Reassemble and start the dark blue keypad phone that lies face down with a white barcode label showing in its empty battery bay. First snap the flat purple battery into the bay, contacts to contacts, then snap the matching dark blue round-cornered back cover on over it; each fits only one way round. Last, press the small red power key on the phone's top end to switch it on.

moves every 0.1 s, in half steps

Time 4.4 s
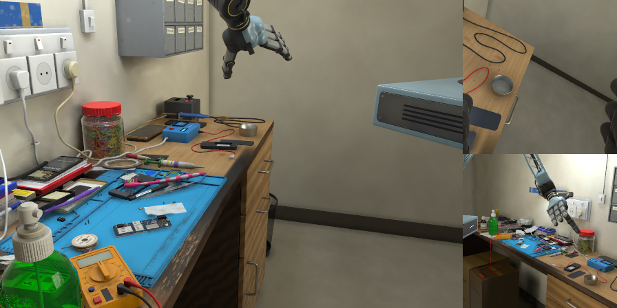C519 R519529550530559575590457498152t500408676i530590678m500590678r470590678e569400473

hold
Ri500503499r500503499
Ri500513494r500513494
Ri500520490r500520490
Ri500528482r500528482
Ri500522485r500522485
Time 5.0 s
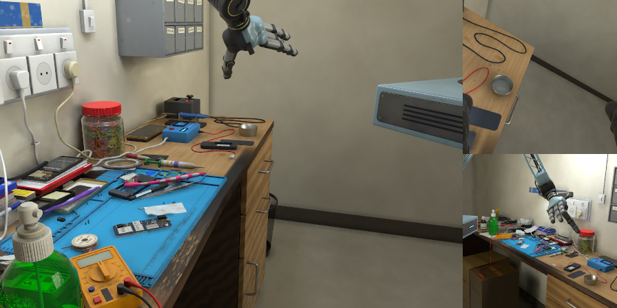C519 R519529550530559575590457498152t500407676i530614666m500590678r470614666e569400473

Ri500515489r500515489
Ri500507494r500507494
hold
Ri500501499r500501499
R494504484494496511500t500504500m500497500
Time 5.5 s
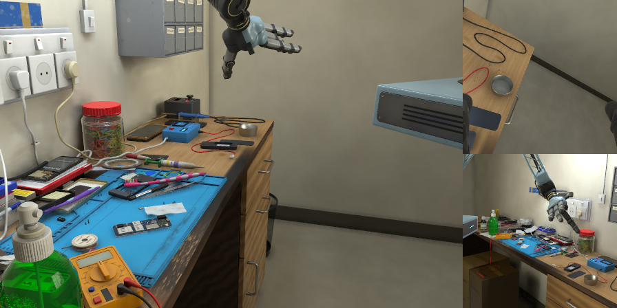C519 R519530550529560575590457499152t500407676i530621660m500590678r470621660e569400473

R485512460482492528500t500507500m500493500
R480516440473488541500t500510500m500490500
R477518434470486547500t500511500m500490500
R475520431468484548500t500510499m500490499
R475520431468484548500t500508499m500489499
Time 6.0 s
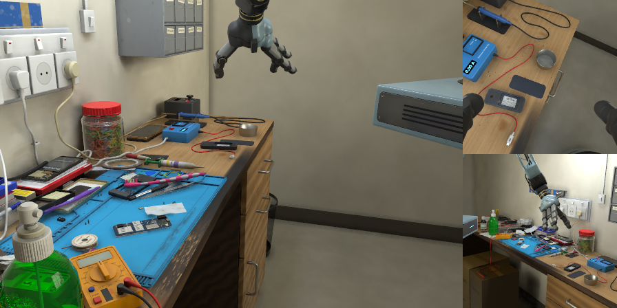C519 R513534536500578563599490513132t500421676i530623659m500577679r470623659e584392470

R476518435471486545500t500506499m500489499
R479518441474488540500t500506500m500490500
R480518445477490534500t500507500m500490500
R482516451479490527500t500508500m500489500
R483512458484492521500t500508500m500488500
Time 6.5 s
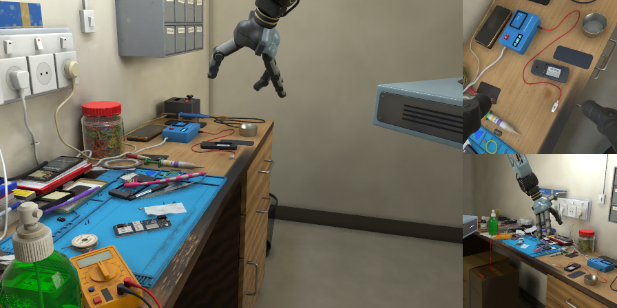C519 R506539520465583543594528522104t500431676i530623659m500559678r470623659e593387467

R487510463486494518500t500509500m500488500
R487512465488496516500t500509500m500488498
R489512464488496516500t500509500m500488493e513502537
R486510464488494516500t500509500m500488488
R481512452486494518500t500509500m500493491
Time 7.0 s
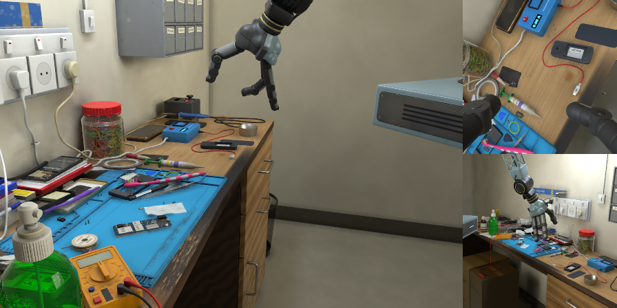C519 R502542511452581533588543522073t500443676i530623659m500539669r470623659e595388472

R476514441484494518500t500509500m500496493
R470514435484494518500t500510496m500497493e499516552
R465516423482494516500t500511491e485518540
R456518402482494513500t500511487
R448520387483496511500t500510487
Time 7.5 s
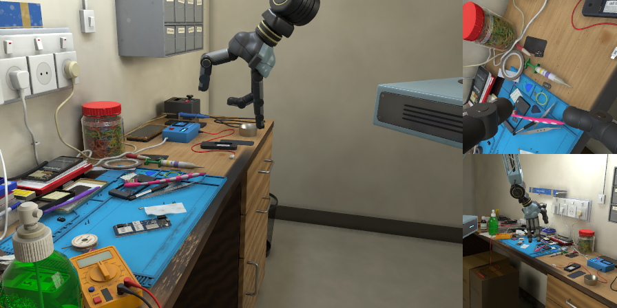C519 R492546490440578520580557518052t500459667i530623659m500535661r470623659e592392483

R447520383483496508500t500510497i500500499m500491497r500500499
R449520382481496506500t500497502i500502498m500500501r500502498
R449520382481496506500t500498499m500501501
R449522382483498505500t500498496i500503497r500503497
R447522383484498504500i500505496r500505496
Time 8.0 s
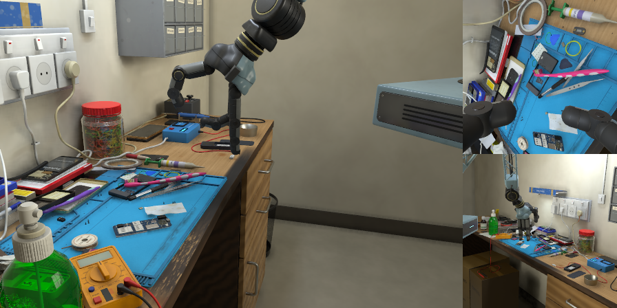C519 R479551459436577507577563510048t500462661i530620661m500534661r470620661e578400486

R448526384483498499500m500501500e431542498
R450528389486498494500t500501499e431542487
R455530398489498488500e433538472
R460530409492498483500e441532462
R465528423495500480500e449524447
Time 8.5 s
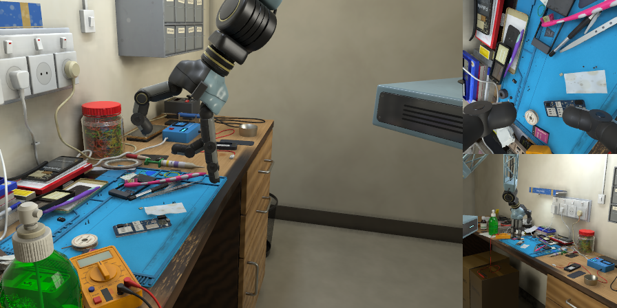C519 R467559433444583499583556505048t500463659i530623658m500534661r470623658e560409480

R469528434497502481500e455518433
R471524442498500483500e460516442
R477524451499500482500e460528474
R478522458499502482500e457542507
R481524458499502482500
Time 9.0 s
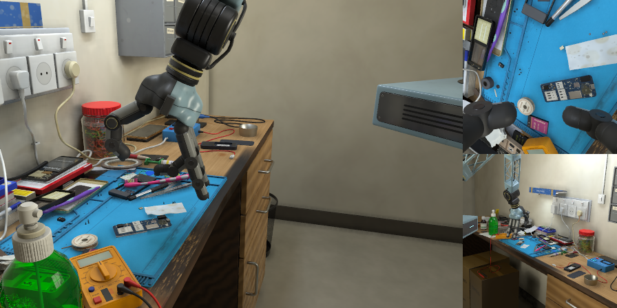C519 R460566420458591498591542503048t500463659i530623658m500534661r470623658e549416471

R475526452501502477500
R470534441501502472500
R465542429500502467500
R462546423500502465500e422604474
R462544420502502463500
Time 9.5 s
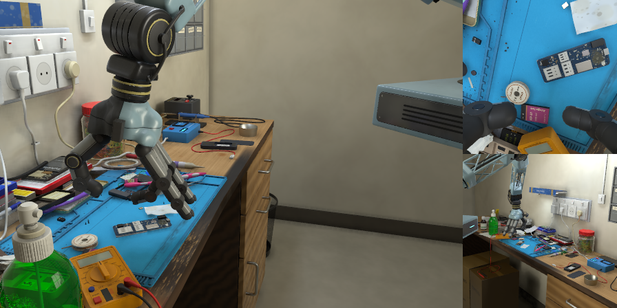C519 R452576403484599499599516501048t500463659i530623658m500535661r470623658e532438471

R466540428501502469500e432608459
R474534445502502476500e448596469
R484520468501502486500e470560479
R495508486500500494500
R499500499
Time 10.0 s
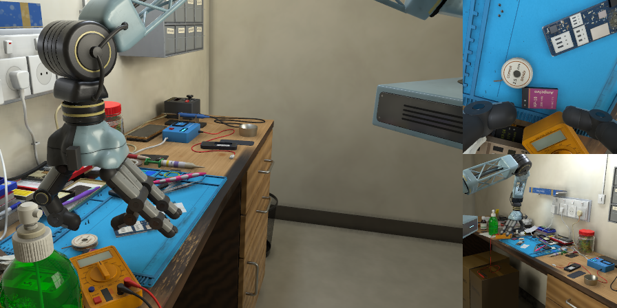C519 R448582393501600500600499501048t500463659i530623658m500535661r470623658e520457463

hold
hold
hold
R502524490
R502548482
R501558483
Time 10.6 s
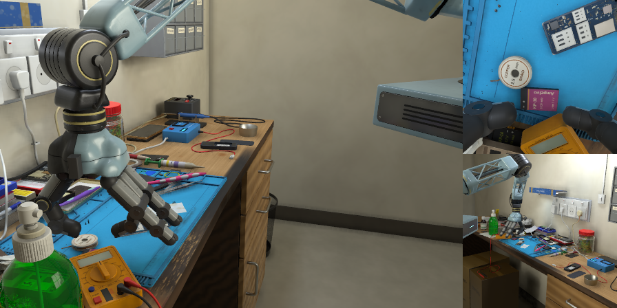C519 R448585392500600500600500501048t500463659i530623658m500535661r470623658e519460461

R500544494
R501528501500500503500
R501516499
R501506499
hold
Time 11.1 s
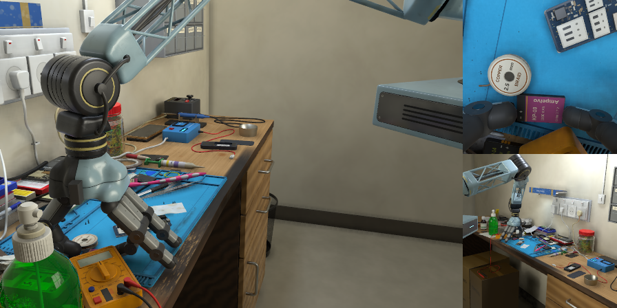C519 R448594390499600500600501501048t500463659i530623658m500535661r470623658e517464460

hold
hold
Rt500501499i500501498m500499499
Rt500504499m500495499
Rt500508499m500492499
Rt500511500m500489500
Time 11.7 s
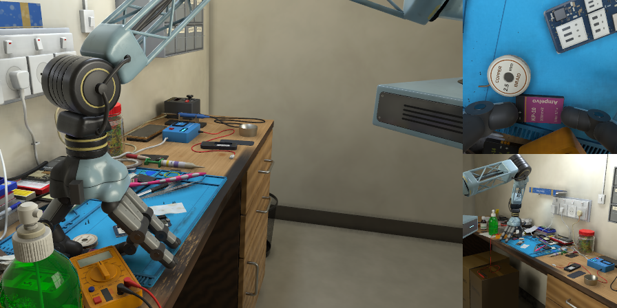C519 R448594390499600500600501501044t500465659i530620661m500532660r470623658e517464460

Rt500499500m500498499r500501499
Rt500501498i500502498m500495497r500498501
Ri500498501m500494497r500495504
Rt500503497i500496503r500493506
Ri500494505m500494498r500494505
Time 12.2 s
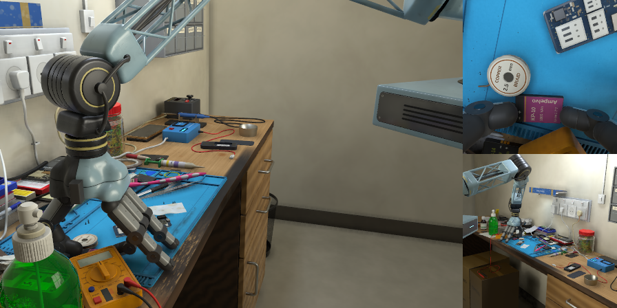C519 R448593390500600500600500501044t500464659i530616664m500531660r470616664e517464460

Ri500494504r500494504
Ri500495503r500493505
hold
Ri500492505r500492505
R497500500
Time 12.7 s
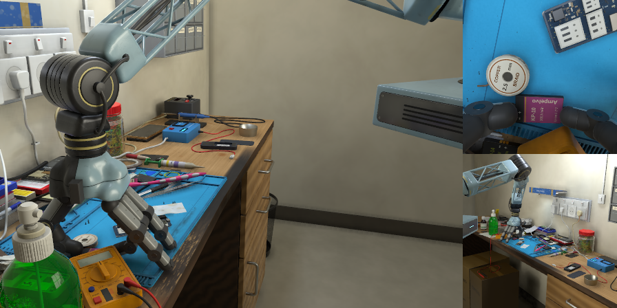C519 R448593390501600500600499501044t500464658i530612667m500531660r470615665e517464460

R497482500
R498458504500502506500i500492505r500492505
R506428522499502514500i500492505r500492505
R517412542498502524500i500493504r500492505
R521422562496500534500r500492504e562388559
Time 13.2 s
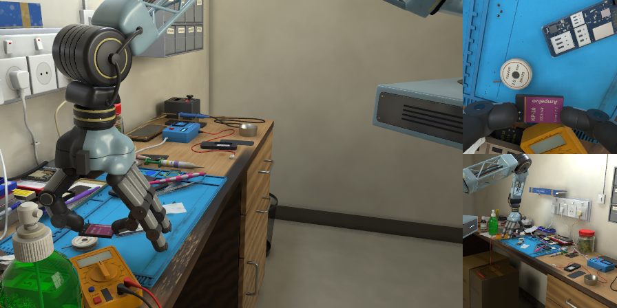C519 R449581394492600500600508500044t500464658i530602674m500531660r470604672e523451465

R525446569496500537500
R524464568494500535500
R523472555494502529500i500499500r500496502
R518478546498502524500
R515484540499500520500i500498500
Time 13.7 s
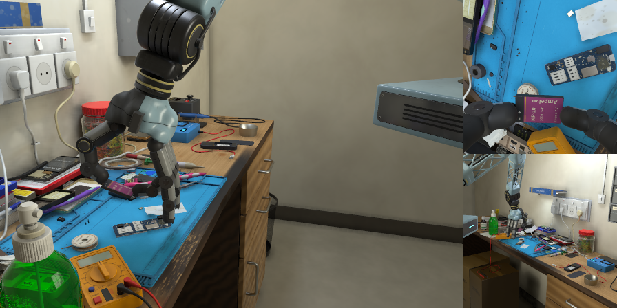C519 R454571409463593496593536498044t500464658i530598675m500531660r470596676e539427471

R514486539499500520500i500497501e540442464
R515486540499500520500e542442451
R515484540499500517500e537452461
R516488545499502514500e527472500
R516490547499502514500e520490539
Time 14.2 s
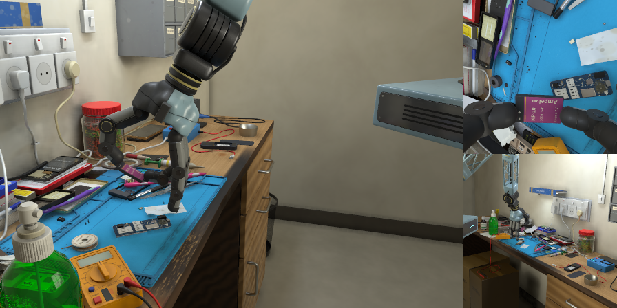C519 R458567420449586496586551498044t500464658i530596676m500531660r470595676e548415464

R516490545501502516500e514502563
R515488546501502516500e514506571
R519486556502502517500e521500565
R526486582503502519500e532486547
R532488603505502517500e541476533
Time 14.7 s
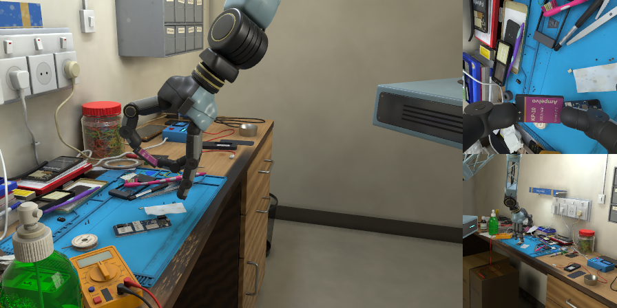C519 R462565432439579498579561497044t500464658i530596676m500531660r470595676e554415479

R536490616507504510500e542476534
R538496622511506503500e541482539
R537498623513508499500e541482536
R538500622514508498500e538484530
R537500623514506498500e538484527
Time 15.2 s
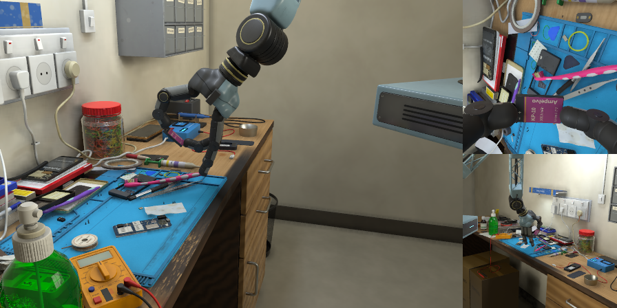C519 R471563462434575507575566499044t500464658i530596676m500531660r470595676e564410488

R537500623513506496500e536486527
R537504623510508493500e536486524
R536506622508506488500e533486518
R537510623504506480500e527486505
R534514620500504473500e513484488
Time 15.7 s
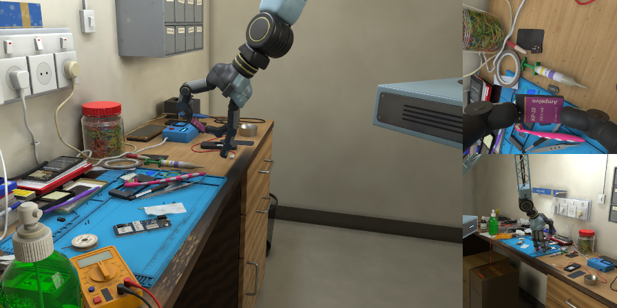C519 R482564497442579517581559501044t500464658i530596676m500531660r470595676e573406495

R531520610496504469500e493490471
R525520599493504469500e472496455
R522520589490502466500e454506444
R520520584489502464500e440518444
R522524586489502461500e430532453
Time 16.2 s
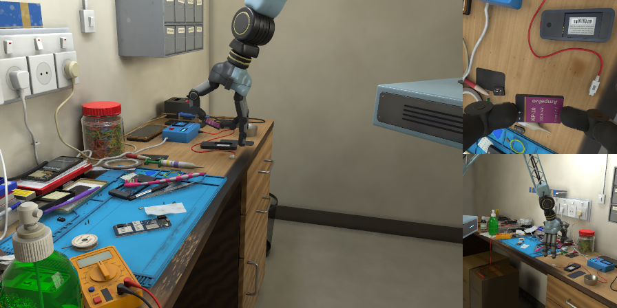C519 R490570522466593511594534496044t500464658i530596676m500531660r470595676e567407487

R518524584489502461500e425544471
R520526584488502460500e425558490
R518522576489502464500
R514520560493502471500
R507512534496500484500
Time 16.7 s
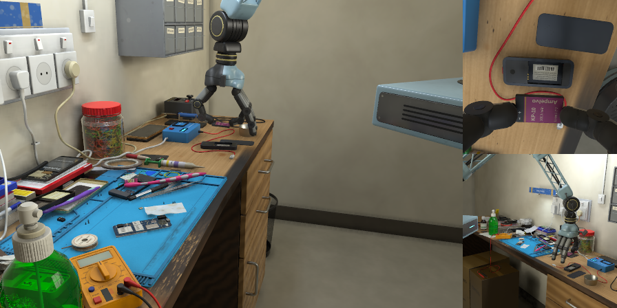C519 R495576541496600501600504492044t500464658i530596676m500531660r470595676e551420486

R504506513499500493500
hold
hold
R501526507
R504552516500498500500
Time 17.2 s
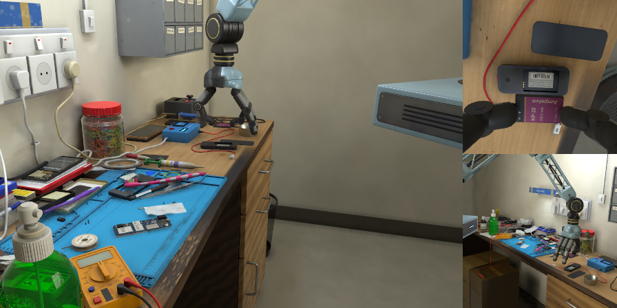C519 R496577543499600500600501492044t500464658i530596676m500531660r470595676e549422487

R503564519500496500500
R502554511
R501536504
R500524500
R500514500
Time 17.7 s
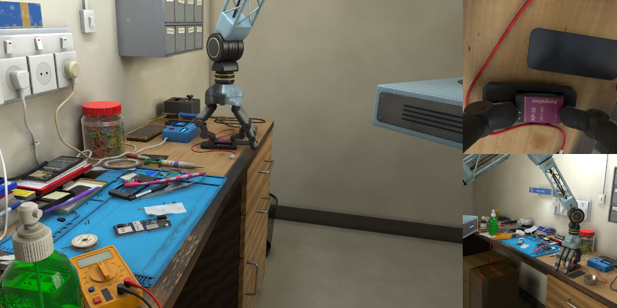C519 R496590546499600500600501494044t500464658i530596676m500531660r470595676e545430492

R501510499
hold
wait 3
Rt500502500m500497499
Rt500499500m500499500
Rt500499501m500501500
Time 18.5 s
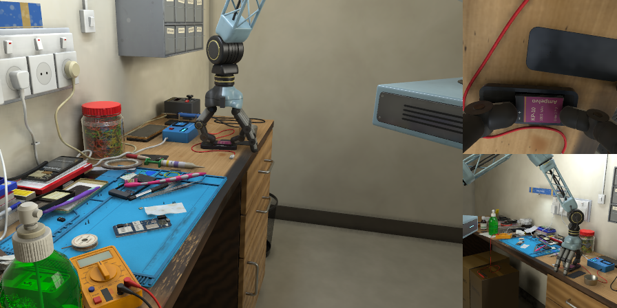C519 R497591546500600500600500494044t500464658i530596676m500531660r470595676e544431492

Rt500499502
R500498500
R500496500t500501500
R500496500t500502498
Rt500501498i500508496m500502500r500508496
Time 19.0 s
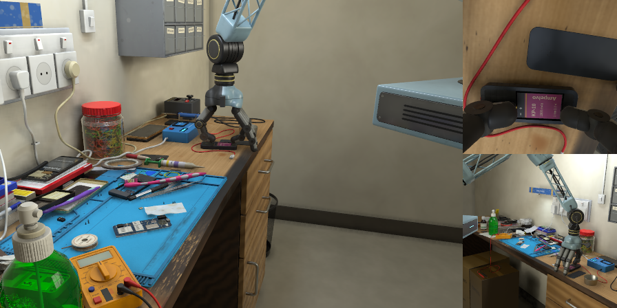C519 R496591546499600500600501494045t500464659i530596676m500532660r470595676e545431492

Ri500518490r500517491
Ri500520488r500517490
Rt500499500i500518488r500516490
Rt500502500i500514489m500496500r500516487
Rt500506500m500492500r500512490
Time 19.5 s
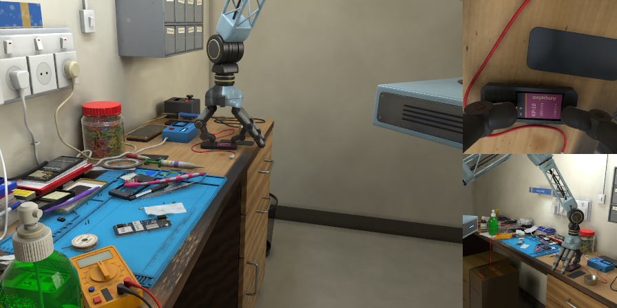C519 R496591546499600500600501494044t500465658i530621660m500532660r470620661e545431492

Rt500509500m500489500
Rt500511500m500489500
Rt500504500i500501499m500495500
Rt500502500m500496500
Rt500501500
Rt500502500
Rt500504500
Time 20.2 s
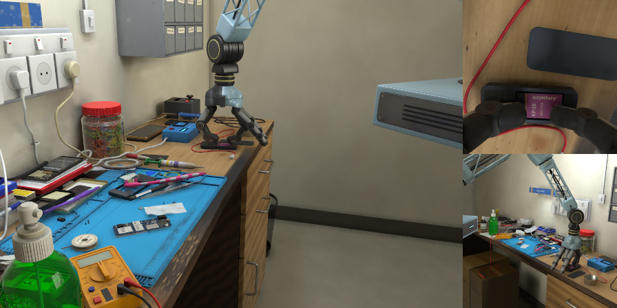C519 R496591546499600500600501494023t500474658i530624657m500521660r470624657e545431492

R501502501t500501499i500499501m500497499r500499501
R501508501t500501500i500501500m500499500r500501500
R500514500t500501499
R500516500t500502500m500501500
R500514500
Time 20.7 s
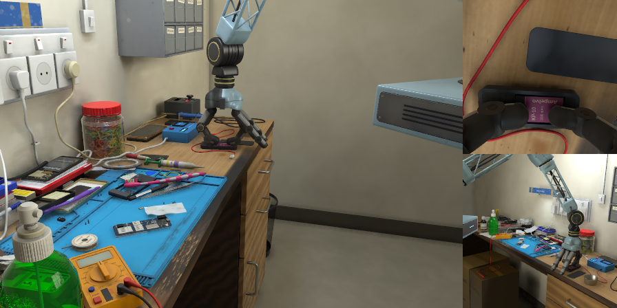C519 R496593546499600500600501494019t500476658i530625656m500519660r470625657e544432493

R501516499
R501518499t500501501m500501502
R501520499t500501501i500499501m500499501r500501499
Rt500502500i500495505m500496500r500498502
Ri500493506m500495499r500493506
R504520499t500502500i500492507r500490508
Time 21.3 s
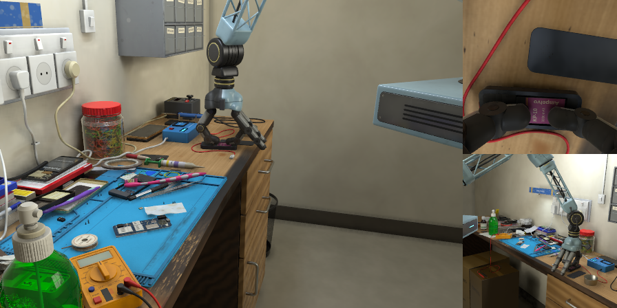C519 R496593546499600501600501494017t500478656i530623658m500519658r470622660e544432493

Ri500490508r500490508
Ri500492506r500492506
R504516499499500499500
Rm500501503
R500500500500500500500t500500503i500499501m500502503
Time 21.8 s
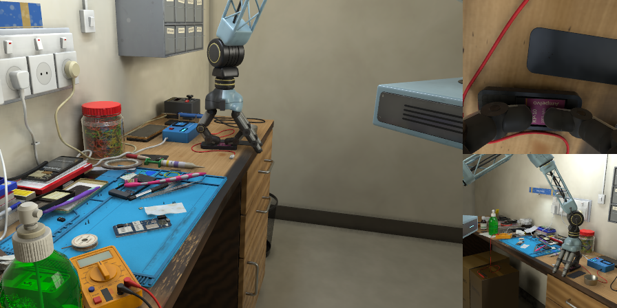C519 R496594546498600500600502494011t500480654i530611668m500514656r470610669e544432494

R500486500499500499500t500497503i500502498m500505503r500503497
R506474503t500490503i500504497m500513503r500506496
R520472522499504499500t500485503i500511492m500517502r500513489
R538482547500508497500t500487501i500512491m500514501r500515488
R545496564500512497500i500508494r500512490
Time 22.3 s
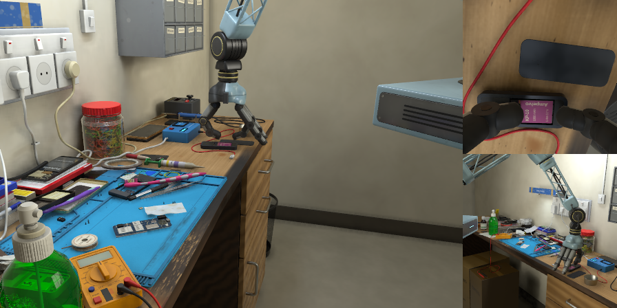C519 R500589551500600500600500491037t500469658i530617663m500530660r470616664e547430494

R545506564499512499500i500506494m500504500
R535518547i500505495r500505496
R520532528500504500500r500505496
R507532510r500503497
R503522503
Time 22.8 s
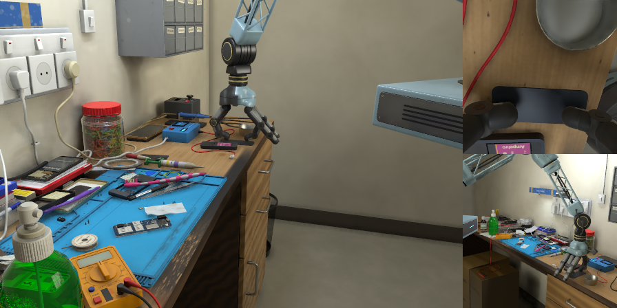C519 R507594561500600499599500485045t500465658i530624657m500533660r470624657e548434502

R503510500r500501499
Rr500503497
Ri500500501m500498500r500502498
Rt500502500i500496504m500495499r500499500
R500504500i500493506m500494499r500494505
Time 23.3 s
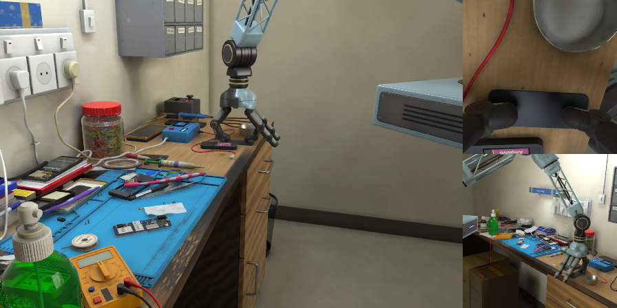C519 R508595561500600500599500485044t500465657i530624657m500532659r470621661e548434502

R502504509t500503499i500493506m500496499r500493506
R506502519t500499501i500503497m500504501r500507494
R510502526t500498501
R498500491t500497502
hold
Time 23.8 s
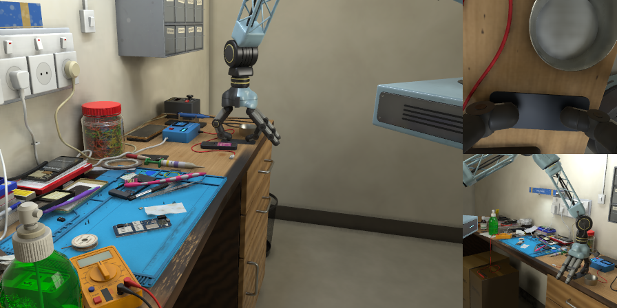C519 R509595564500600500599500485042t500466657i530623658m500532659r470622659e548435504

Rt500497502m500503502
hold
hold
hold
hold
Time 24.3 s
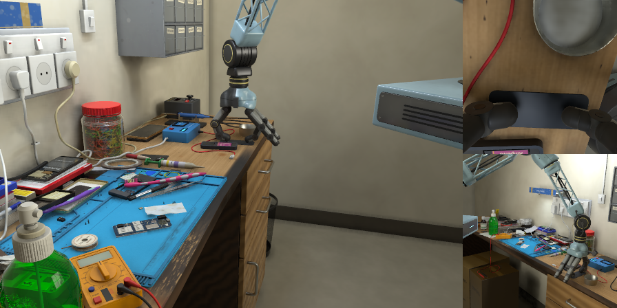C519 R508595561500600500599500485045t500464658i530625657m500533660r470624657e548434502

hold
hold
R500482500
R500464500500496500500
R497454506500476500500t500500499m500500499
R497464511500452500500t500501499m500499499
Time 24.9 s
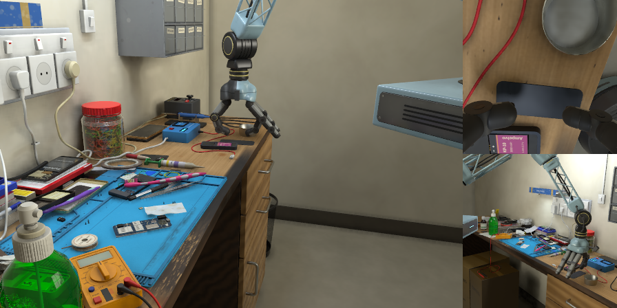C519 R507588562500600500600500496047t500463658i530625657m500534660r470624657e550431501

R494478517500436500500
R492488515499430501500
R494492517499428501500
R495492518500428500500
R495492518500428500500
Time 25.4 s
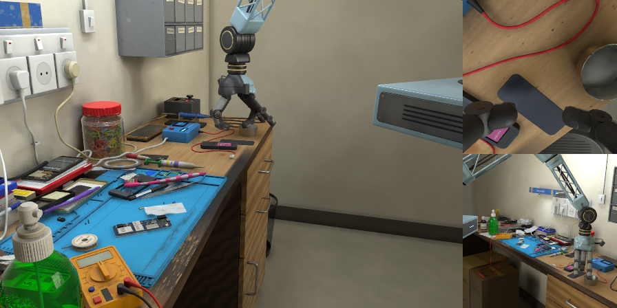C519 R506585567500600500583500556046t500464658i530625657m500534660r470624657e556429508

R494492517500428500500
R495494518499428501500
R494492517499428501500e531504540
R494492517500428500500e531506540
R494492517500428500500e528508537
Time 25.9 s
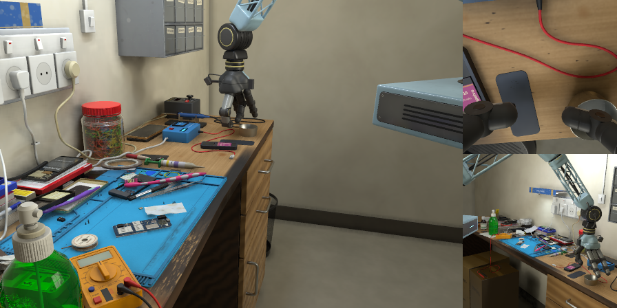C519 R504583571500600500532500595046t500464658i530625657m500534660r470624657e563430517

R494494517500428500500e525508534
R494494517499434501500e524508529
R497496511499458501500e516506521
R498498504500484500500
hold
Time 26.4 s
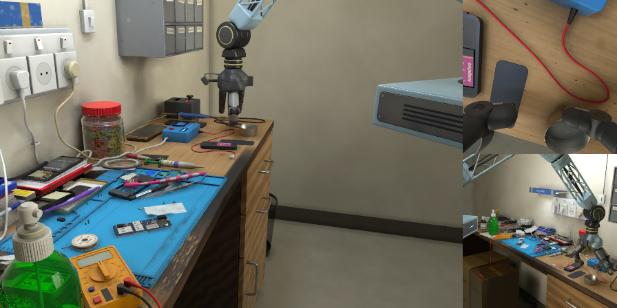C519 R503582574500600500493500600046t500464658i530625657m500534660r470624657e568432523

R500500500500500500500
hold
hold
R495508488m500498500
R491516478t500504500m500495500
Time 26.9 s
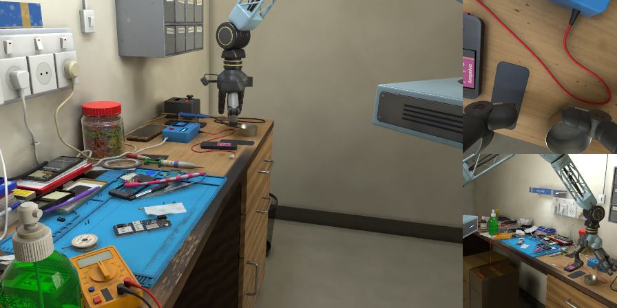C519 R503583572500600500493500600045t500464658i530625657m500533660r470624657e567432523

R490520474500498500500t500507500m500492500
R491520476t500510500m500490500
R491520476501498501500t500511500m500489500
R490522474t500511500m500494500
R491522478500498500500m500495500
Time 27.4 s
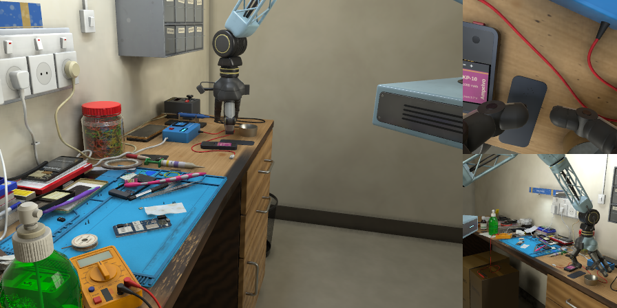C519 R500588566500600500492500600020t500477658i530625657m500521660r470624657e564433521

R495522486t500496499m500499499
R497522494t500497498i500496504m500495498r500498502
R499522496t500499500i500501500m500498500r500500499
R499520499t500504500m500498501
R500516500t500505500i500501499
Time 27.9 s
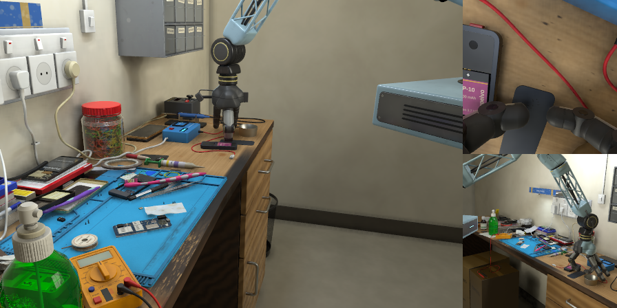C519 R499594565500600500491500600016t500478658i530624658m500517660r470620661e561437521

Rt500502499i500499500m500498499r500503498
R501506499t500503499i500496503m500494498r500500499
Ri500493506m500494497r500495504
Ri500493506m500495498r500492506
R501500501t500499501i500507494m500506502r500504496
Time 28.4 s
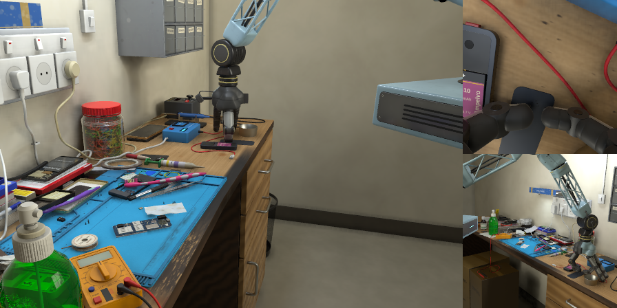C519 R499595565500600501491499600007t500481657i530616664m500511657r470619662e561437521

R505502509i500509492r500507494
R508502520i500511490r500508493
R510502529i500504496r500504497
R510502529r500499501
R510502529t500499501
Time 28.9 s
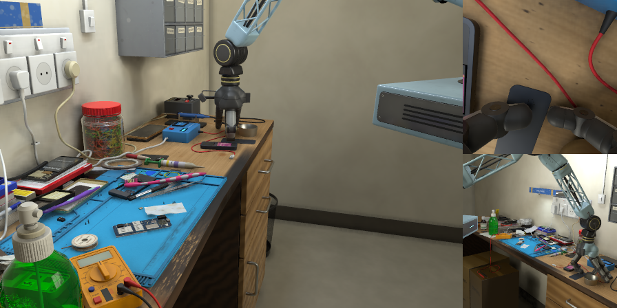C519 R501595570500600500491500600015t500480657i530623659m500518660r470626656e562439524

R510502526i500503497r500499501
R506502516
Rt500499501
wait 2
R501502504
R501504510
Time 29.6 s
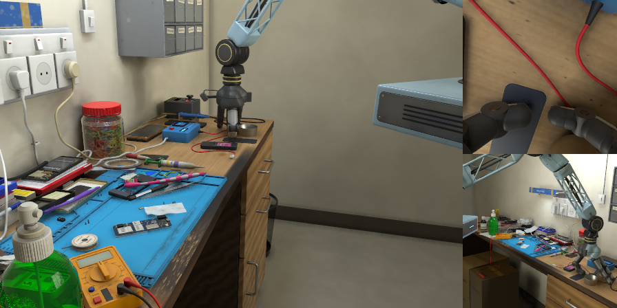C519 R502595573500600500491500600016t500479657i530623659m500519660r470625657e563440526

R504506516
R505506517t500499502
R505506514
hold
Rt500500502
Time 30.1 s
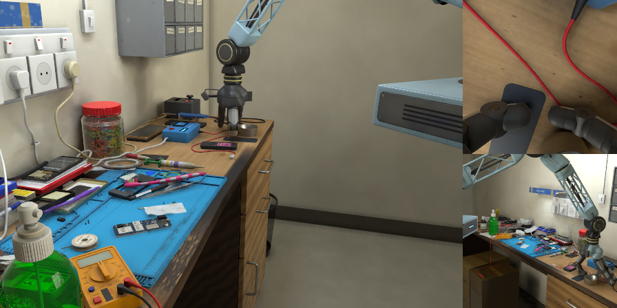C519 R503595576500600500491500600016t500479658i530623659m500519660r470625657e564441528

hold
hold
R501488499t500496502m500504500
R503476497t500491502m500507500
R502472490501502501500t500488500m500510500
R502476485t500488499m500511500
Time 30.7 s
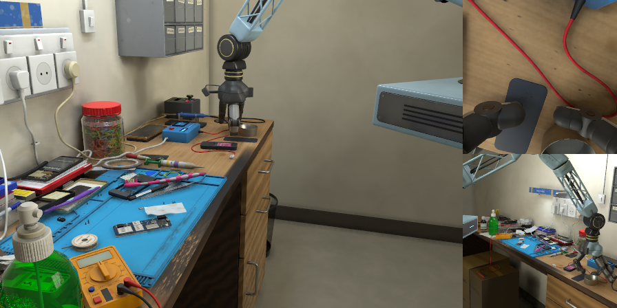C519 R504591575500600500492500600029t500472659i530623659m500525660r470625657e565438526

R502480485500504500500t500492500m500509500
R504484483t500495500
R502486485500504500500t500498500
R501486486500504500500t500499499
R502490490
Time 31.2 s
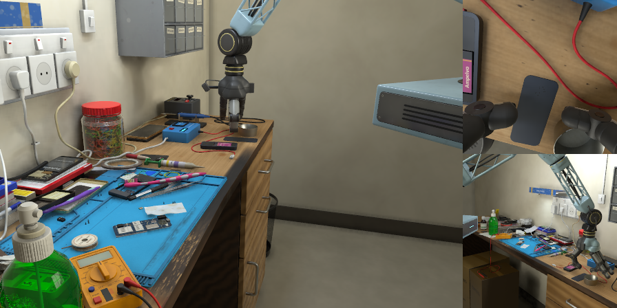C519 R504587571499600500495500600045t500464658i530623659m500533660r470625657e566433523

hold
hold
hold
R499522499501500499500
R499542499
R499544499501500499500
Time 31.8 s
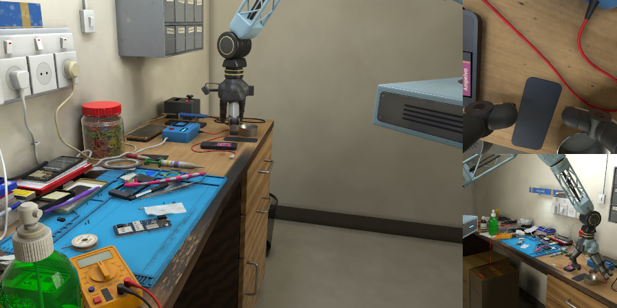C519 R504591570500600501495499600046t500464658i530623659m500533660r470625657e564435523

R499528501
R500516500
R500514500
hold
hold
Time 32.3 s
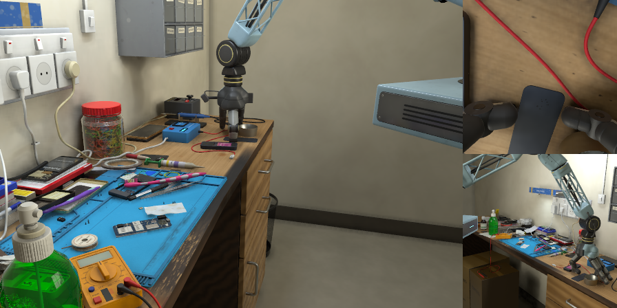C519 R504595571500600501495499600045t500464658i530623659m500533660r470625657e562438523

Rt500502500i500502498m500497500
Rt500505500m500493500
Rt500509500m500490500
Rt500506500m500496500
Rt500501500i500502498m500499500r500499501
R501502501t500502499i500499501m500496498r500495504
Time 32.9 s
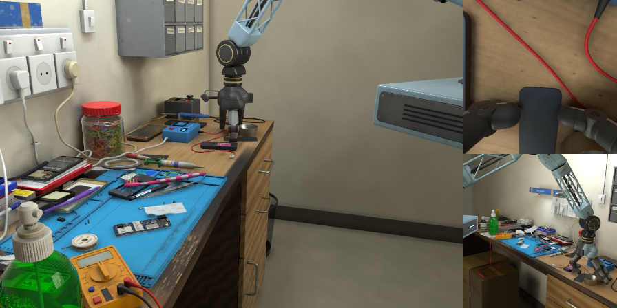C519 R504595570500600501495499600038t500468658i530622660m500529660r470625657e562438523

Ri500495504r500492507
Rt500504499i500493505m500495498r500492507
Ri500493505r500492506
Ri500492506r500493505
R500502497500500500500
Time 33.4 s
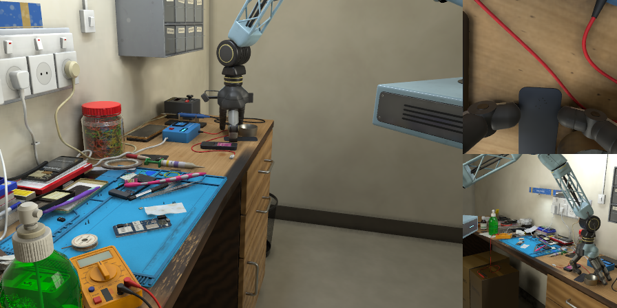C519 R504595571500600502496498600038t500467658i530617664m500529660r470616664e562438523

Ri500492505r500492506
hold
R500496500i500493505
R501486499i500492505r500497502
R502472496i500492505
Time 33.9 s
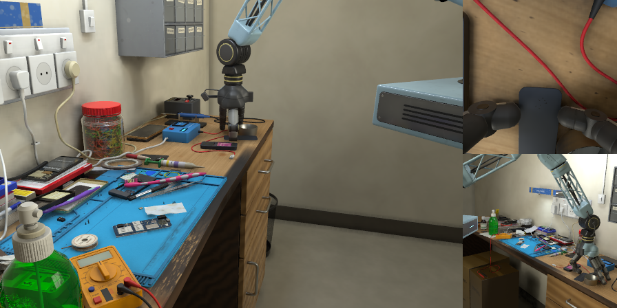C519 R504594571500600503496497600038t500468658i530610669m500529660r470610669e562437522

R500454497
R490444495499502501500i500495503r500499500
R474442486497506500500
R455456471497508500500i500496502r500497502
R438474462497510500500r500495503
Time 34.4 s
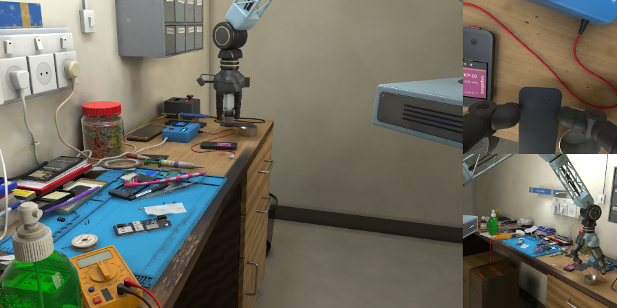C519 R499581568500600501499499600038t500468658i530602673m500529660r470609669e564430518

R438492459497512500500
R448498469497510500500
R467500479499506501500
R483498491r500498501
R497500497500502500500
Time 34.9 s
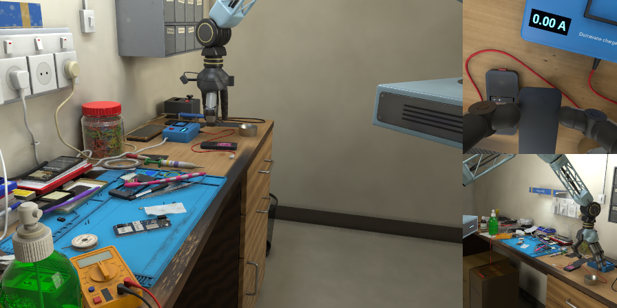C519 R488580561500600499506501600038t500468658i530600674m500529660r470604672e558432513

hold
R501500501500500500500r500498501
hold
R500500494
R496504463
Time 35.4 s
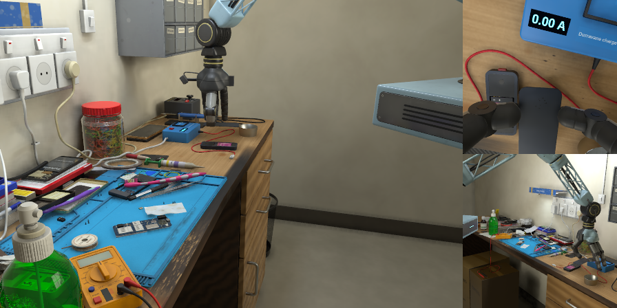C519 R488580561500600499506501600038t500468658i530600674m500529660r470602673e558432513

R495512432500502500500
R493528428
R495544445
R498548472
R500538489
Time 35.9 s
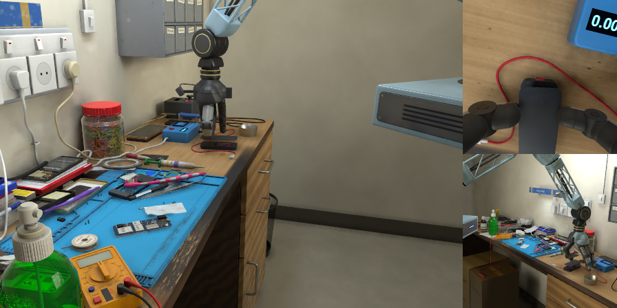C519 R486588547500600499507501600038t500468658i530600674m500529660r470601673e553433508

R500522500
R501516501
hold
hold
hold
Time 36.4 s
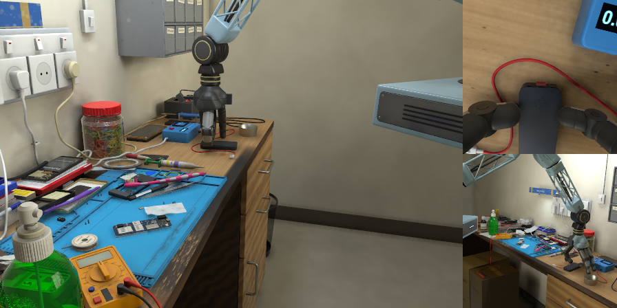C519 R486592547500600499507501600038t500468658i530600674m500529660r470601673e551435508

Rt500503499m500496499r500499500
Rt500501500m500499500
Rt500499500m500501500r500501500
Rr500501500
Rt500498500m500502500
R500500500t500498500m500502500
Rt500498500m500502500
Rt500498500
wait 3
R509494498
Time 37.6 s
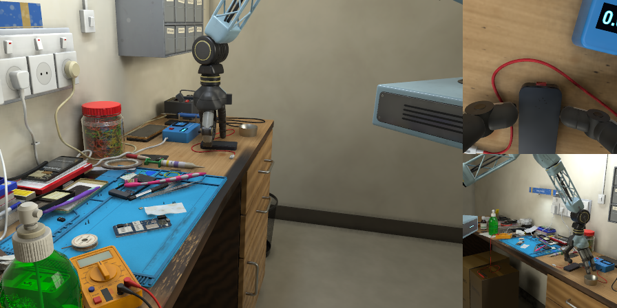C519 R486592547500600499507501600044t500465658i530600674m500532660r470602673e551435508

R517488498
R528490498i500501499r500501499
R533500497501500499500i500513493r500512493
R523504498i500518489r500516490
Rt500501500i500516489r500515490
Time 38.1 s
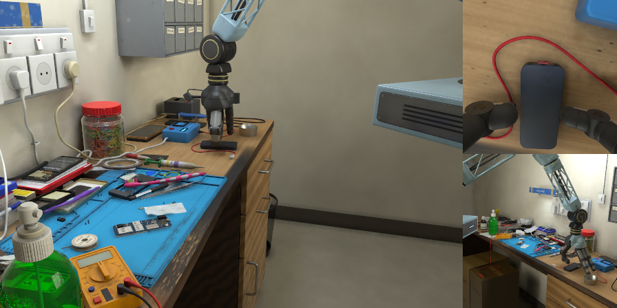C519 R492591546500600500507500600044t500465658i530615665m500532660r470614666e554431508

Ri500511491r500508494
Ri500509492r500506495
Rt500499500m500498500r500507494
Rt500503500m500495500
Rt500506500m500491500
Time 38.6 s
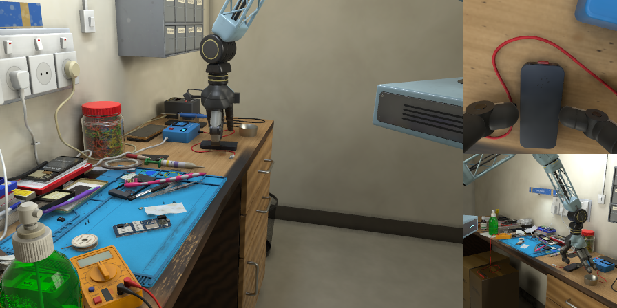C519 R492591546500600500507500600040t500466658i530621660m500529660r470624658e554431508

Rt500510500m500489500
Rt500511500m500495500
Rt500509500m500495500
Rt500498499i500503497m500498499r500499500
Rt500498498i500499500m500494498r500496503
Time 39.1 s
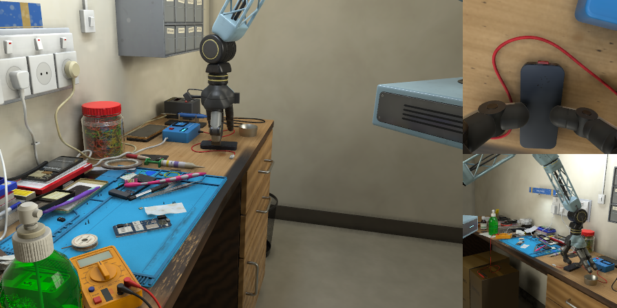C519 R492591546500600500507500600021t500476658i530621660m500521660r470624657e554431508

Rt500499499i500504497m500498500r500500499
Rt500504500
Rt500505501
R501502499t500502500i500503497m500497499r500505495
R501508499t500501500i500502498m500500501r500506495
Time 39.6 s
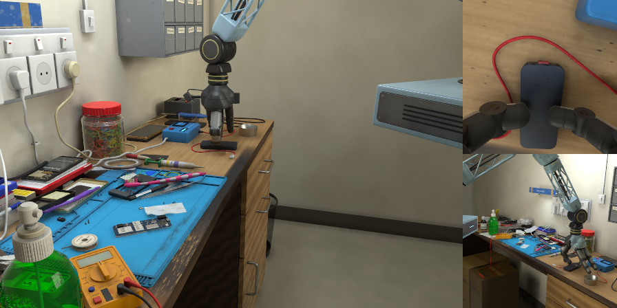C519 R492591546500600500507500600016t500478658i530622659m500517659r470619662e554431508

R500514500m500499500
R500516500t500502500i500505496m500501500r500505496
R501518501m500502501r500503497
R501522501t500500501i500503497m500501501
R501524501t500501500i500498501m500497500r500499501
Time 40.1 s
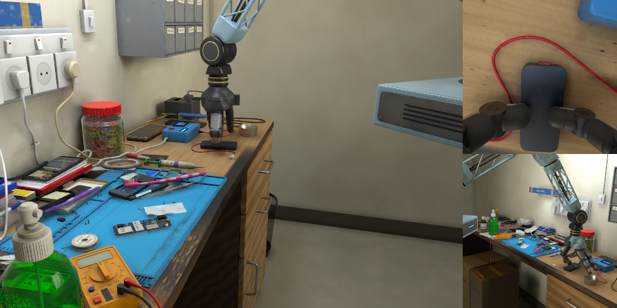C519 R492592546500600500507500600016t500478656i530625657m500518658r470624658e553432508

R501526501t500502500i500493506m500496500r500493506
R501526501i500493506
R501526501i500492506r500493506
R501528501i500492506r500492506
Ri500492506r500492506
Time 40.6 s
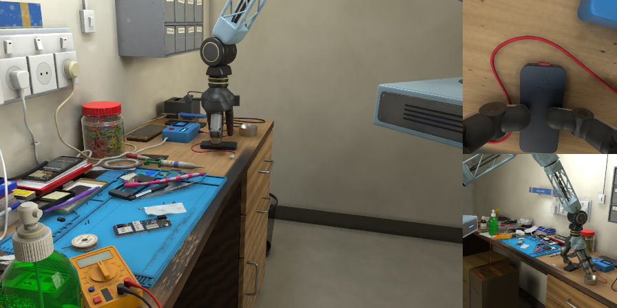C519 R492593546500600500507500600014t500479655i530614665m500516656r470614666e553433508

Ri500492505r500495504
Ri500492505r500496503
Ri500492505r500498501
Ri500492504r500499500
R499502501500500500500i500495503r500501499
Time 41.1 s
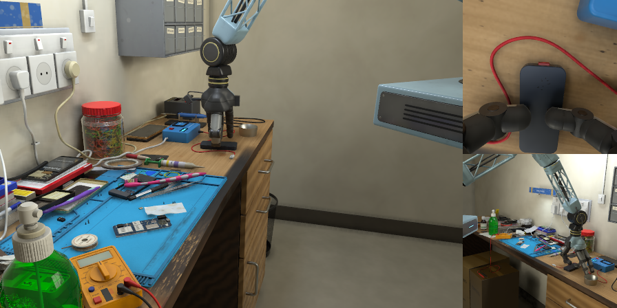C519 R492593546500600500507500600013t500479655i530604672m500515656r470609669e553433509

R500498500t500500502i500502499m500500502r500506496
R501494499t500498502i500510494m500504502r500511492
R504482499t500497502i500514491m500507502r500511491
R501470501t500497502i500516489r500508493
R500476500i500514489r500507494
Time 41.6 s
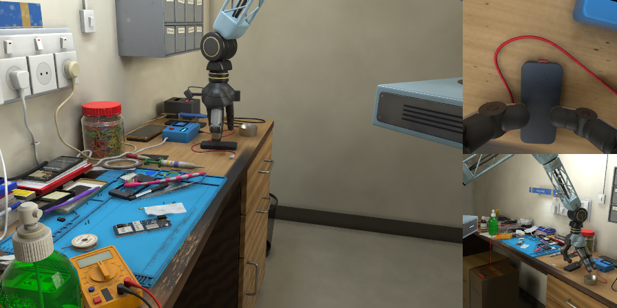C519 R492588546499600500507500600020t500477658i530619662m500521659r470621660e555430507

hold
R500502500i500504496r500502498
hold
hold
hold
R500482500t500497500m500504501
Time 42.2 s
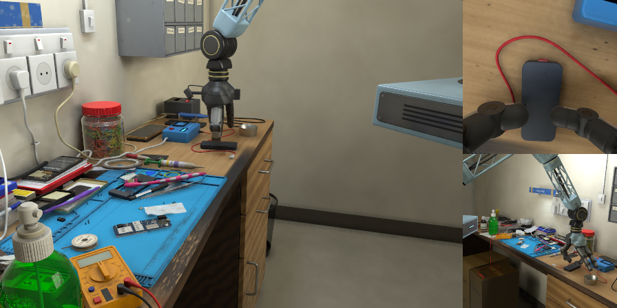C519 R492588546500600500507500600022t500476658i530624657m500521660r470624657e555430507

R500464500500502500500t500493500m500507501
R499454499500510500500t500490500m500510500
R499464499500518500500t500489501m500511501
R500478500500524500500t500488506m500512506
R501490501500528500500t500488512m500512512
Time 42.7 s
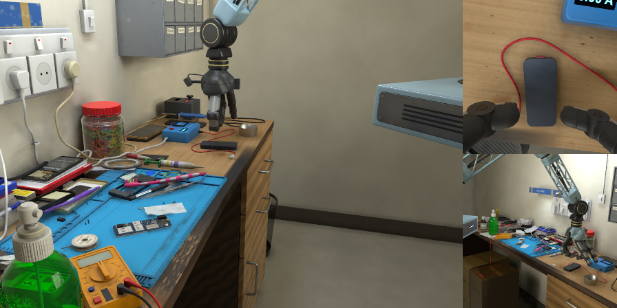C519 R492579546499600500518500598046t500465659i530624657m500534662r470624657e557424503

R501498501499530499500t500487515m500512515
R500502500500530497500t500488513m500511512
R500502500501530499500t500488507m500510506
R500500497500530500500t500489503m500510502
R501498501500530500500t500489500m500510500
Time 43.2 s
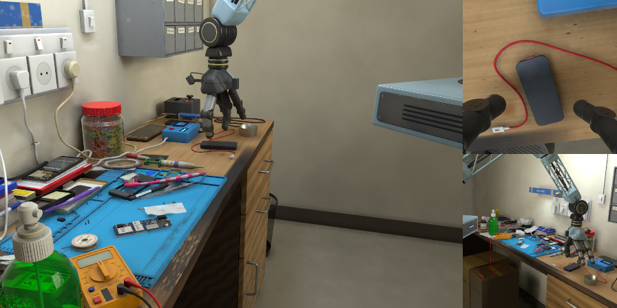C519 R492579546500600500544500590083t500446676i530624657m500552678r470624657e555424500

R501500501500528500500t500489499m500511500
R500500500500528500500t500489499m500512500
R501500499500530500500t500489500m500512500
R501500499500530500500t500488500m500512500
R501500499500530500500t500490500m500509500
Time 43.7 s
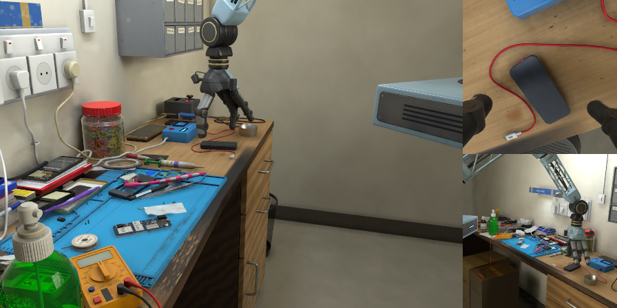C519 R492579546500600499566500575116t500430676i530624657m500569678r470624657e553424497

R501500501501530499500m500505500
R501500501501530499500t500497500
R500500500500528500500
R501500501500530500500
R501500501500530500500
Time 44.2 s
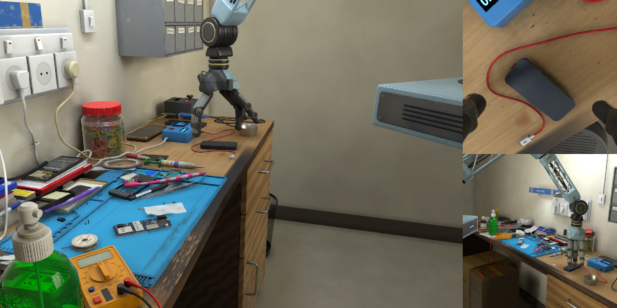C519 R493579546500600500584500555127t500424676i530624657m500574678r470624657e550425494

R500498497500530500500
R501498499500528500500
R501500501500530500500e496500493
R501500501500530500500
R500500500500530500500
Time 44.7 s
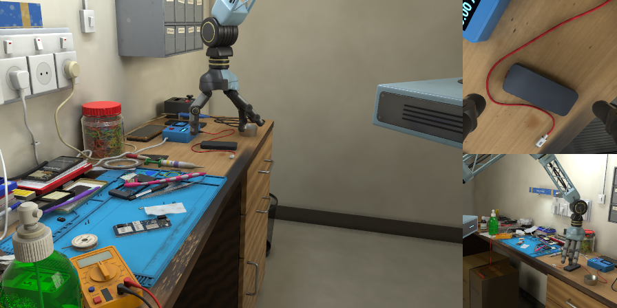C519 R493579546500600499595500531127t500423676i530624657m500574678r470624657e549425491

R501500499500528500500
R500500500501528499500
R501500501501530499500
R500500500500530500500
R501500501500530500500
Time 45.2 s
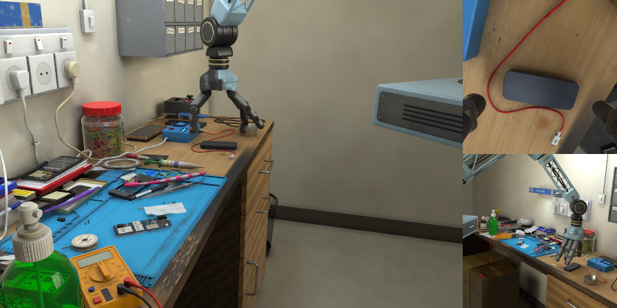C519 R493579546500600500600500504127t500423676i530624657m500574678r470624657e546426487

R501500501500528500500
R501500499500518500500
R501500499
hold
hold
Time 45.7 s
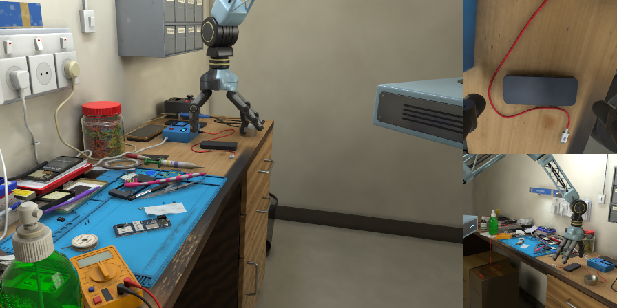C519 R493579546500600499600500491127t500423676i530624657m500574678r470624657e545426486

R500518500500496500500
R500536503503496500500
R500544503503496500500
R500536500
R501528499
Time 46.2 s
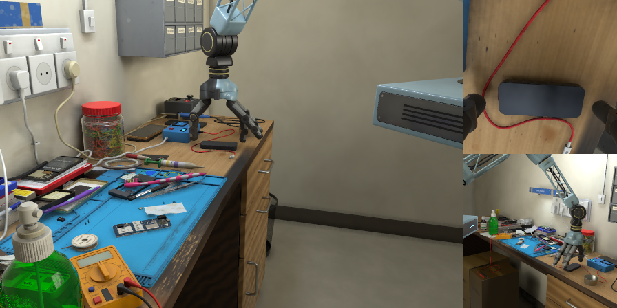C519 R493587546500600501600500494127t500423676i530624657m500574678r470624657e542431488

R500522500
R500516500
R500512500
hold
hold
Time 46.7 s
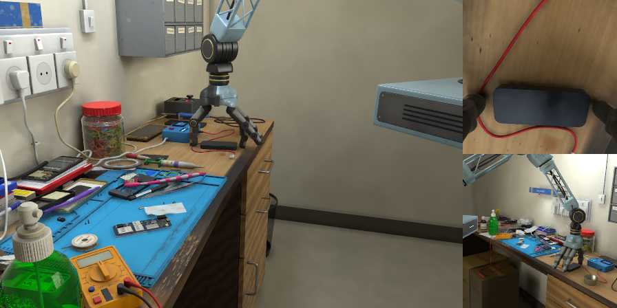C519 R493591546500600501600500494127t500423676i530624657m500574678r470624657e541433489

hold
Rt500504500m500498500
Rt500507500m500495500
Rt500510500m500491500
Rt500512500m500489500
Rm500488500
Rm500494500
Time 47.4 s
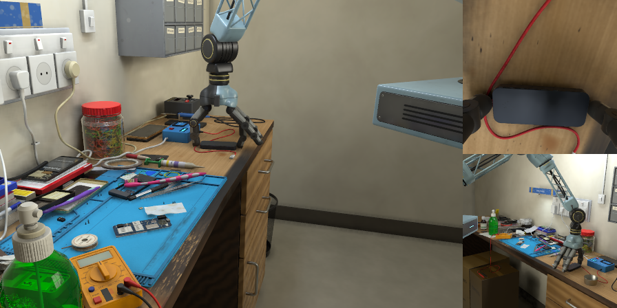C519 R493591546500600501600500494110t500432675i530624657m500566678r470624657e541433489

Rt500497501m500496501
Rt500501501i500497503m500491501r500497503
Rt500505501i500494505m500485501r500493506
Rt500508501i500493506m500484500r500493506
Ri500492506m500484500r500492506
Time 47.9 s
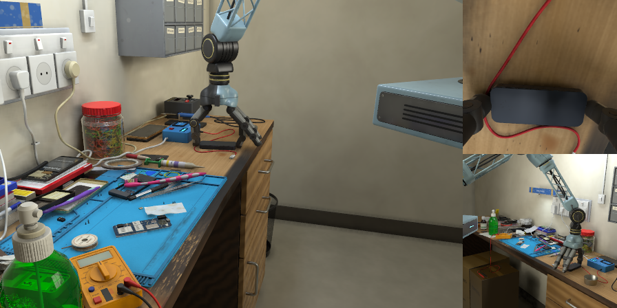C519 R493590546500600501600500494108t500431676i530621660m500563678r470620660e541433489

Rt500509501i500492506r500492506
Ri500492506m500485500r500492506
Ri500492505m500484500r500492505
Ri500492505r500492505
Ri500492505r500492505
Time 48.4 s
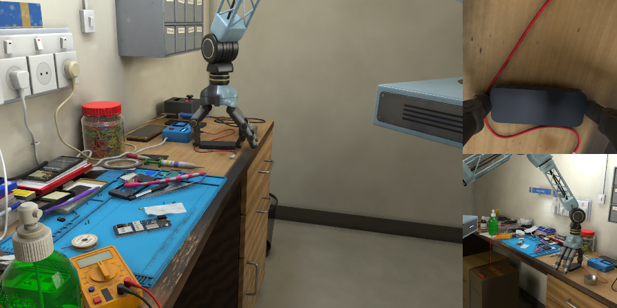C519 R493590546500600501600500494107t500431676i530608669m500562678r470608670e541433489

Ri500492505r500492505
Rt500510501i500492504r500492504
Ri500493504
hold
Ri500496502r500496501
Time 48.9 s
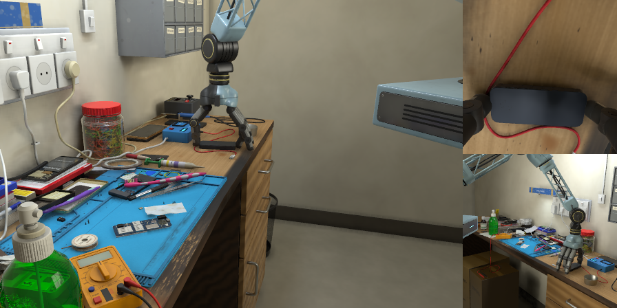C519 R493590546500600501600501494107t500432676i530598675m500562678r470597675e541433489

hold
hold
hold
hold
hold
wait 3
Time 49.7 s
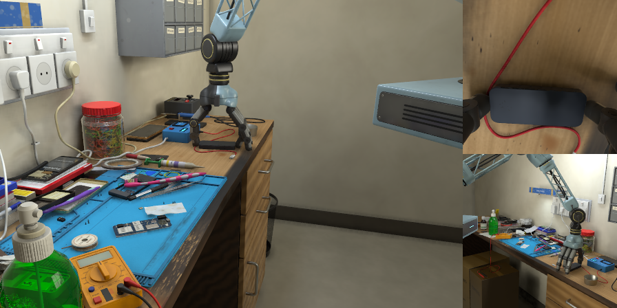C519 R493590546500600501600500494107t500431676i530595676m500561678r470594676e541433489

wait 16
R500500500
hold
hold
hold
hold
Rt500507501i500505497m500490501r500506498
Rt500498501i500517491m500503502r500518491
Rt500491500i500517491m500513500r500524486
Rt500490500i500520487m500515500r500520487
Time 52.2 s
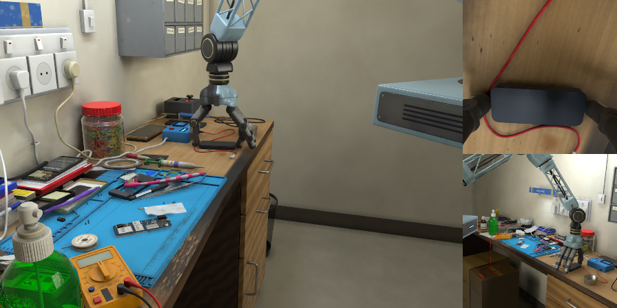C519 R493590546500600501600500494113t500429676i530608670m500565679r470609669e541433489

Rt500490499i500514490m500514498r500515489
Rt500492499i500511491m500506499r500509493
Rt500494499i500507494
R500500500t500496499
R500484500
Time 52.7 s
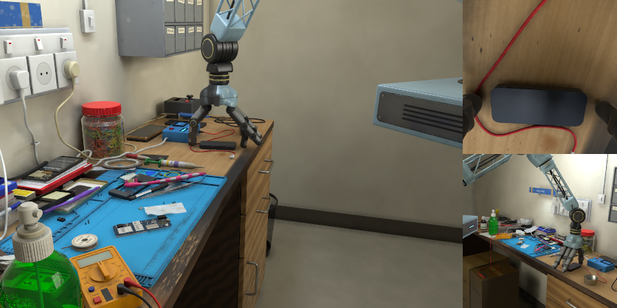C519 R493590546500600501600500494135t500419676i530623658m500577678r470624658e541433489

R501464501t500498499
R504444499503500503500t500501500
R510436493507500510500t500503500
R518434487512500519500
R523438484519500526500
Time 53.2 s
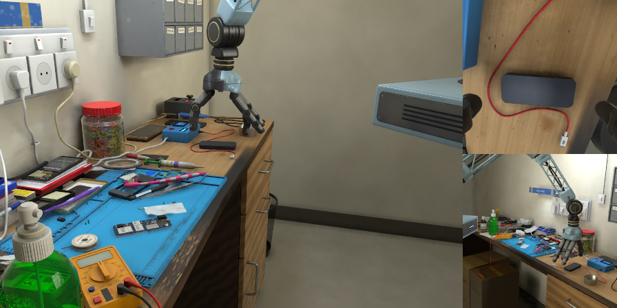C519 R494577545493600505600507494134t500420675i530624657m500577678r470623658e549421484

R528446483520500531500
R526452481521500532500
R523458484519500529500
R520464487516500523500
R519470488515500522500
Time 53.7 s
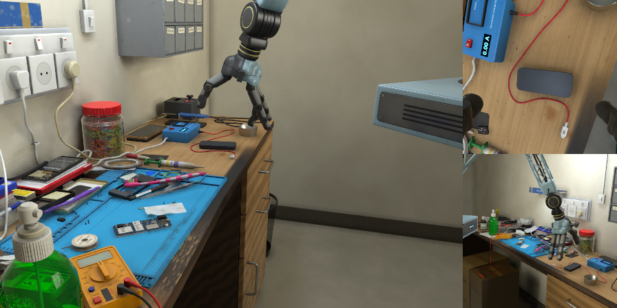C519 R500565541468592522594533497134t500420675i530624657m500577678r470623658e570404486

R519472488513500520500
R519468488515500522500e569478540
R518468487515500522500e564482534
R518466487516500523500e559484532
R520464487516500526500e553488528
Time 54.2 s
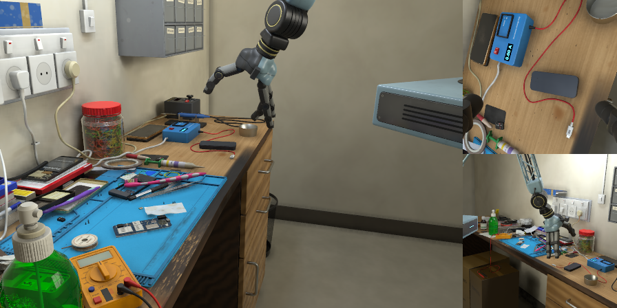C519 R504557538452581535587550503134t500420675i530624657m500577678r470623658e586399494

R515472489512498519500e536492519
R505490493505498509500e517500509
Re503502506
R500502500
hold
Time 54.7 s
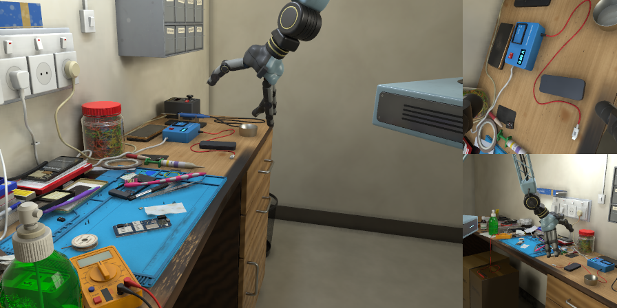C519 R506553537445574539582557507134t500420675i530624657m500577678r470623658e591397496

hold
hold
hold
hold
hold
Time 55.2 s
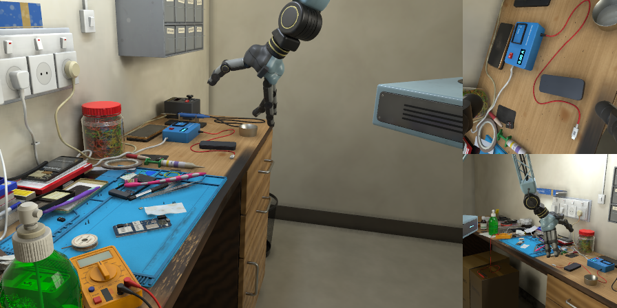C519 R506553537445574539582557507134t500420675i530624657m500577678r470623658e591397496

hold
hold
hold
hold
hold
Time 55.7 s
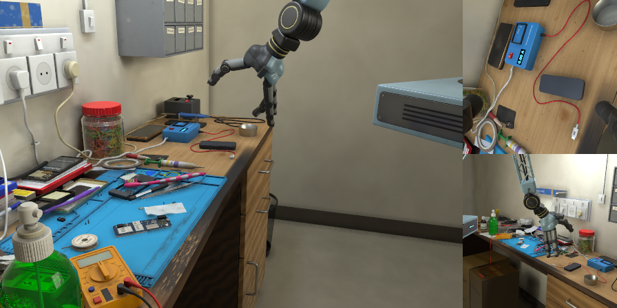C519 R506553537445574539582557507134t500420675i530624657m500577678r470623658e591397496

done
